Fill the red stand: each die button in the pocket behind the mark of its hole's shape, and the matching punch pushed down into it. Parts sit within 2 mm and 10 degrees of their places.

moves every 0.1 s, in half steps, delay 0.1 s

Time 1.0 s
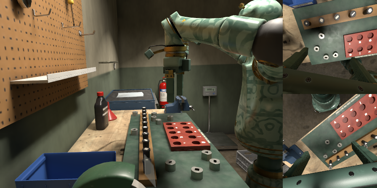C509 R555513507501600500460500408110e604463559 L528528404500600500539500592110e570491347

hold
B500500504
B502500515
B503501530
B505501545
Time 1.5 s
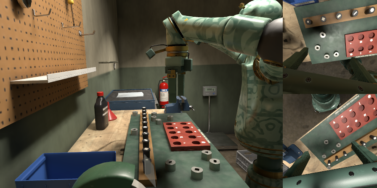C509 R554512505500600499463500407110e602463559 L530528401500600500536500593110e572491346

R500500497 L500500497 B506501557
B507501567
B507502573
B508502576
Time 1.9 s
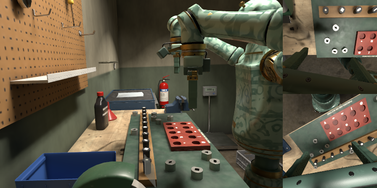C509 R545513489501600500479500402110e586464551 L539528383500600500520500598110e588491336

B508502575
B507502569
B507501561
B505501550
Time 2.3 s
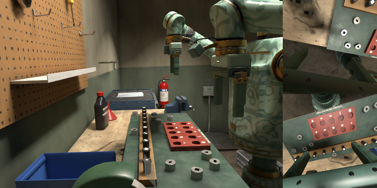C509 R538513467501600500500500400110e565464536 L555528362500600500499500600110e613491327

B504501537
B502501522
hold
hold
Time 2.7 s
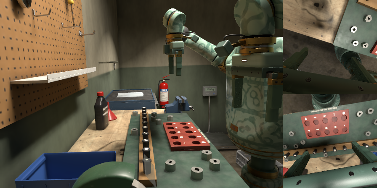C509 R537513457501600500509500400110e556463527 L563528354500600500490500599110e627491324

hold
hold
hold
hold
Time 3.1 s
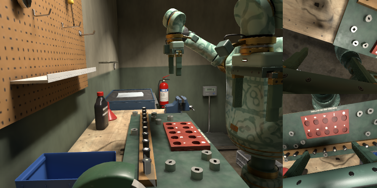C509 R537513458501600500509500400110e555464527 L563528355500600500490500600110e627491324

hold
R500500506500502500487 L499498504500502500486
R497500513500504500473 L496500507500504500472
R491498532500508500500 L487500518500508500500e482494503
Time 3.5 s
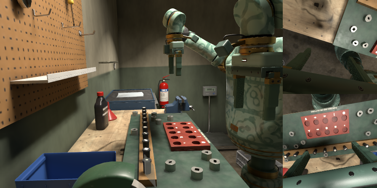C509 R537513458501600500508500400096e555464527 L563528355500600500491500600083e627490324

R487500552500512500487 L478498529500512500486e471484507
R482514568500516500500 L472498539500516500500e463476510
R480534577500518500487 L467500545500520500486
R480564580500518500500 L466514547500522500500
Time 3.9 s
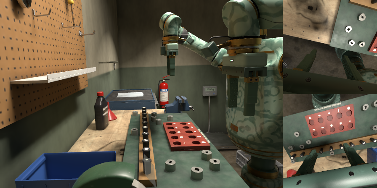C509 R534515470501600500499500400057e556464536 L558528361500600500501500600055e621487326

R480588580500518500486 L467532545500520500486
R480602580502520501500 L467562545502520501500
R481604581502520501500 L467586545502520501500
R481604581500520500500 L466602547500522503500
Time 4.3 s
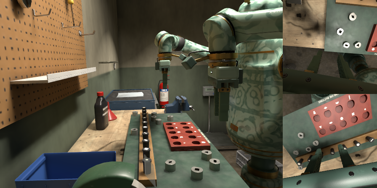C509 R529533486500600500485500401042e556474551 L551537371501600500515500599040e611484329

R481604581500518500500 L467604545500522503500
R480604580502518501500 L470606542502520501500
R482604574502518501500 L475604536502516501500
R486602557500514500500 L484598523502510501500e462530515
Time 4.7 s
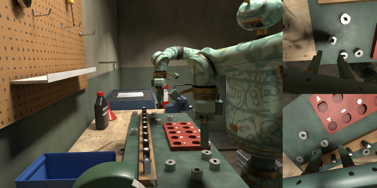C509 R525555502500600500472500404042e558487564 L544559380501600500529500596040e598489333

R492596538500508500500 L493584512500506503500e474528509
R497572519502504501500 L497552503
R500542506 L500524500
R501518498
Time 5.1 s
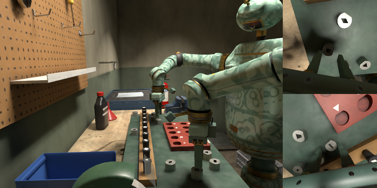C509 R523573509500600500466500406042e559497568 L542574383500600500533500594040e592495335

hold
hold
hold
L497508497500502500500
L494516495
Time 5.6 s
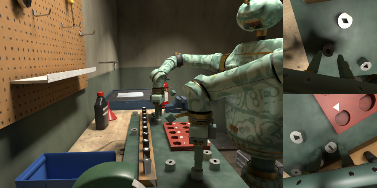C509 R523574509500600500466500406042e559499568 L542574383500600500533500594040e592496335

L490522494500502500500
L490522494500502500500
L493516496500502500500
L500510500500502500460
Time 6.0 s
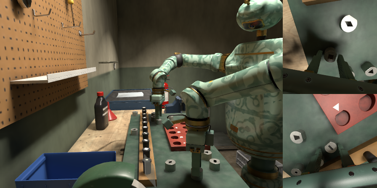C509 R523574509500600500466500406042e559499568 L539579381500600500535500594040e590498336

hold
hold
hold
L500496500
L498486509500504500500
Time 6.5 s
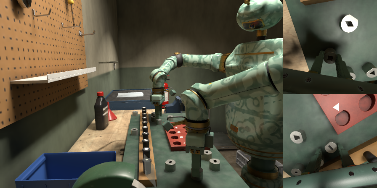C509 R523574509500600500466500406042e559499568 L540580381500600500535500594030e590498336

L498472524500512500500
L495458559500530500500
L492452593500548500500
L488464626500564500500
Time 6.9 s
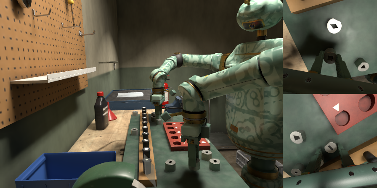C509 R523574509500600500466500406042e559499568 L539573390500600500549500587030e587496338

L488484644500574500500
L489496653500580500500
L488498654502580501500
L487500649503578500500
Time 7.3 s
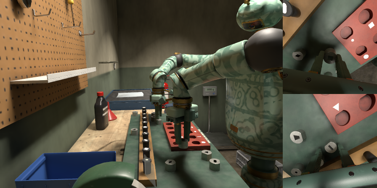C509 R523574509500600500466500406042e559499568 L536570419500600499587500550030e570494355

L489500637502572501500
L492502606502554501500
L495506569502536501500
L496510533502518501500
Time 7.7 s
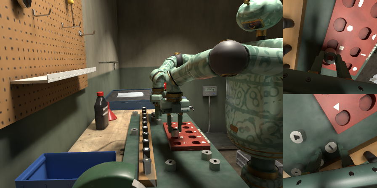C509 R523574509500600500466500406042e559499568 L533571445501600499600500507030e559498377

L498512512
hold
L501502498500500500500
hold
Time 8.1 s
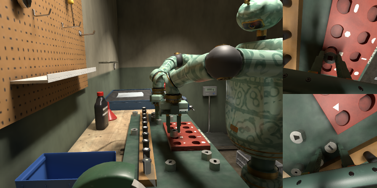C509 R523574509500600500466500406042e559499568 L533573447500600500600500502030e557500381

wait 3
R502500501500502500500 L502498501
R500504500500504500500 L503500503
R498506499500504500500 L505502504
R500506497500504500500 L506502502
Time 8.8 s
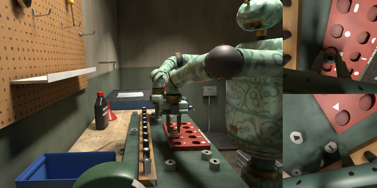C509 R523575509500600500465500406042e559499568 L533573448500600500600500502030e557500381

R500504497499504502500 L506502502
R500504500
R500506500 L502504501
R500506500 L500506500
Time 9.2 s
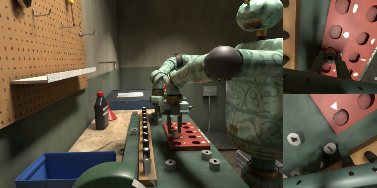C509 R523576509500600500463500407042e558500568 L534574448500600500600500502030e557501382

R501506498 L501508498
R503506500 L503508500
R502506501 L502510501
R500506500 L500510500
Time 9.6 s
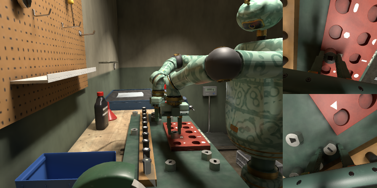C509 R523577509500600500463500407042e558501567 L534575448500600500600500502030e557502382

R500506500 L500508500
R503506500 L500508500
R502504501 L500506500
hold
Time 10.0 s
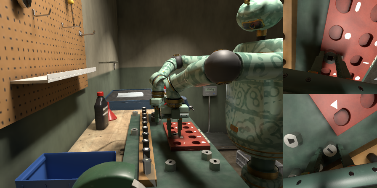C509 R523579509500600500463500407042e558501567 L534578448500600500600500502030e557503382

R500500500
hold
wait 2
R502500501500500500460 L502500501500500500510
R502500501500500500460
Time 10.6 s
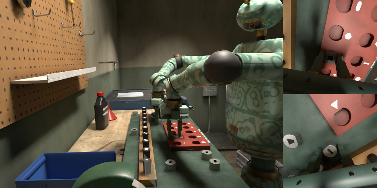C509 R523579509500600500463500407042e558502567 L534578448500600500600500502030e557504382

R502500501500500500467
L501500498
R501496498 L501498498
R501486498 L501488498
R504472493 L502476494500502500500
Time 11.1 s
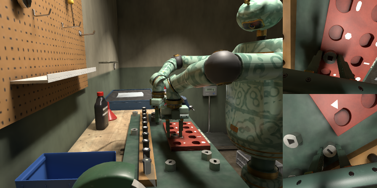C509 R523579509500600500463500407033e558501567 L534578448500600500600500502040e557504382

R515458473500502500500 L512470476500504500500
R527450447500504500500 L520470454500508500500
R542462415500506500500 L532480425500512500500
R554484392500508500500 L540492403500516500500
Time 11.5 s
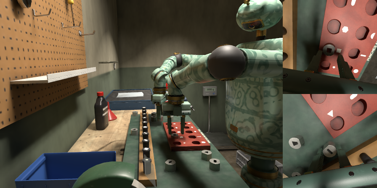C509 R525572504500600500461500408033e557498565 L536573444500600500600500499040e559500377

R562496377498510499500 L546500392500518500500
R564498374498510499500 L546500390501518498500
R565498377498508499500 L546500390500518497500
R565498377498508499500 L549500389498518499500
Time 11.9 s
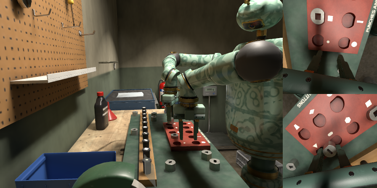C509 R537570480500600500455500411033e549498549 L544572423499600501599501487040e569500356

R562498380497510500500 L546500392498518499500
R558500387499510502500 L542500400498516499500
R546502414 L533502423498512499500
R529504444498504499500 L524506450498508499500
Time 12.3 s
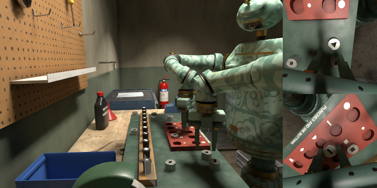C509 R550570456500600501449500414033e543500526 L554572400500600501597500474040e587502338

R513510472 L512512476498506499500
R505512491 L504514493
R500508500
L500502500
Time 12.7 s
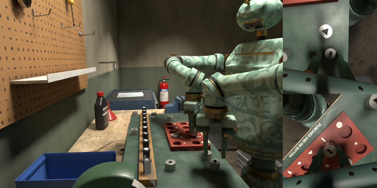C509 R554572448501600500448500415033e543502517 L557574394500600500595500470040e594504333

hold
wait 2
R499500502 L502502501500498500500
R496502502 L502506501
R496504502 L503508500500496500500
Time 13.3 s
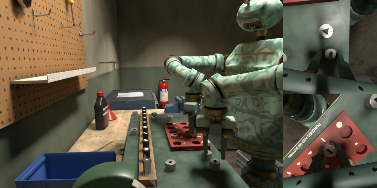C509 R554573448500600500448500415033e543503518 L557575393500600500596500471040e594504333

R499506502 L501508498
R502508501 L500508500
R502508501 L500508500
R502508501 L502506501
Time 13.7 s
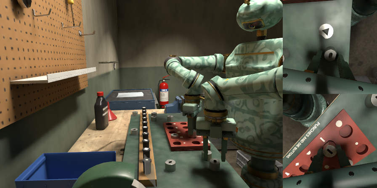C509 R553574448500600500448500415033e543503518 L557577393500600500596500472040e594505333

R502508501 L502506501
R502508501 L500508500
R502508501 L500508500
R500510500 L502508501
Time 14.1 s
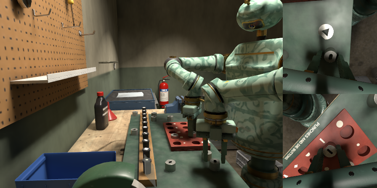C509 R553576448500600500448500415033e543505518 L557578393500600500596500472040e593506333

R502508501 L502506501e499496502
R502504501
L500500500
hold
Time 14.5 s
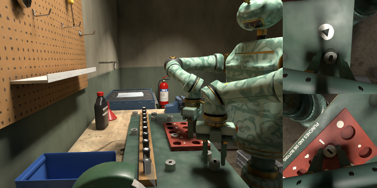C509 R553578448500600500448500415033e543505517 L557580393500600500596500472040e593506334

hold
R502502501500500500510 L502498501500500500460
hold
hold
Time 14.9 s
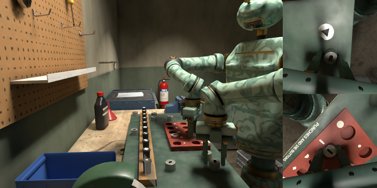C509 R553578448500600500448500415033e543505517 L557580393500600500596500472032e593506334

hold
R500496500 L500496500
R502486501500502500500 L499486502
R499474507500506500500 L499470507500498500500
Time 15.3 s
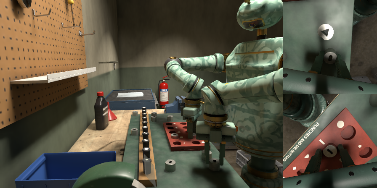C509 R553578448500600500448500415043e543506517 L557579393500600500596499472030e593506334

R495464527500518500500 L493446530500496500500
R492462553500534500500 L485428558500494500500
R486474585500556500500 L474440596499492502500
R481490610500572500500 L467466624500488500500
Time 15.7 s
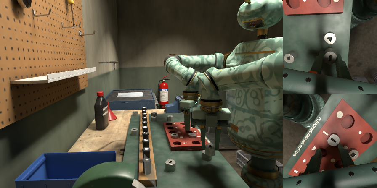C509 R552571456500600500434500425043e543502524 L554568401500600500597500476030e589500337

R480498624498582499500e527516627 L465486638500486500500
R480498627501584498500e537518627 L463494641500486500500
R481500625501586498500 L464498642502486501500
R483500626501586498500 L464498642502486501500
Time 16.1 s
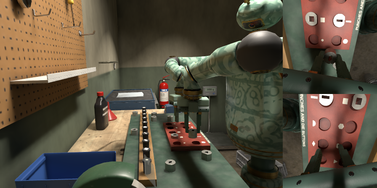C509 R548570481500600499403500474043e548504549 L547565430501600499599499485030e568495359

R481500628502586501500 L463498644502486501500
R480500627502584501500 L463498641502486501500
R481500622503582500500 L464498637503486503500
R483500614501576498500 L467502626502488504500
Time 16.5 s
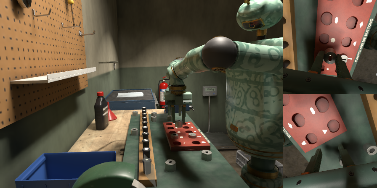C509 R543570507500600499406500535043e563506573 L539565459501600499600499495030e557494388

R486506588501558498500 L474516599502490504500
R491512560502540501500 L482530565502494501500
R495518527502520501500 L489536532502496501500
R499518507 L494530508
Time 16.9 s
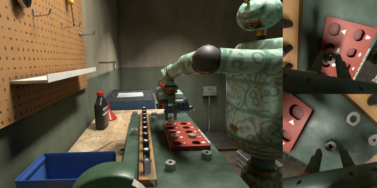C509 R541572523500600499426500568043e576507585 L534569478501600499600499501030e555498409

R500512500 L498518499
hold
hold
hold
hold
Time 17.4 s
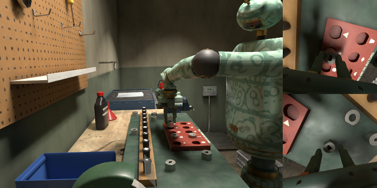C509 R541574524500600500427500568043e576508585 L534573478500600500600500502030e555501411

hold
R501498498 L501498498
hold
R501498498 L501498498
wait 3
R501500498
R501504498 L503502500
R504506498 L503504500
R504508498500498500500 L503504500
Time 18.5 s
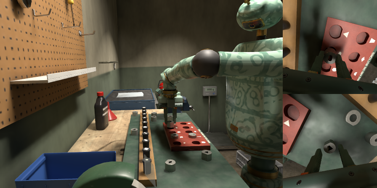C509 R541575523500600500427500568043e576508585 L534573478500600500600500502030e555502411

R503508500 L500504500
R501508498 L500508500
R501506498 L500510500
R501506498 L503508500
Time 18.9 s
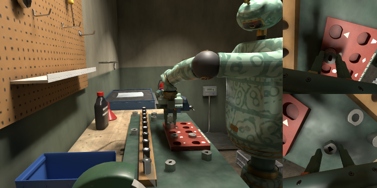C509 R541577523500600500426500567043e576509585 L534575478500600500600500502030e555503411

R502508501 L501510498
R500508500 L501510498
R500508500 L501508498
R501506498 L501508498
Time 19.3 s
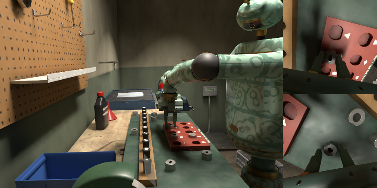C509 R541578523500600500426500567043e576510585 L534577478500600500600500502030e555504411

R503504500 L500506500
hold
hold
R500500500
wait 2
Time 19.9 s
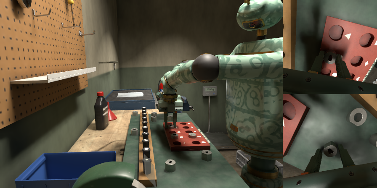C509 R541579523500600500426500567043e576510585 L534578478500600500600500502030e555505411

R501498498500500500460 L501500498500500500510
R501498498500500500460
R500500500500500500461
R500500500
R500498500500498500500 L500498500
R503486497500494500500 L500488500
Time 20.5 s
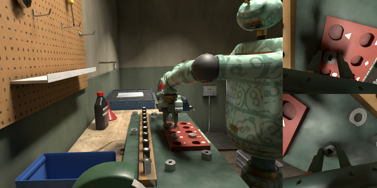C509 R541579523500600500426500567033e576510585 L534578478500600500600500502040e555505411

R504472493502486501500 L501476493500498500500
R508456481502466501500 L497470469500492500500
R513450469500444500500 L492470441500486500503
R516464459501426498500 L486480405500480500500e501466412
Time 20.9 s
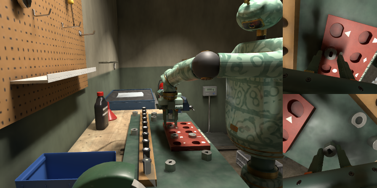C509 R542574521499600500418500558033e575508584 L534574476500600500600500504040e555502408

R517484454501414498500 L482492378500474500500
R520496451500410500500 L481498364500470500500
R520498451498410499500 L481500358501468498500
R520498454500410500500 L481500358498468499500
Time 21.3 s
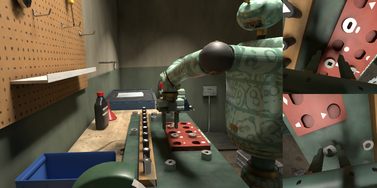C509 R545570513500600500400500502033e569505580 L530572453499600500598501521043e556497388

R521498453500408500500e466482463 L481500358498468499500
R521498453500408500500e465480460 L479500360498468499500
R520498451500408500500e465480458 L481500358498468499500
R519498456500414500500 L481500364498470499500
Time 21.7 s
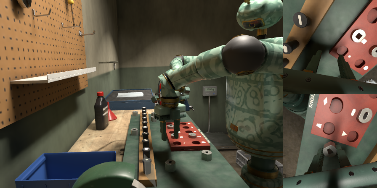C509 R549570503500600500420500440033e562501572 L526572423500600500590500543043e564496365

R518498457500418500500 L482498372500472500500
R514500468498438499500 L487502403500478500500
R511506478500458500500 L492506435500484500500
R505510491500480500500 L494512469497492500500
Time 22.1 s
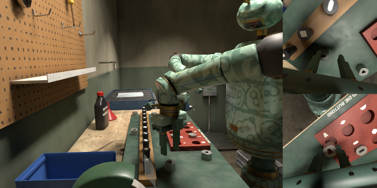C509 R553570494500600500464500407033e556499564 L523572398500600501580499560043e574497350

R501512498500492500500 L498512490
R502508501 L500508500
L502502501500500500500
hold
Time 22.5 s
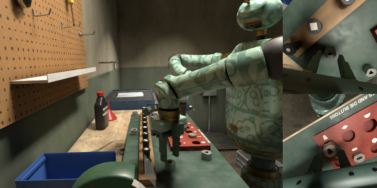C509 R553573493500600500474500404033e555499562 L522574394500600500578500563043e575498349

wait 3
L502500501
R502498501
hold
L502498501
hold
R500498500
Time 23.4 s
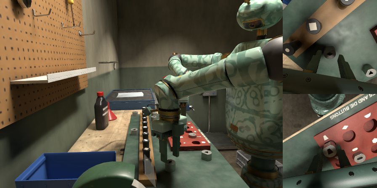C509 R554572493500600500473500404033e555499563 L522574394500600500578500563043e575499349

R500500500 L500502500
R500504500500502500500 L500506500
R500508500 L500508500
R500510500 L500508500
R503510500 L500508500
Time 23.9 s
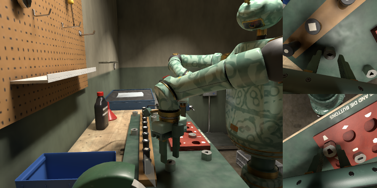C509 R553574493500600500473500404033e555500562 L522576394500600500578500563043e575499349

R503510500 L500508500
R502510501 L500508500
R502510501 L502510501
R502508501 L502510501
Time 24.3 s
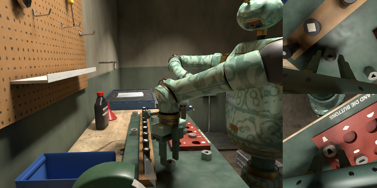C509 R553576493500600500473500404033e555501562 L522577394500600500578500563043e574500349

R502508501 L502508501
R502506501 L500506500
R502504501
hold
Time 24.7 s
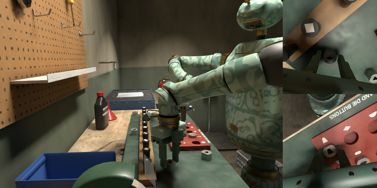C509 R553578493500600500473500404033e555503562 L522579394500600500578500563043e574501350

hold
R502498501
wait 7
R502500501500500500510 L502498501500500500460
L502498501500500500460
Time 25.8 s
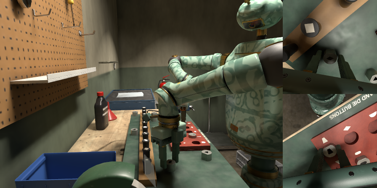C509 R553578493500600500473500404033e555503562 L521580394500600500578500563043e574501350

L502500501500500500467
hold
R500496500 L502496501500502500500
R499486502 L505484507500508500500
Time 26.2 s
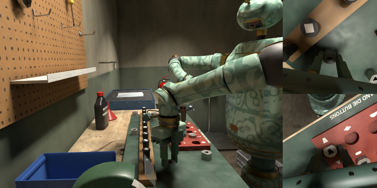C509 R553578493500600500473500404043e555503562 L522580394500600500578500563033e574501350

R495470506500506500500 L509468518500516500500
R480444520500522500500 L518450544500538500500
R459428539500542500500 L528444573500562500500
R437442562500564500500 L537458596500580500500
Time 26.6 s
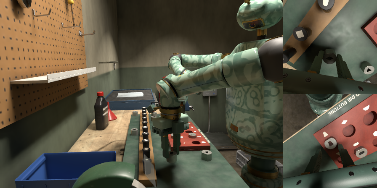C509 R550570496500600500463500407043e556499565 L524572400500600500589500546033e574499350

R422468578500582500500 L542482608500590500500
R412488586500592500500 L544496613501594498500
R408496590503594500500 L544498613501596498500
R408500590503596500500 L545498611500596500500
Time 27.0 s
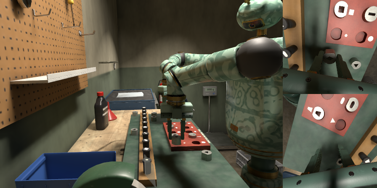C509 R534563511501600499417500444043e565497575 L532569423500600500599500483033e567498359

R410500589502596501500 L545498611500596500500
R410500589500594503500 L544498613500596500500
R408500590502594501500 L544500613501596498500
R408500590503594503500 L544498610503594500500
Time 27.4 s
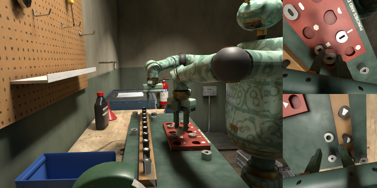C509 R515563530501600499400501508043e567499578 L541569446500600499564499423033e559502375

R411500587503594503500 L544498610502594501500
R414502584503592503500 L543498607502592501500
R420510579503584503500 L540500599500584500500
R441534560503562503500 L529506574500562500500
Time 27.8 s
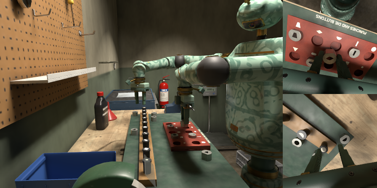C509 R496563547501600499427501568043e564501574 L550569469500600499502499400033e555507395

R461552537503540503500 L520512548502540501500
R480552517502520501500 L510516522503520500500
R493538505500508503500 L503516505
R500520500 L500510500
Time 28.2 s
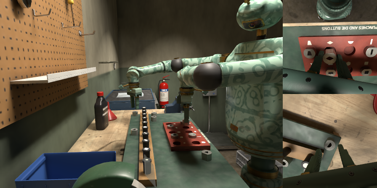C509 R489572554501600499447501585043e559506568 L553572478500600500476500403033e555511406

hold
hold
hold
L501500498
hold
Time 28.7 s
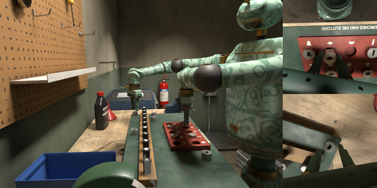C509 R489574554500600500447500585043e559508568 L553573478500600500476500403033e555513406

R501500498
R501504498500502500500 L503500497500502500500
R501506496 L503504497
R501508496500504500500 L501506498
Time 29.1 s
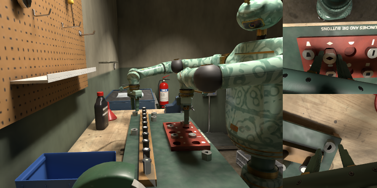C509 R489575554500600500448500585043e559508568 L554573478500600500475500403033e555513405

R501508498 L501506498
R502508501 L503508500
R503508500 L503508500
R501508498 L500508500
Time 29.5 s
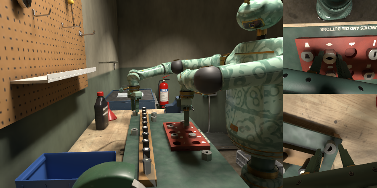C509 R489577554500600500449500586043e559509568 L554575478500600500475500403033e555514405

R501506498 L501510498
R500506500 L501510498
R500506500 L503508500
R501508498 L502508501
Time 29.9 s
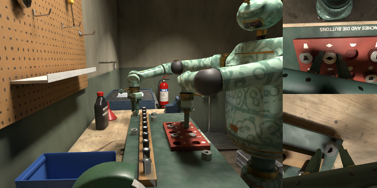C509 R489578554500600500449500586043e558510568 L554577478500600500475500403033e555516405

R503506500 L502506501
hold
hold
R500498500500500500460 L503500500500500500510
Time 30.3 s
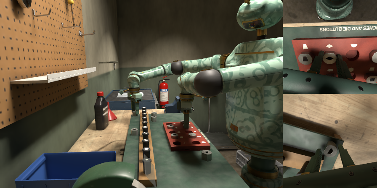C509 R489579554500600500449500586043e558511568 L554578478500600500475500403033e556517405

R500498500500500500460 L503502500
R501498498500500500467
hold
L500498500
R502490501 L500490500
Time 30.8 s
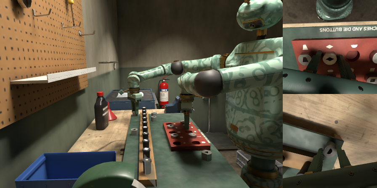C509 R489579554500600500449500586033e558511567 L554579478500600500475500403043e556517405

R502478501 L501480498
R506452492502496501500 L501472493500496500500
R512420479502490501500 L501470483500490500500
R531402453500476500500 L502476460500476500500
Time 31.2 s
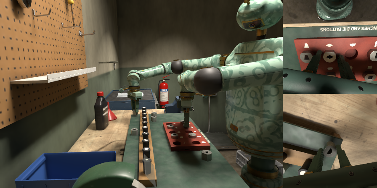C509 R489575554500600500448500586033e559508569 L554575477500600500476500403043e555514405

R552398423500458497500 L503488434500460500500
R569420399500442497500 L502496413500446500500
R581452385500434497500 L503498403500438500500
R585480381500432497500 L504500399498434499500
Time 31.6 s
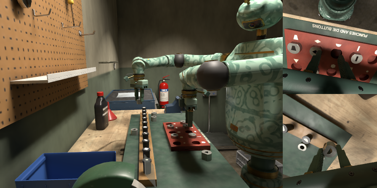C509 R499556540499600501427499568033e563498573 L554572465500600500502500400043e555509393

R586492379498432499500 L504500399498434499500
R586496376497430497500 L502498398498434499500
R586498376497430497500 L504498396500434500500
R586498376500430497500 L504500396498434499500
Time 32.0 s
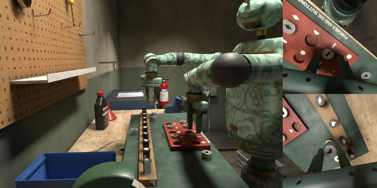C509 R516554516499600500403499526033e562496571 L554572445499600500548501412043e560504373

R589498376498430499500 L502500398498434499500
R589498376498430499500e457486427 L504500399498434499500
R587500377498430499500e456488416 L504498402500436500500
R585512381498432499500e456498403 L503500416498446499500
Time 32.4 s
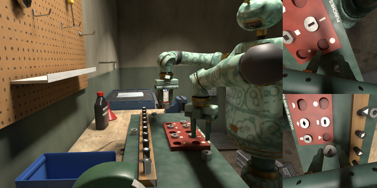C509 R534554491499600500403499477033e554494559 L555572423500600500583501444043e571501354

R582530384498436499500e460508396 L502504439498460499500
R569556406498446499500e467528402 L500508466498476499500
R551580433498460499500 L500512484
R531578460498476499500 L501512496
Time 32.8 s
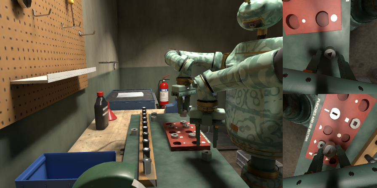C509 R550560468499600501422500437033e546495539 L556573410500600501596500471043e580501344

R514556483
R505528494
R503510500
hold
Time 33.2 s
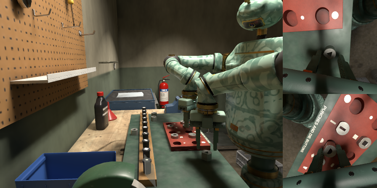C509 R554572463500600501429500429033e544502532 L556574409500600500596500472043e580502343

hold
hold
R500500500 L500502500
R500502500500498500500 L500506500
R500504500 L499508502
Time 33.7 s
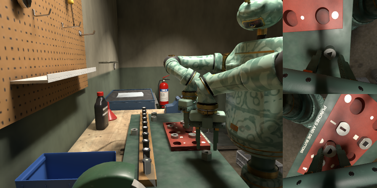C509 R554573463500600500429500429033e544502533 L555575409500600500596500472043e580502343

R500506500 L499508502500498500500
R500506500 L502508501
R500506500 L502506501
R500508500 L502506501
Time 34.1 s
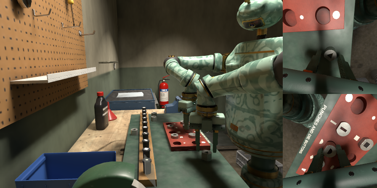C509 R553574463500600501430500429033e544503532 L555577409500600500596500473043e580503344

R502510501 L500508500
R503508500 L500508500
R503508500 L500508500
R502508501 L503508500
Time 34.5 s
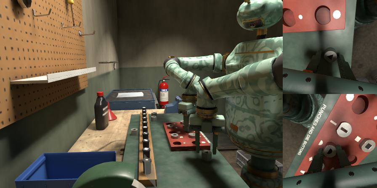C509 R553576463500600500430500429033e544505532 L555578409500600500596500473043e580504344

R502510501 L503508500
hold
R503502500 L500502500
hold
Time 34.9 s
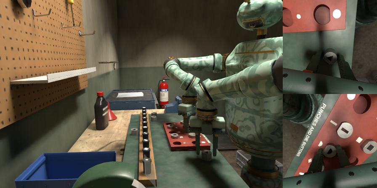C509 R553578463500600500430500429033e544506532 L555580409500600500596500473043e580505344

hold
R503500500500500500510 L502498501500500500460
L502498501500500500460
L500498500500500500465
R500500500
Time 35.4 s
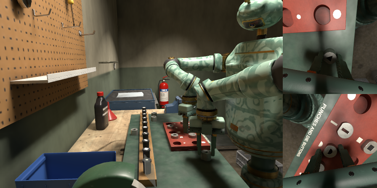C509 R554578463500600500430500429043e544506532 L555580409500600500596500473033e579505344

hold
R499492502 L500490506500496500500
R499478504 L500478513499490502500
R493462520500504500500 L492460538499470502500
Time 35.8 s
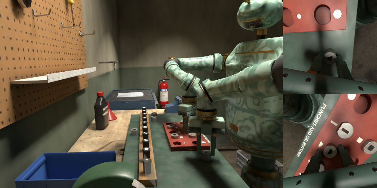C509 R553578463500600500430500429043e544506532 L555579410501600500597499474033e579505344

R483450546500510500500 L485444568500444500500
R467456580500514500500 L474450599500422500500
R453476612500520500500 L471470619500404500500
R447494631501524498500 L468490628500396500500
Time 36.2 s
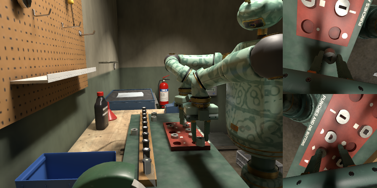C509 R550569472499600500426500433043e546499542 L552570422500600500600500510033e570496355

R445498637501526498500 L469498630502394501500
R444500638500524500500 L469498630500392503500
R444498638502524501500 L470498629500392503500
R443500640503526500500 L469498630502392501500
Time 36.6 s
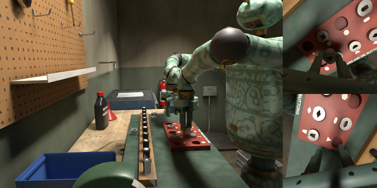C509 R538568499500600499415500447043e558498567 L545569449501600499565500576033e559489383

R443500640503526500500 L466498631503392503500
R442500637502526501500 L466498628502394504500
R447498631502524501500 L468498622502400504500e513524621
R458506609503520500500 L475502602502416504500e512548591
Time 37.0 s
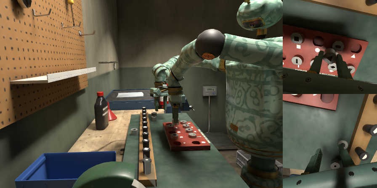C509 R526568528500600499407500463043e572499581 L538569476501600499494501600033e558486412

R468518578503514500500 L482510571502440501500e510552563
R481526541502508501500 L489514538502466501500e506540534
R493530518 L496520515502484501500e500534513
R499520504 L499516502
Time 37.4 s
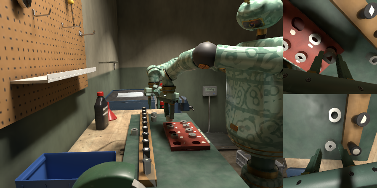C509 R519571545500600499404500474043e576501585 L534571492500600499450501587033e560496427

R500508500502500501500 L498508499
hold
hold
hold
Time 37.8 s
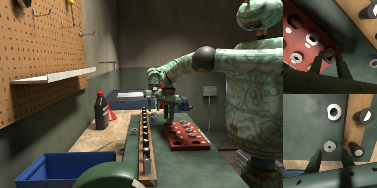C509 R519574545500600500403500474043e576502585 L534573493500600500448500586033e560498428

hold
hold
L500498497
hold
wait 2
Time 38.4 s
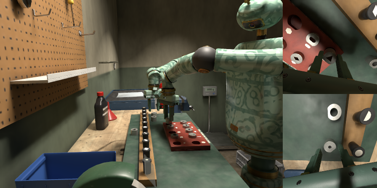C509 R519574545500600500403500474043e576502585 L534573492500600500448500586033e559498427

R501502498 L501500498
R501504498 L500504500
R501508498 L500508500e498516496
R501510498 L502510501e498522493
R501510498 L503510500e497520497
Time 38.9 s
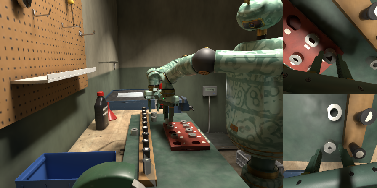C509 R519576545500600500403500474043e576502585 L534574492500600500449500586033e559500427

R500508500 L501508498
R502508501 L500510497
R501508498 L500510497
R501508498 L501510498
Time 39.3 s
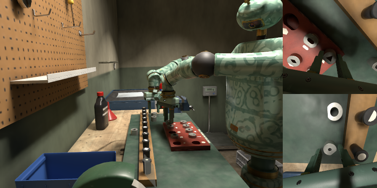C509 R519578545500600500403500474043e576503585 L534577493500600500448500586033e559503427

R500508500 L501508498
R500506500 L501506498
hold
R501500498
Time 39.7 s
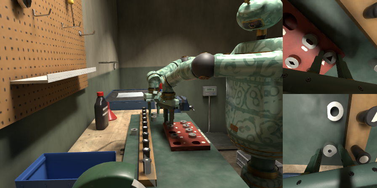C509 R519579545500600500403500474043e575504585 L534578493500600500448500586033e559504427

hold
R500500500500500500460 L500500497500500500510
R500498500500500500460
R501498498500500500460 L500500500
L502500501
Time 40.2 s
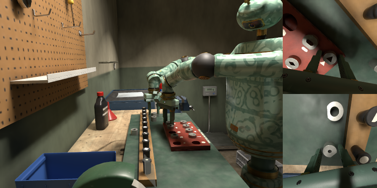C509 R519580545500600500403500474043e575504585 L534578492500600500448500586043e559504427

hold
hold
R500500500500500500490
R500494500500500500490 L500490500
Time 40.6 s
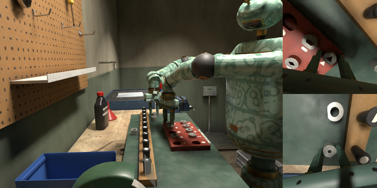C509 R519579545500600500403500474033e575504585 L534579492500600500448500586043e559504427

R500486500500500500490 L500478500
R502470494500504500500 L499456492500506500500
R504452485500508500500 L495432481500512500500
R506448455502526501500 L486434454500528500500
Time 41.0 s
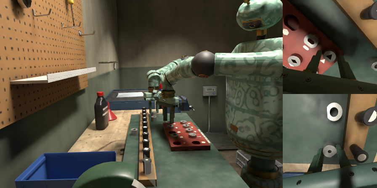C509 R519577545500600500403500475033e575503585 L534574492500600500450500587043e559501426

R511460418500548500500 L476458423498548499494
R515476382500568500500 L465482395498566499500
R519490359500580500500 L460496383498574499500
R520498349499588502500 L460500380500578500500
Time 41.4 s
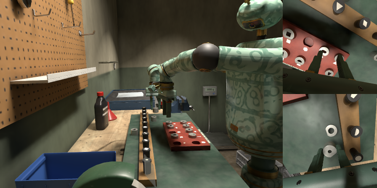C509 R521569530500600500400500506033e570501580 L529564478499600500479500598037e556497411

R522500346497590500500 L461500378498580499500
R524498347497590500500 L461500378498578499500
R524498347497592500500 L461500378498578499500
R522498346499594502500 L460500377498580499500
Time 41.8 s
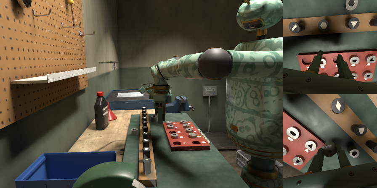C509 R525569499500600501423500564033e555504563 L521564453499600500535500594037e556502389

R523498345499592502500 L460500377498580499500
R524498347499590502500 L461500378498578499500
R522498349499592502500 L460500380499578502500
R523498352499590502500 L461498381499578502500
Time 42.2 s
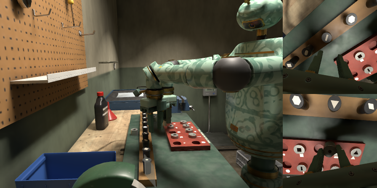C509 R530568468500600501479499598033e545510537 L512564427500600501580499560037e560508372

R522500359499586502500 L463500388497574500500
R518504382499572502500 L469500406497562500500
R513508417497550500500 L479500435500544500500
R506514455497530500500 L487502466500524500500
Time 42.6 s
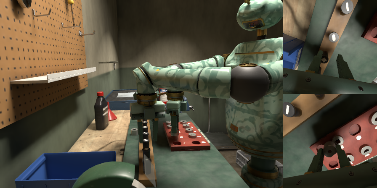C509 R534569439501600501538499593033e545514509 L505565404500600500599500513037e565513363

R501518483 L495504488499510502500
R500516497499504502500
L502500501
hold
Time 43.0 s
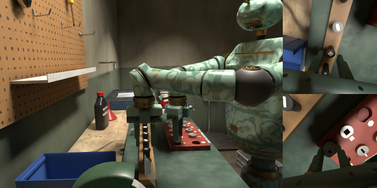C509 R535572433501600500550500587033e546518504 L503565399500600500600500501037e566514362

hold
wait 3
L503500503
hold
hold
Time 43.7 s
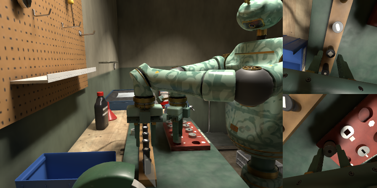C509 R535573433500600500550500586033e546518504 L503565400500600500600500502037e566514362

L500498500
R502500501 L500500500
R502504501 L502506501
R502508501 L503510503
R500508500 L502510501500502500500
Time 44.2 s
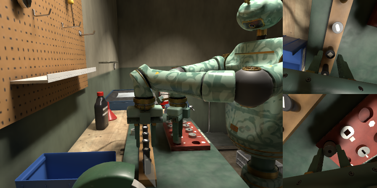C509 R535573433500600500550500586033e546518504 L503567400500600500600500502037e566514362

R500508500 L502510501
R502508501 L502510501
R502508501 L502512501
R500508500 L500512500
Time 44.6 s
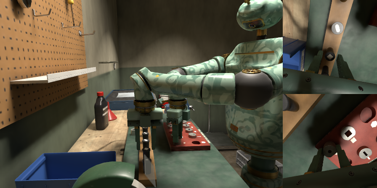C509 R535575433500600500550500586033e547519504 L503569400500600500600500501037e566516362

R500508500 L503512500
R503506500 L503510500
R503506500 L502510501
R502506501 L500508500
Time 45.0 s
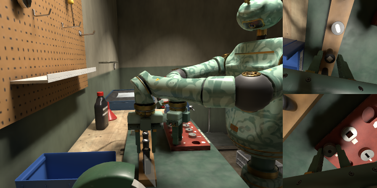C509 R535577433500600500550500586033e547520504 L503571400500600500600500501037e566517362

hold
hold
L502500501
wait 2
R502502501500500500510 L502498501500500500463
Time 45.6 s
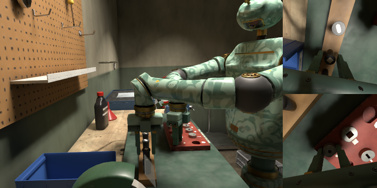C509 R535578433500600500550500586033e547521504 L503573400500600500600500501037e566518363

hold
hold
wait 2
R500488500 L500492500
R500476500 L500484500
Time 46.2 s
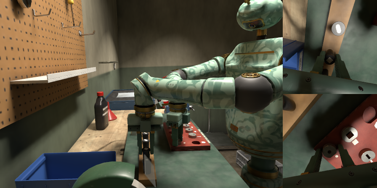C509 R535578433500600500550500586043e547521504 L503573400500600500600500501026e566518363

R494452508500496500500 L502466501
R483430517500494500497 L502448501
R458432541500488500500 L503446503
R429456566502480501500 L505458507500496500500
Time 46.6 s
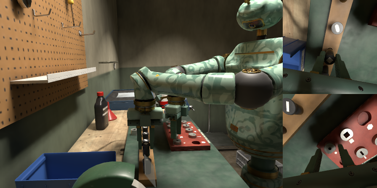C509 R533569435500600500548500588040e546515506 L503566400500600500600500501026e566515362

R407480586503474500500 L518476525498490499500
R396492596501470498500 L534488552498482499500
R392498600500470500500 L552496581500474500500
R395500600500470500500 L567496601500466500500
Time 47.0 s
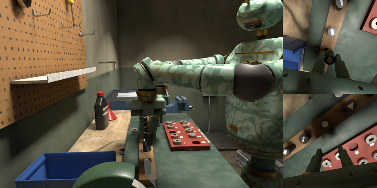C509 R515563450501600500532500595040e543508516 L507561405500600500600500508026e565511362

R403508594502472501500 L577498614501462498500
R419520578502476501500 L577498617501462498500
R443540552500482503500 L575498616501462498500
R471554528 L573498609500462500500
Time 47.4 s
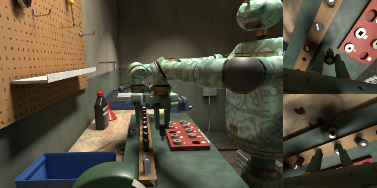C509 R495565469501600500513500599040e543507522 L521561428500600500594500533026e562507368

R491548511502496501500 L562502588501470498500
R499526502 L542504562503480500500
L523506535503488500500
L510510513
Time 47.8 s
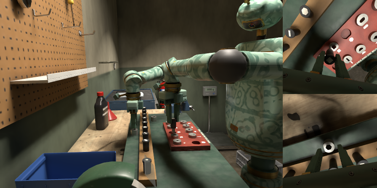C509 R491574473501600500508500600040e544512521 L533561446500600500585500553026e558503378

L503510505
hold
hold
hold
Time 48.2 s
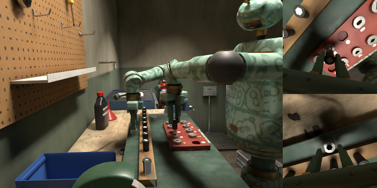C509 R491574472500600500508500600040e544512521 L534563448500600500584500555026e558503380

R503500500 L501498498
R503504500 L500504500
R500506500 L502508501500498500500
R500506500 L502510501
R503506500 L502508501
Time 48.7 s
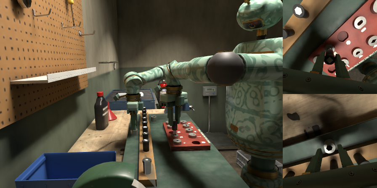C509 R491575472500600500508500600040e544512521 L534564448500600500583500555026e558504380

R503508500 L502510501
R502508501 L502510501
R500508500 L500510500
R500506500 L500508500
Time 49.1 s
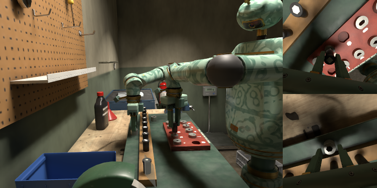C509 R491577472500600500508500600040e544513521 L534567448500600500583500555026e558506380

R502506501 L502510501
R502508501 L502510501
R500508500 L502510501
R500506500 L500508500
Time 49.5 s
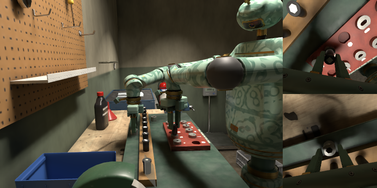C509 R491579472500600500508500600040e544514521 L534569448500600500583500555026e558507380

hold
hold
hold
R500500500500500500460 L502502501500500500511
hold
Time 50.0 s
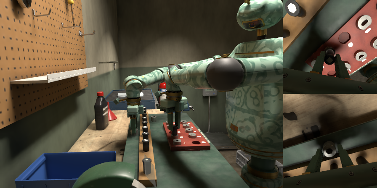C509 R491579472500600500508500600040e544515520 L534570448500600500583500555026e558508380

hold
L501498498
hold
R503490500 L500490500
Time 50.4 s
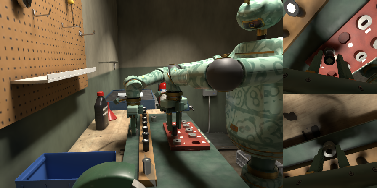C509 R491579472500600500508500600030e544515520 L534570448500600500583500555037e558508380

R503478500 L500480500
R503448500499498502500 L496468492
R506418500500494500500 L492464478500496500500
R519400495500478500500 L480472452500490500500
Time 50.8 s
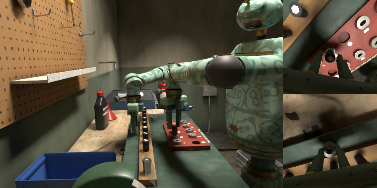C509 R491575473500600500508500600030e544512522 L533567448500600500583500555037e558506379

R537402490501460498500 L465486424500484500500
R558424486501438498500 L452496399500478500500
R575456482500420497500e504472535 L448498388500476500500
R584482481500410497500 L447500382499476502500
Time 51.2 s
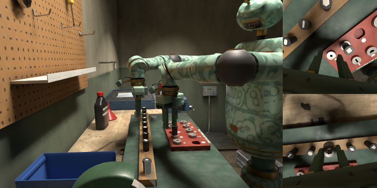C509 R498556471499600501481499598030e544500527 L527563433500600501577500564037e561503369

R585492480500408497500 L446498381499476502500
R586498481501406498500 L446498381498476499500
R588498480500406497500 L446498381498476499500
R586514481500408497500 L446500384499476502500
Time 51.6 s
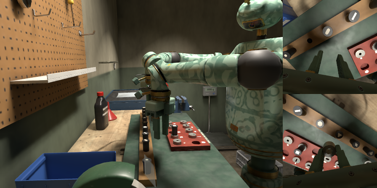C509 R515554467499600500426499567030e545497533 L515563408500600501565499576037e568504358

R581532482498412499500 L448500388499476502500
R567560486498430499500 L458502410499482502500
R547582490498450499500 L471504439499488502500
R528576495501472498500 L485508469499492502500
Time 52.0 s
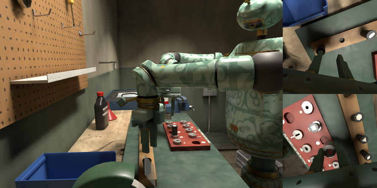C509 R531560464499600500401499513030e545498534 L505563386500600501552499586037e570505354

R513550497500488500500 L493510489
R506524500 L500508497
R502508501
L502500501
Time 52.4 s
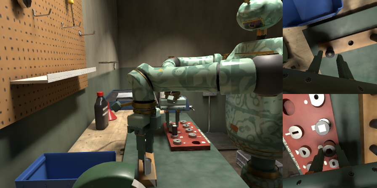C509 R535572463500600500400500500030e544505533 L503565381500600500549500587037e570507354

hold
hold
R500500500 L500502500
R500504500 L500506500
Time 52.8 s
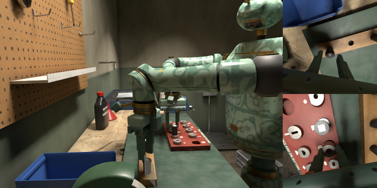C509 R535573463500600500400500500030e544505533 L503565381500600500549500587037e570507354

R500508500 L502510501
R500508500 L502512501
R502508501 L502512501500502500500
R502508501 L500510500
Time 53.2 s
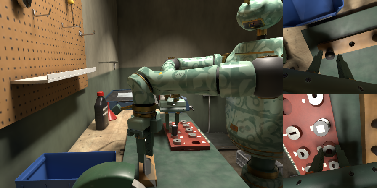C509 R534574463500600500400500500030e544506533 L503568381500600500549500587037e570508354

R502506501 L501510498
R501506498 L503510500
R501508498 L502510501
R502508501 L502510501
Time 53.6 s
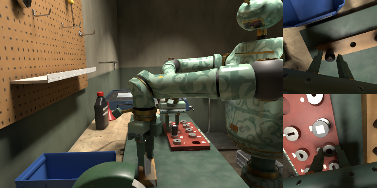C509 R534576463500600500400500500030e544507533 L503570381500600500549500587037e570509354

R502506501 L500512500
R502506501 L501510498
hold
L502500501
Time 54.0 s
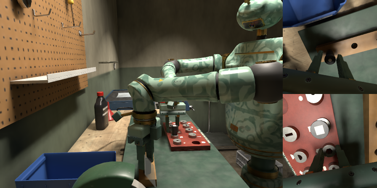C509 R534578463500600500400500500030e544508533 L503572381500600500549500587037e570511355

hold
hold
R500500500500500500510 L500498500500500500463
hold
hold
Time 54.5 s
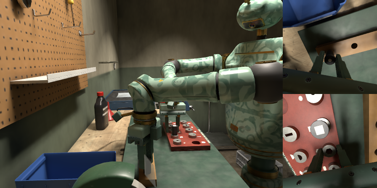C509 R534578463500600500400500500040e544508533 L503572381500600500549500587026e570511355

R503500500
R503496500 L502496501
R502486501 L502484501
R499474504500502500500 L502466501
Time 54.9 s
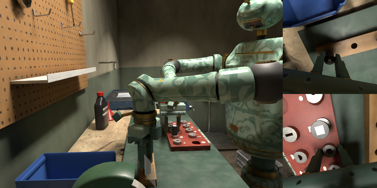C509 R535578463500600500400500500040e544508533 L503572382500600500549500587026e570511355

R497468516500510500500 L505446504
R490470536500522500503e508492538 L513438516500498500500
R482482571500540500500 L528456542500494500500
R475494602500558500500 L545480571500492500500
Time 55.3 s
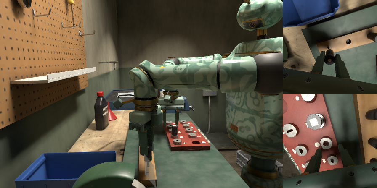C509 R533572468500600500401500511043e545505537 L504562384499600500548500588026e571506354

R468500622500570500500 L560494600500490500500
R465500632501576498500 L571496617501488498500
R466500634501576498500 L579498624501488498500
R465498632500576500500 L579498624501488498500
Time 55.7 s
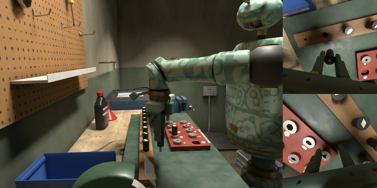C509 R526572494500600500419500558043e552506557 L517561404499600500541501591026e570502354

R466498628502574501500 L577498620501488498500
R469500615503566500500 L567500606501488498500
R476504587503550500500 L552504581501490498500
R486508554502530501500 L533506551
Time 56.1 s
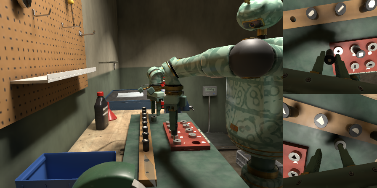C509 R519572519500600500457500590043e563507573 L531561428499600499534501594026e565498363

R495510525502514501500 L516510524
R499510507 L506512508
R500506500
R501502498500500500500
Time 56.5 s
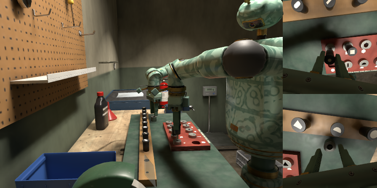C509 R518574524500600500466500594043e565508576 L534563432500600500532500595026e563498367

hold
L502498501
R500500500
R500502500 L502500501
R501506498 L500502500
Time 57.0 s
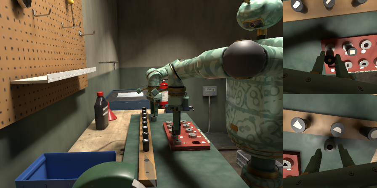C509 R518574524500600500466500594043e565509576 L534563433500600500532500595026e563499367

R501506498 L500504500
R503506500 L500504500
R502506501 L502506501
R502506501 L502508501
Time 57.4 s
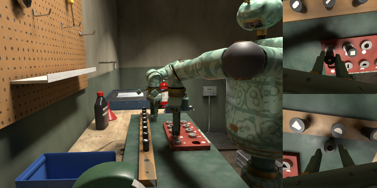C509 R518576523500600500466500594043e565509576 L534564433500600500532500595026e563499367

R500506500 L502510501
R501506498 L500510500
R501508498 L500510500
R502506501 L502510501
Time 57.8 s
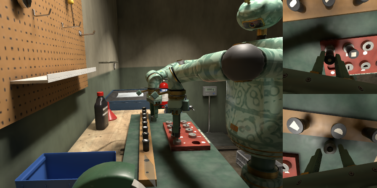C509 R518577523500600500466500594043e565510576 L534567433500600500532500595026e563501367

R502506501 L502510501
R500506500 L502508501
R500506500 L500508500
R500506500 L501508498
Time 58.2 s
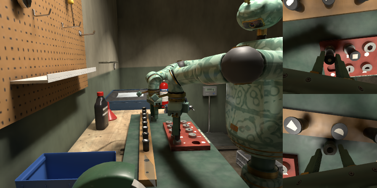C509 R518579523500600500466500594043e565511576 L534569433500600500532500595026e562502367

hold
hold
L502500501
R503498500
R503498500500500500460 L502500501500500500511
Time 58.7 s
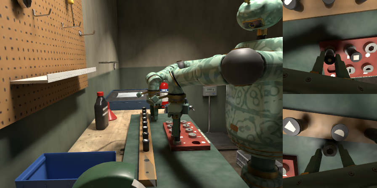C509 R517580523500600500466500594043e565511575 L534570433500600500532500595026e562503367

R502498501500500500460
R500500500500500500490
R500500500500500500490 L501500498
R503496497500500500490 L501496498
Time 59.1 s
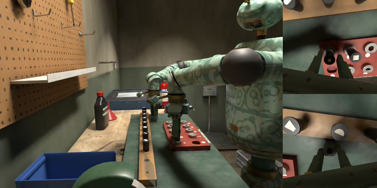C509 R518579523500600500466500594033e565511575 L534570433500600500532500595037e562503367

R505484488 L500486500
R510466472 L498474499
R523448438500502500500 L491464495500502500500
R539444404 L479466488500504500500
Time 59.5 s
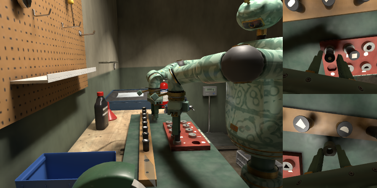C509 R519575520500600500466500594033e564510575 L534567433500600500533500595037e563501367

R549462377500504500500 L458480478500506500500
R553484362 L439494470500510500500
R556496359498504499500 L427498465500512500500
R557500357498504499500 L423498461500514500500
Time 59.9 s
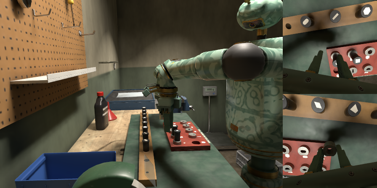C509 R529569494500600501468499595033e556508563 L524563428500600500538500593037e563500367

R557500357497504500500 L422498463499514502500
R557498357497504500500 L426500464499512502500
R558498356 L436500470499510502500
R559500359498504499500 L452502476500508503500
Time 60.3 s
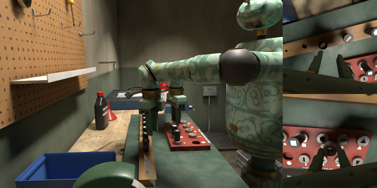C509 R541569465500600501471499596033e546511540 L508563420501600500546499589037e561503370

R555498366 L473510485
R549500379499504502500 L490514494499502502500
R537506406 L497510500
R523514441
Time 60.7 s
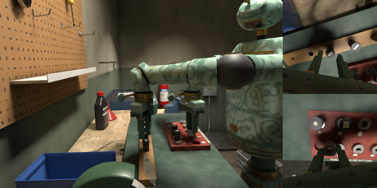C509 R552569438500600501474499596033e544513512 L503565417501600500549500587037e560505373

R510518472
R502518494
hold
R499502502
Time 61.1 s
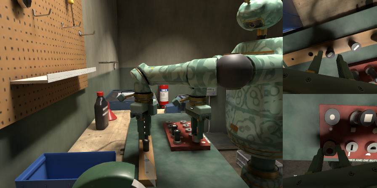C509 R554573433500600500474500597033e546515504 L503565417500600500549500587037e560506373

hold
hold
R502500501 L502502501
R502504501 L502506501
R502506501 L503510500
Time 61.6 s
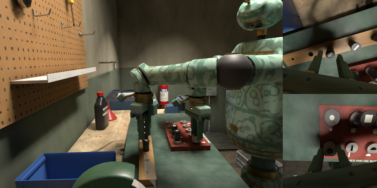C509 R554573433500600500474500597033e546516504 L503565417500600500549500587037e560506373

R502508501 L503510500
R502508501 L503510500
R500508500 L503510500
R500506500 L502512501
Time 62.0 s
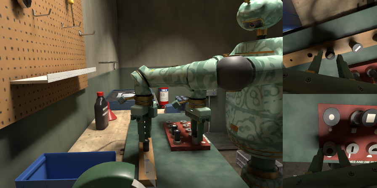C509 R554575433500600500474500597033e546517504 L503568417500600500549500587037e560507373

R500506500 L500512500
R502508501 L500510500
R502508501 L500510500
R501508498 L502510501
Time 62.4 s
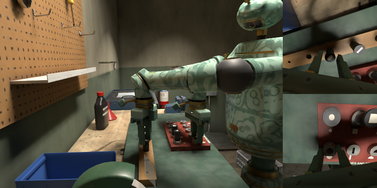C509 R554577433500600500474500597033e546518504 L503570417500600500549500587037e560509373

R501508498 L503510500
hold
hold
hold
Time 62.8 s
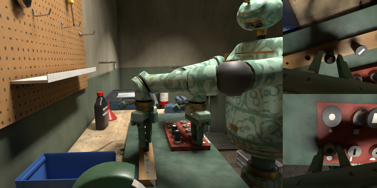C509 R554578433500600501474499597033e546519504 L503572417500600500549500587037e560510373

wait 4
R500498500
hold
hold
hold
R501500498500500500510 L500500500502500501463
hold
L501500498500500500500
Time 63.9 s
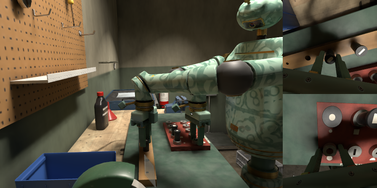C509 R554578433500600501474500597043e546519504 L503572417500600500549500587026e560510373

hold
R502496501 L500498500
R502488501 L500490500
R499472504500502500500 L500480500
R494446513500504500500 L502458501
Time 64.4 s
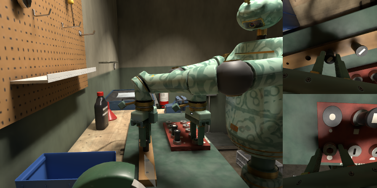C509 R554577433500600501474500597043e546518504 L503572417500600500549500587026e560510373

R486426530500508500494 L503442500
R467434561500516500500 L503442503
R450462594500522500500 L507456511500502500500
R437484619500528500500 L515474531500508500500
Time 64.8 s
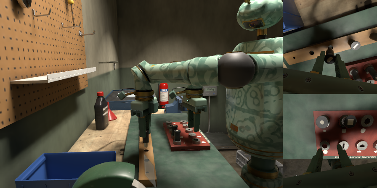C509 R550565439500600500480500598037e544510511 L503562417500600500549500587026e560504372

R432494628500530500500 L526490553500514500500
R432498631501532498500 L539496575500518500500
R432500631501532498500 L547498587500522500500
R431500632502532501500 L552498596500524500500
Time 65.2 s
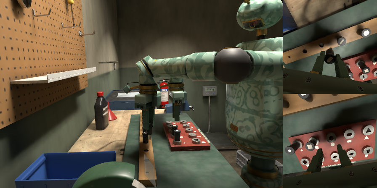C509 R537563465500600500501500600037e545509536 L508559427499600500556500583026e559502375

R429500634502532501500 L552498596501524498500
R431500632503532500500 L552498596501526498500
R431500632503532500500 L552498596500526500500
R429500631502532501500 L552498596500524500500
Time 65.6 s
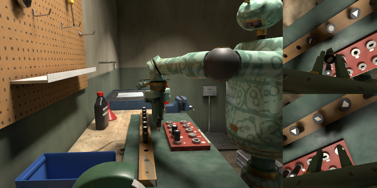C509 R522563492500600500524500597037e552508557 L518559447500600500570500571026e556501385

R432500628502530501500 L551498595500524500500
R442500613502526501500 L551498592500524500500
R453500591502522501500 L544500584500522500500
R470508558502514501500 L537506565501516498500
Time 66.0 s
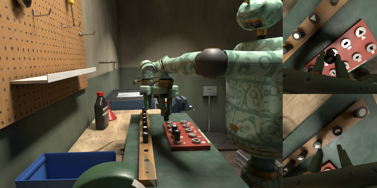C509 R508563517500600499544500590037e559507568 L529559467500600499581501558026e555501399

R487514528502508501500 L525512542501510498500
R496512507 L512516520502506501500
R500506500 L505516507
R501502498 L503510500
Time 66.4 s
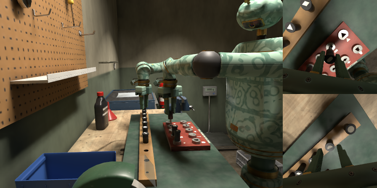C509 R504565525500600500550500586037e560507570 L534562477500600500586500551026e555503408

hold
hold
hold
R501502498 L502500501
R501506498 L502504501500498500500
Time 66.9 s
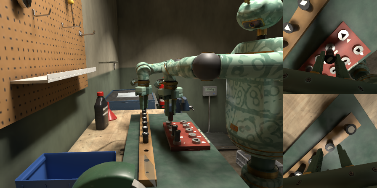C509 R504565525500600500550500586037e560508570 L534563477500600500586500550026e555504408

R500508500 L502508501
R500510500 L503510500
R501510498500498500500 L501510498
R503508500 L501508498
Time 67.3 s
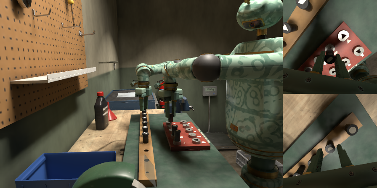C509 R503567525500600500550500586037e560508570 L534565478500600500586500551026e555505408

R503508500 L500510500
R502510501 L503510500
R500510500 L503510500
R501510498 L501508498
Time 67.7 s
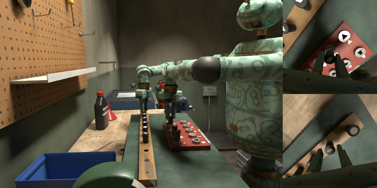C509 R504569525500600500550500587037e560510570 L534567478500600500586500551026e555506408

R501510498 L500510500
R501510498 L500510500
R500506500 L503508500
L503502500
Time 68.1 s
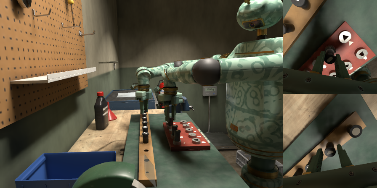C509 R504572525500600500550500587037e560511569 L534570478500600500586500551026e555508408

R503500500
hold
hold
L500498500
hold
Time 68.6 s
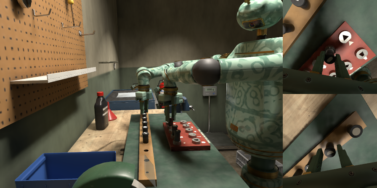C509 R504572525500600500550500587037e560511569 L534570478499600500586501551026e555508408

hold
hold
R500498500500500500463 L503500500500500500511
hold
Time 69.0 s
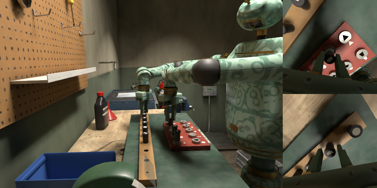C509 R504572525500600500550500587037e560511569 L534570478500600500586500551026e555508408

hold
L500498500
hold
R501490498 L501490498
R501476498 L501480498
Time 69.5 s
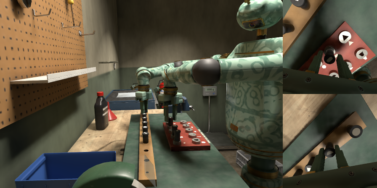C509 R504572525500600500550500587026e560511569 L534570478500600500586500551037e555508409

R503448497 L498470493500502500500
R505418494 L490466487500504500500
R518408476500498500500 L479474469500510500500
R536416454500494500500 L463488448500518500500
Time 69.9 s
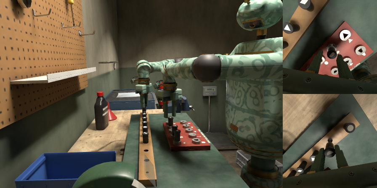C509 R504560524500600500550500587026e560506570 L533564476500600500587500549037e555505407

R555444429500490500500 L452498433500524500500
R570472410500486500500 L444498424500526500500
R579492399500486497500 L444498424500528500500
R581496398498486499500 L442500423500528500500
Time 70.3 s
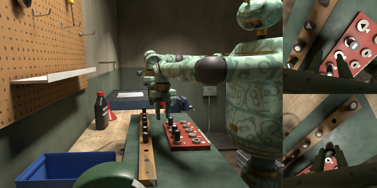C509 R516550509499600500542500591026e559501568 L522563462500600500594500533037e555506398

R582498396498486499500 L442500423499528502500
R583498398498484499500 L442498420499528502500
R583500398498484499500 L447498427500526500500
R583500395498484499500 L450498432500524500500
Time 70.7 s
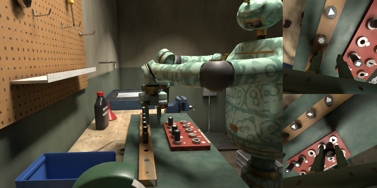C509 R533550489500600500533500595026e553502559 L510563445500600500599500513037e556509389

R581502398498486499500 L462504449499518502500
R578506404498486499500 L476508467499512502500
R566528422498488499500 L489510485
R546554445498492499500 L497510495
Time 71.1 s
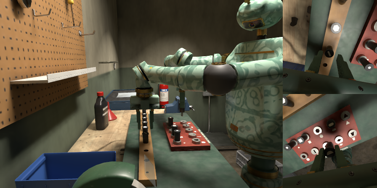C509 R549551468500600501523500597026e546503542 L503564436500600500600500501037e556511386

R526560469
R510546488
R504526498
hold
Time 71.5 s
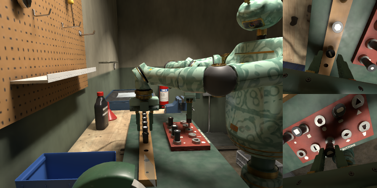C509 R553562463500600500520500598026e544510534 L503565435500600500600500502037e556512386

hold
L502500501
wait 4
L502500501
hold
hold
hold
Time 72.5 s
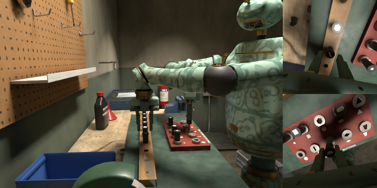C509 R554563463500600500521500598026e545511534 L503566436500600500600500502037e556512386

R502502501 L502502501
R502506501 L502506501
R502508501 L502508501
R502510501 L501508498500502500500
R502510501 L501510498
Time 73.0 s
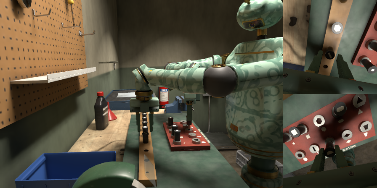C509 R554564463500600500521500598026e545512534 L503567436500600500600500502037e556513386

R503510500 L500510500
R503510500 L502510501
R500510500 L502510501
R500510500 L503510500
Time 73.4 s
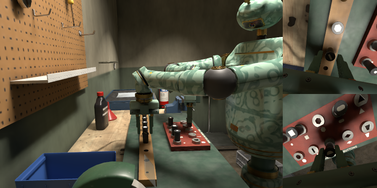C509 R554567463500600500521500598026e545513534 L503569436500600500600500501037e557515387

R500508500 L503510500
R503510500 L501510498
R502510501 L500510500
R502506501
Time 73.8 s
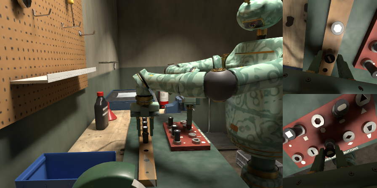C509 R554569463500600500521500598026e545515535 L503572436500600500600500501037e557516387

hold
hold
R500502500500500500511 L500500500500500500463
hold
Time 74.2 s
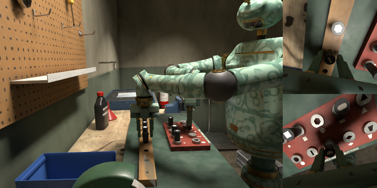C509 R554570463500600500521500598026e545515535 L503572436500600500600500501037e557516387

hold
hold
R503496500 L502496501
R503484500 L502488501
R499472502500502500500 L501472498
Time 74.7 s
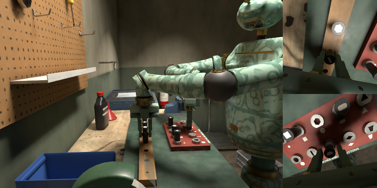C509 R554570463500600500521500598037e545515535 L503572436500600500600500501026e557516387

R485466508500506500500 L501448498
R463468519500514500500 L503428500
R432480537500526500500 L506420502500496500500
R402492554500538500500 L515426504500490500500
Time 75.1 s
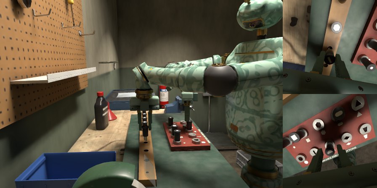C509 R550564465500600500525500597037e545512537 L503563436500600500600500501026e556511386

R381498564502546501500 L541444511500478500500
R371498569502548501500 L570464517498464499500
R371498569502550501500 L597484521500450497500
R379498566502548501500 L614494526501440498500
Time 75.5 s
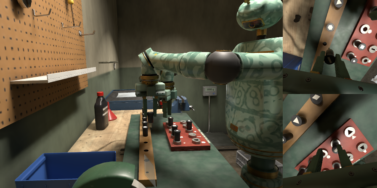C509 R527563477501600500553500585037e547510546 L511551438499600500599501516026e557502382

R401500555500538503500 L622500526501434498500
R426504542500528503500 L624500526500434497500
R459510523500516503500 L622504526500436497500
R482516509502508501500 L610516525500442497500
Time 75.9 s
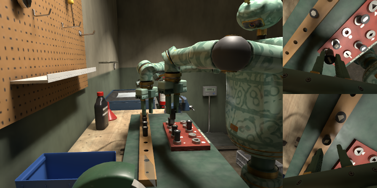C509 R506563488501600499575500567037e548509547 L534551444499600500582501557026e560494375

L581542519501458498500
R500504500502500501500 L551560511501472498500
R501500498 L526556506e492538504
L512536502501496498500
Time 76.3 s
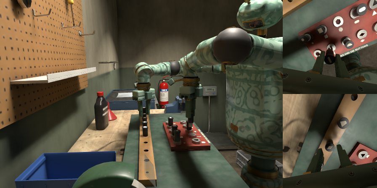C509 R504565489500600500577500564037e547510546 L551558448499600500560501580026e560491377

hold
L503502500
hold
hold
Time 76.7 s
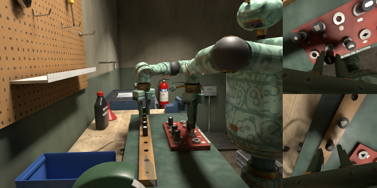C509 R504565489500600500577500564037e547510546 L553563448500600500559500581026e559495377

R500500500 L500500500
R500504500 L502504501500502500500
R503508500 L503508503
R503510500 L502510501500502500500
R502510501 L501510498
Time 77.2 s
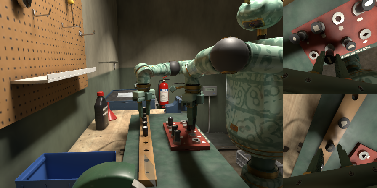C509 R504566489500600500577500564037e547511546 L553564448500600500559500580026e559496377

R500510500 L501508498
R500510500 L502510501
R500510500 L502510501
R502510501 L502510501
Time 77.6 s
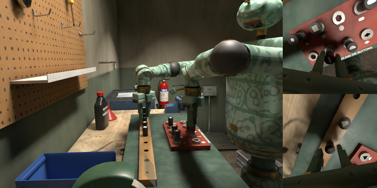C509 R504568489500600500577500564037e548512546 L553567448500600500560500580026e559498377

R503510500 L502508501
R503510500 L502508501
R500510500 L502510501
R500508500 L502508501
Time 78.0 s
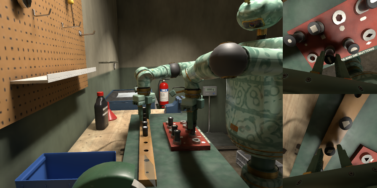C509 R504571489500600500577500564037e548513546 L553569448500600500560500580026e559499378

L502504501
hold
hold
R502500501500500500463 L503502500500500500511
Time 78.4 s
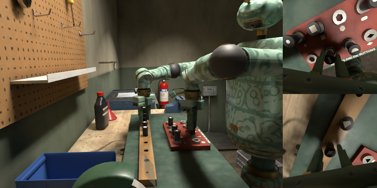C509 R504572489500600500577500564037e548514546 L553570448500600500560500580026e558500378

hold
hold
hold
R500496500 L500494500
R500488500 L500484500
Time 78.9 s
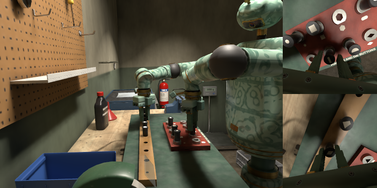C509 R504572489500600500577500564026e548514546 L553570448500600500560500580037e558500378

R501472498 L496470499
R503448500 L483454499500506500500
R503428500 L460450498500514500500
R504420498500498500500 L424468494500526500500
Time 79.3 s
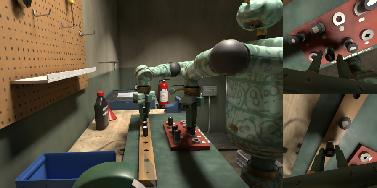C509 R504567489500600500577500564026e548511546 L551565448500600500561500579037e559496377

R514426496500494500500 L390488491500536500500
R539444491500486500500 L367498490500542500500
R570464485500478500500 L357500490499546502500
R597482477498468499500e509502523 L363500489500546503500
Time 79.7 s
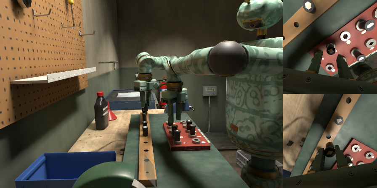C509 R507552488500600500573500568026e548503548 L531560446501600500578499563037e558499380

R614494473500462497500 L380500491500540503500
R622500470500460497500 L413502492500528503500
R625502469500458497500 L447504495499518504500
R621504471498460499500 L476504498499508504500
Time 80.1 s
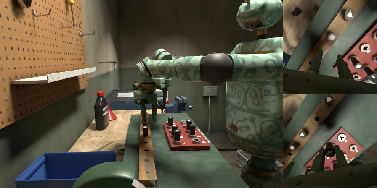C509 R529550484499600500554500584026e550503552 L506560444502600500592498539037e555505391

R608514474498464499500 L493504499
R584542481500472497500
R554560488500482497500
R526554493
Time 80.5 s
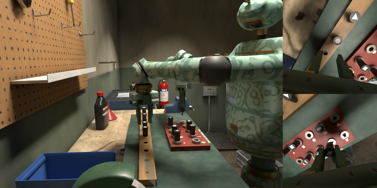C509 R551554479499600500531500595026e549506550 L503561444500600500593500536037e555506393

R510536498500496500500
R503516500
hold
hold
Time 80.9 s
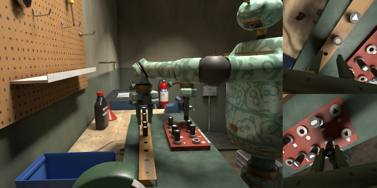C509 R554563478500600500527500596026e549511550 L503561444500600500593500536037e555506393

R503500500
R502504501
R502508501
R500508500500502500500
R501508498
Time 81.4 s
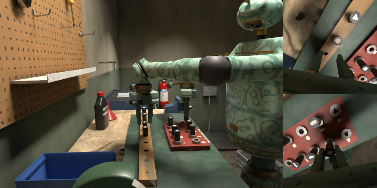C509 R554564478500600500527500596026e549512550 L503561444500600500593500536037e555506393

R501508498
R502508501
R502508501
R502508501
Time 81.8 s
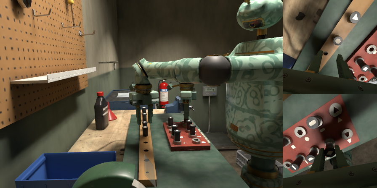C509 R554566478500600500528500596026e549513550 L503561444500600500593500536037e555506393

R501508498
R501508498
R503508500
R502508501
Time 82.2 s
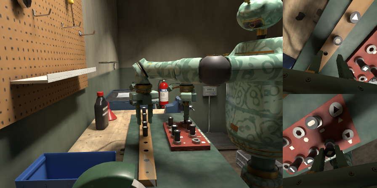C509 R554568478500600500528500596026e549515550 L503561444500600500593500536037e555506393

R502508501
R500506500
hold
hold
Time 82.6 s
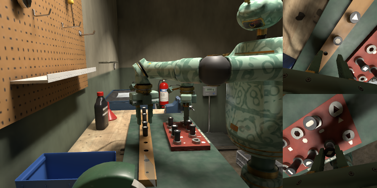C509 R554570478500600500528500596026e549515550 L503561444500600500593500536037e555506393

R500498500
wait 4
R500500500500500500511
hold
hold
hold
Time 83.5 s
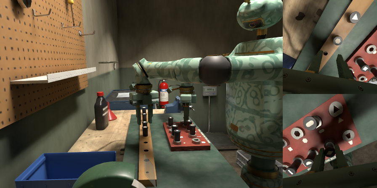C509 R554570478500600500528500596026e549515550 L503561444500600500593500536037e555506393

hold
hold
hold
hold
R503494500 L502500501
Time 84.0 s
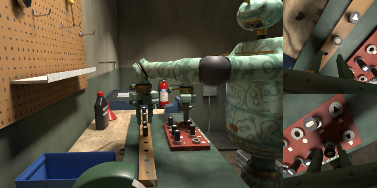C509 R554570478500600500528500596037e549516550 L503561444500600500593500536037e555506393

R503484500 L502500507
R496474502500496500500 L501500517
R485466508500492500500 L501498530
R464472524500482500500 L501498540
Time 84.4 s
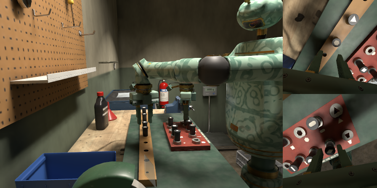C509 R553566479500600500526500596037e549514550 L503561446500600500593500536037e555506394

R434484541500470500500 L501500543
R411494556502460501500 L501510533
R398498563502452501500 L501522517
R392498566502450501500 L500524506
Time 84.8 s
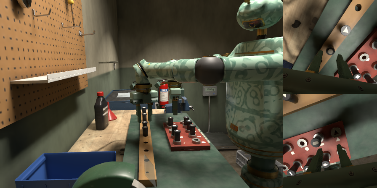C509 R538563487500600500504500600037e552508557 L503563454500600500593500536037e555507402

R389498566502448501500 L500514500
R392498566502450501500
R396498564500452503500
R412500554500460503500
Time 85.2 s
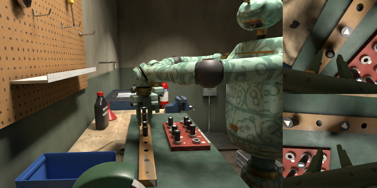C509 R516563501501600500468500595037e554503561 L503566454500600500593500536037e555508403

R439504538502470501500
R464508522502482501500
R485510508
R497510500
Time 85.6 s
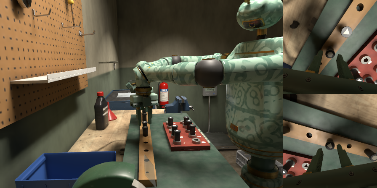C509 R504564508500600500450500587037e553502560 L503566454500600500593500536037e555508403

L502500501
hold
hold
hold
L501510498500502500500
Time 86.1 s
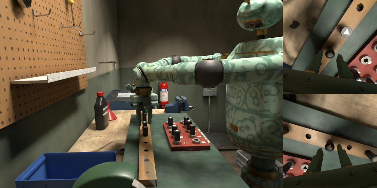C509 R504565508500600500450500587037e553503559 L503566454500600500593500536037e555509403

L501520498
L501528498
L500526500
L502520501
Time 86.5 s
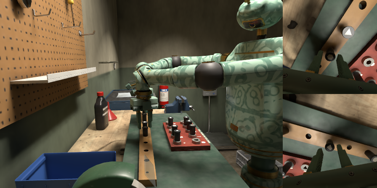C509 R504565507500600500450500587037e553503559 L503570454500600500594500535037e555511403

L503512500500500500463
hold
hold
hold
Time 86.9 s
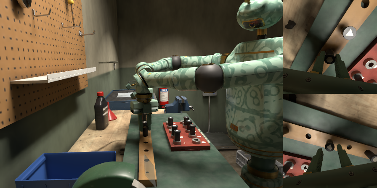C509 R504565508500600500450500587037e553503559 L503572454500600500594500535026e555513403

L500498500
L500488500
L503472500
L507450501500502500500
L517436504500506500500
L547450513500518500500
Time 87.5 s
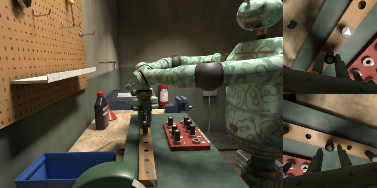C509 R504565507500600500450500587037e553503559 L503567454500600500594500535026e555510402

L580476523500530500500
L611492533500540500500
L622498535500546497500
L606502529500540497500
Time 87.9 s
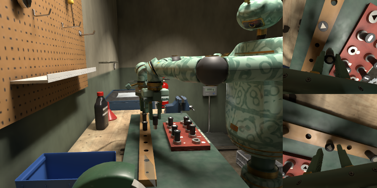C509 R504565507500600500450500587037e553503559 L518561458499600500599501516026e555506395

L574506521500528497500
L541510513500514497500
L516512506
L504508501
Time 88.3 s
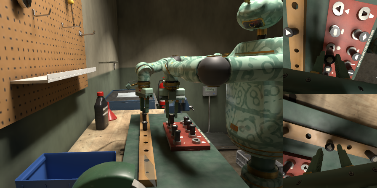C509 R504565508500600500450500587037e553503559 L534562463500600500600500495026e555507394

hold
hold
hold
R502502501 L503500500
R502506501 L503504500
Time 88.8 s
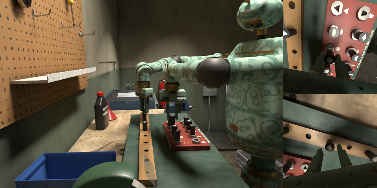C509 R504565508500600500450500587037e553503559 L534563463500600500600500495026e555507394

R503510500500498500500 L503508500
R501510498 L501508498
R501510498 L500508500
R500510500 L502510501
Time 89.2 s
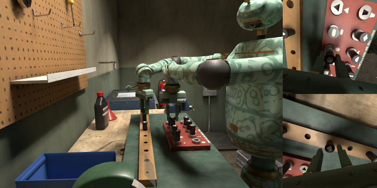C509 R504567508500600500450500586037e553504559 L534565463500600500600500495026e555509394

R501510498 L502510501
R503510500 L503508500
R503510500 L501508498
R502510501 L501510498
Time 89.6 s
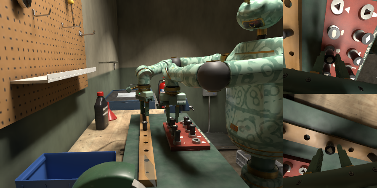C509 R504570507500600500450500586037e553505559 L534567463500600500600500495026e555510394

R500508500 L500510500
R500508500 L502510501
R500508500 L502506501
hold
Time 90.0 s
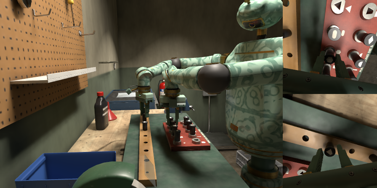C509 R504572508500600500450500586037e553506559 L534570463500600500600500495026e555512394

hold
hold
R503498500500500500463 L501502498500500500511
hold
hold
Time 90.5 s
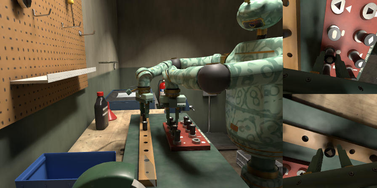C509 R504572508500600500450500586032e553506559 L534570463500600500600500495037e555512394

hold
R500494500 L502492501
R500486500 L502480501
R500470500 L493464499500496500500
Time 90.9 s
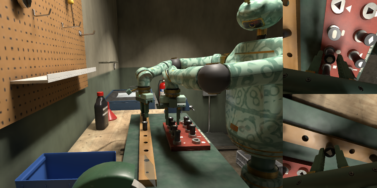C509 R504572508500600500450500586026e553506559 L534569463500600500600500495037e555512394

R501452498 L478450498500492500500
R504444498500502500500 L449456499500480500500
R507454498 L413476498500466500500
R522472492500512500500 L389492495500458500500
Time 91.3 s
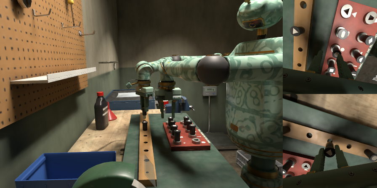C509 R504562507500600500450500587026e553502560 L527561463500600500600500505037e555506395

R547488485500524500500 L383498496500456503500
R579496478498538499500 L403500497500464503500
R604498470498550499500 L437502497500476503500
R619498464498558499500 L470504498500488503500
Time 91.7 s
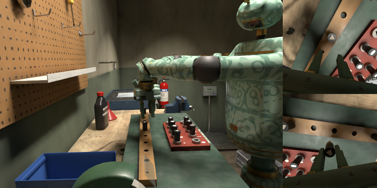C509 R516560504499600500469500595026e555501563 L505561462501600500595499532037e555505408

R624500461498562499500 L488504498
R620500463500560497500 L498504499
R616500464500558497500
R598500470500548497500
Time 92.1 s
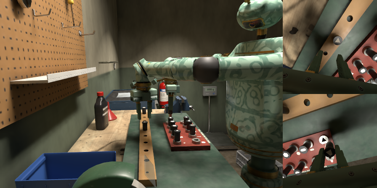C509 R541560497499600500512500599026e558505567 L503561462500600500594500535037e555506411

R573504478498534499500
R543508486498522499500
R519512493
R507510498
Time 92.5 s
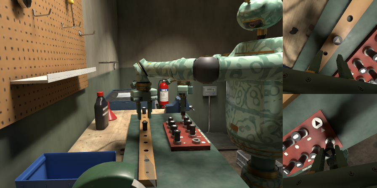C509 R554562493500600500534500594026e557509565 L503562462500600500594500535037e555506411

R503506500
hold
hold
hold
R500502500
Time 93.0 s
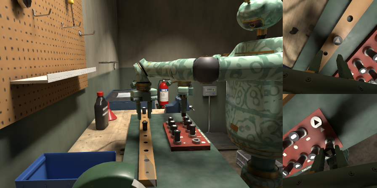C509 R554563493500600500534500594026e557510565 L503562462500600500594500535037e555506411

R502508501500502500500
R502510501
R502510501
R500510500
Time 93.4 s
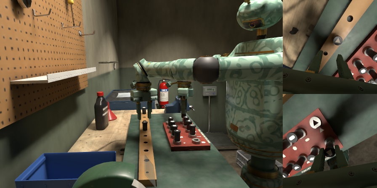C509 R554565493500600500535500594026e557511565 L503562462500600500594500535037e555506411

R501510498
R503508500
R502508501
R500510500
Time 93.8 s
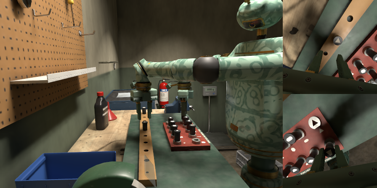C509 R554567493500600500535500594026e557512565 L503562462500600500594500535037e555506411

R500510500
R503510500
R503508500
hold
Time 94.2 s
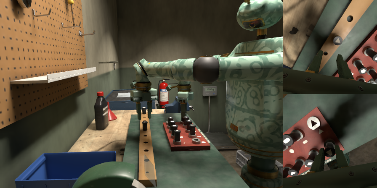C509 R554570493500600500535500594026e557513565 L503562462500600500594500535037e555506411

R500502500
hold
hold
R500498500
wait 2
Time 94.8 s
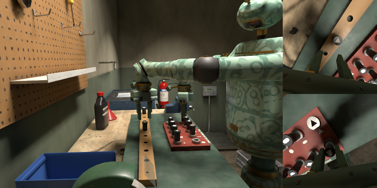C509 R554570493500600500535500594026e557514565 L503562462500600500594500535037e555506411

hold
R503500500500500500511
hold
hold
R500490500 L500498503
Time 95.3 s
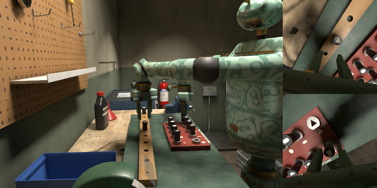C509 R554570493500600500535500594037e557514565 L503562462500600500594500535037e555506411

R500480500 L501498508
R495466506500496500500 L502498520
R484458516500492500500 L501500533
R463464537500482500500 L502502541
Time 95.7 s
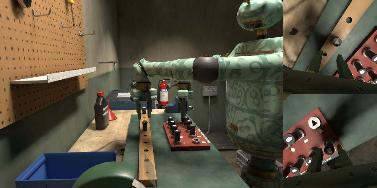C509 R554566494500600500534500594037e557511566 L503561463500600500594500535037e556506413

R444482560502472501500 L501504540
R427496577502464501500 L501512530
R415498588502458501500 L500522516
R410498592500454500500 L500522503
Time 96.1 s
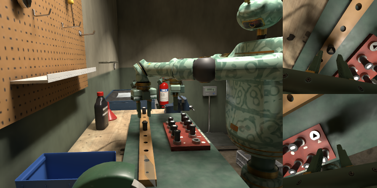C509 R543562504500600500516500599037e563506573 L503563471500600500594500535037e558507424

R411498590502454501500
R410498592502454501500 L502502501
R411498590502456501500
R414500590502456501500
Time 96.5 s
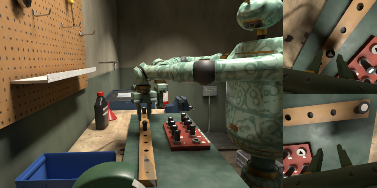C509 R524561523501600499483501599037e569503579 L503566471500600500594500535037e558509425

R417500587503458503500
R434502570503466503500
R453508547502476501500 L501498498
R474516525502486501500 L501498498
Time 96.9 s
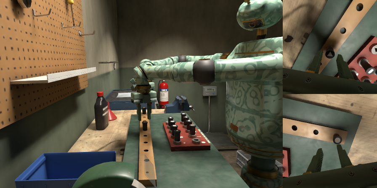C509 R507561540500600499456501590037e568502578 L503566472500600500594500535037e558509425

R489520509
R499516502
hold
hold
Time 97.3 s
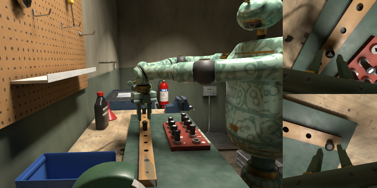C509 R504565543500600500450500587037e567503577 L503566472500600500594500535037e558509425

hold
hold
L500510500
L501520498
L503528500500498500500
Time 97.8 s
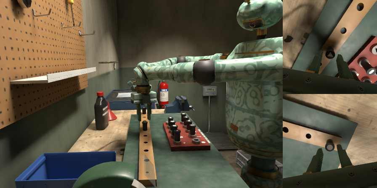C509 R504565543500600500450500587037e567503577 L503567472500600500594500535037e559509425

L501526498
L502520501
L500512500500500500463
L500506500
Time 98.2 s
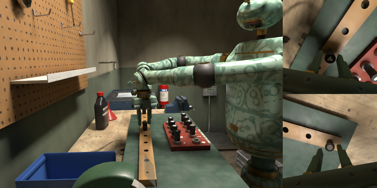C509 R504565543500600500450500587037e567503577 L503572472500600500593500536037e559512425

hold
hold
L501500498
L501488498
L503472500
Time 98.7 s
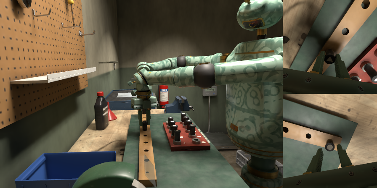C509 R504565543500600500450500587037e567503577 L503572472500600500593500536026e559512426

L504450501500498500500
L510438506500490500500
L531452519500470500500
L554476535500448500500e493474481
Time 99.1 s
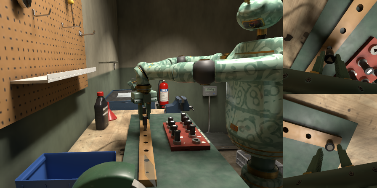C509 R504565543500600500450500587037e567503577 L504564472500600500592500539026e558508424

L578492550500426500500e496474483
L592496559500410500500e500470497
L599498562501404498500e504468508
L595500559501410498500e507466519
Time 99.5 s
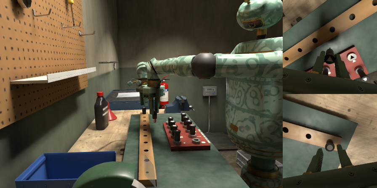C509 R504565543500600500450500587037e567503577 L518561482499600500563501578026e557503421

L574504546501430498500
L550508531501454498500
L526510516501476498500
L509510505500490500500
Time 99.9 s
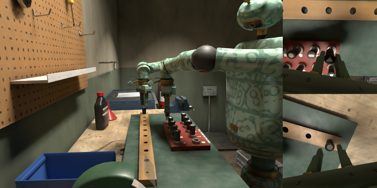C509 R504565543500600500450500587037e567503577 L533562492500600500517500599026e559497424

L503506500
L503502500
hold
hold
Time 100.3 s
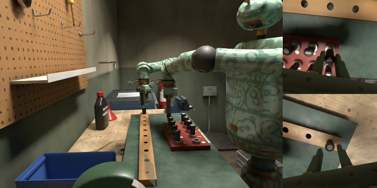C509 R504565543500600500450500587037e567503577 L534563492500600500513500599026e559498425

hold
R500502500 L502500501
R500506500 L503502503
R501508498500498500500
R503508500 L502502501
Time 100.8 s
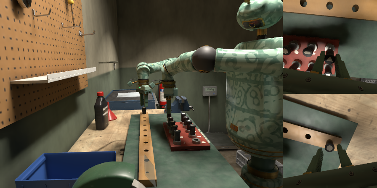C509 R504566543500600500450500587037e567503577 L534564493500600500513500599026e559498425

R503508500 L501504498
R500510500 L501508498
R500510500 L501508498
R501508498 L502510501
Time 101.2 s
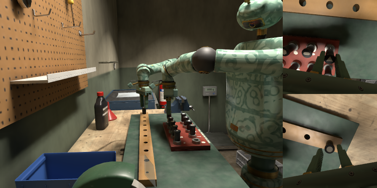C509 R504568543500600500450500586037e567504577 L534565493500600500513500599026e559499425

R501506498 L502508501
R501508498 L501510498
R503508500 L501510498
R503508500 L501510498
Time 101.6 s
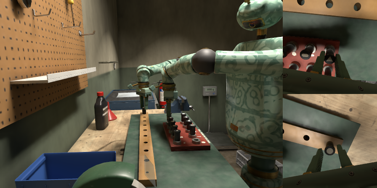C509 R504570543500600500450500586037e566505577 L534568493500600500513500599026e559500426

R500508500 L502508501
R500508500 L502508501
hold
hold
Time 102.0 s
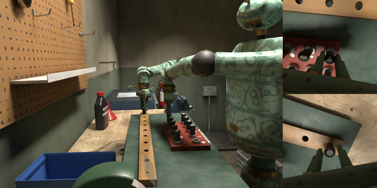C509 R504572543500600500450500586037e566506577 L534570493500600500513500599026e559502426

hold
R501500498500500500463 L501502498500500500511
hold
hold
hold
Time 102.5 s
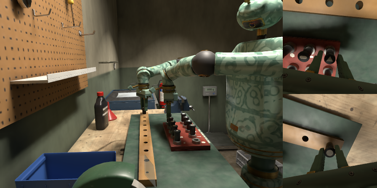C509 R504572543500600500450500586026e566506577 L534570493500600500513500599037e559502426

R502492501 L500492500
R502480501 L500480500
R503454497 L502456491
R504424493 L504426480
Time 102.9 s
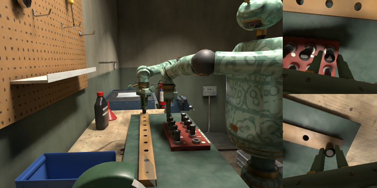C509 R504570543500600500450500586026e567505577 L534567493500600500513500599037e559501426

R512408473 L507404454
R524412444 L509394421
R538436412 L510406391
R550466385 L513430375
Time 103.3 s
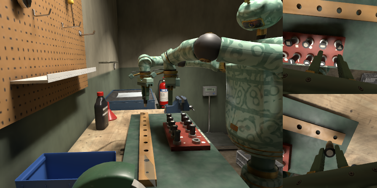C509 R507553536500600500450500586026e567498577 L535548481499600500513500599037e558489415

R557488370 L514458368
R560498363 L515480367
R562498361 L515494367
R562498364 L514500368
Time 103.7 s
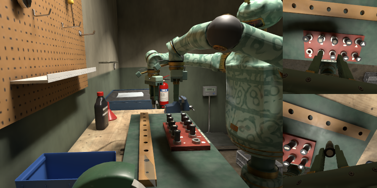C509 R519550510500600501450499586026e561497570 L538540455499600501513500599037e560480388

R563498362497500500500 L514500368
R562498364 L514500368
R562498364 L514500368
R562500364 L514500368
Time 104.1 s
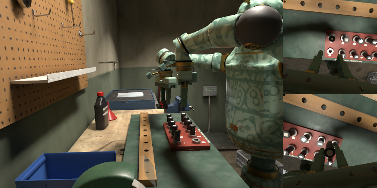C509 R532550482499600501450499586026e551497554 L541540427499600501513500599037e569481363

R562500364 L516500369e571526406
R562498364 L514500368
R561500366 L514500371
R558506371 L513500375
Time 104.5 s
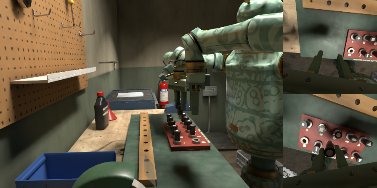C509 R544550454500600501450499586026e544498529 L543540400499600500513500599037e584486343

R550524391 L512502395
R537550422 L509502424
R520560454 L505504457
R508550481 L501504483498500499500
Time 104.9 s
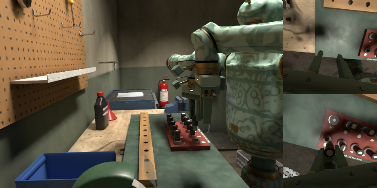C509 R554557434500600501450499586026e545502506 L546540381499600500513500599037e598491332

R503530497 L501504496
hold
R500500500498500499500
hold
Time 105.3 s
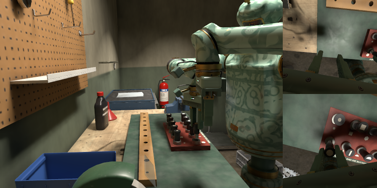C509 R554563433500600500450499586026e545506504 L546541380500600500513500599037e600491331

hold
R502502501
R502506501
R502508501
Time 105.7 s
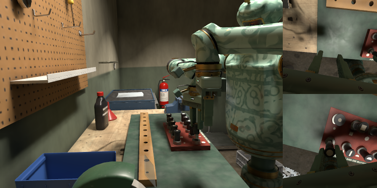C509 R554563433500600500450500586026e545507504 L546541380500600500513500599037e600491331

R502508501
R502510501
R502510501
R503510500
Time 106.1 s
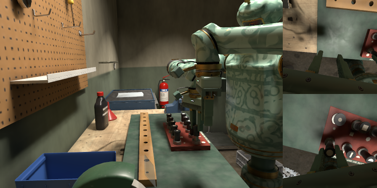C509 R554565433500600500450500586026e545508504 L546541380500600500513500599037e600491331

R501510498
R501510498
R501510498
R501508498
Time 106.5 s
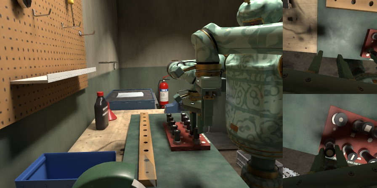C509 R554568433500600500450500586026e545510504 L546541380500600500513500599037e600491331

R501508498
R501508498
hold
hold
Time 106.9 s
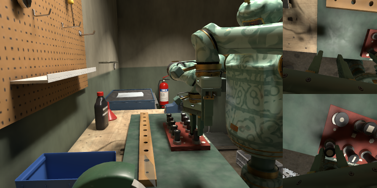C509 R554570433500600501450500586026e546511504 L546541380500600500513500599037e600491331

R503502500500500500511
hold
hold
hold
R499496502
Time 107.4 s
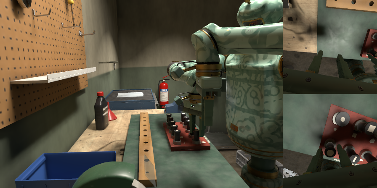C509 R554570433500600501450499586037e546511504 L546541380500600500513500599037e600491331

R499486502
R500470500
R502440504
R500414513
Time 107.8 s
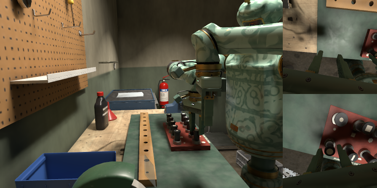C509 R554567433500600501450500586037e545509504 L546541380500600500513500599037e600491331

R496402539
R494404566
R491428597
R490456617
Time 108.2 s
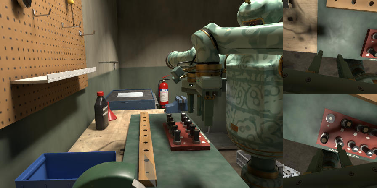C509 R553548440500600500450500586037e544497512 L546541379500600500513500599037e600491331

R490480630e507498629
R490494633e518502630
R490500630501500498500e530504632
R490500630
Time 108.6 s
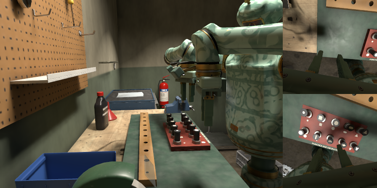C509 R551543466499600500450500586037e546494537 L546541380500600500513500599037e600491331

R490502633
R490500633
R493500627
R493500617
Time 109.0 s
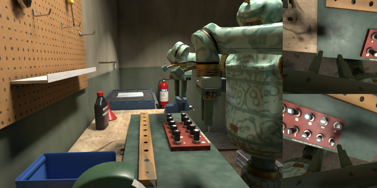C509 R548543492500600499450501586037e557495564 L546541380500600500513500599037e600492331

R494502591
R495502561
R497504531
R498506512
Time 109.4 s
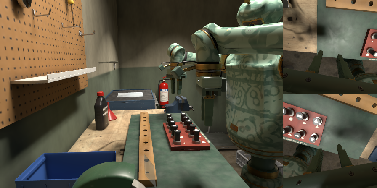C509 R547543511500600499450501586037e570495579 L546541380500600500513500599037e600492331

hold
hold
R502500501
hold
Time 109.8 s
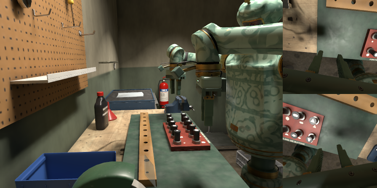C509 R547544513500600500450500586037e571496580 L546541380500600500513500599037e600492331

hold
hold
hold
hold
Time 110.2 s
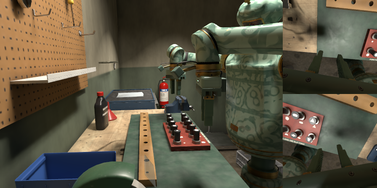C509 R547544513500600500450500586037e571496580 L546541380500600500513500599037e600491331

hold
hold
hold
hold
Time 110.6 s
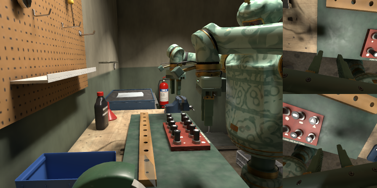C509 R547544513500600500450500586037e571496580 L546541380500600500513500599037e600491331

done
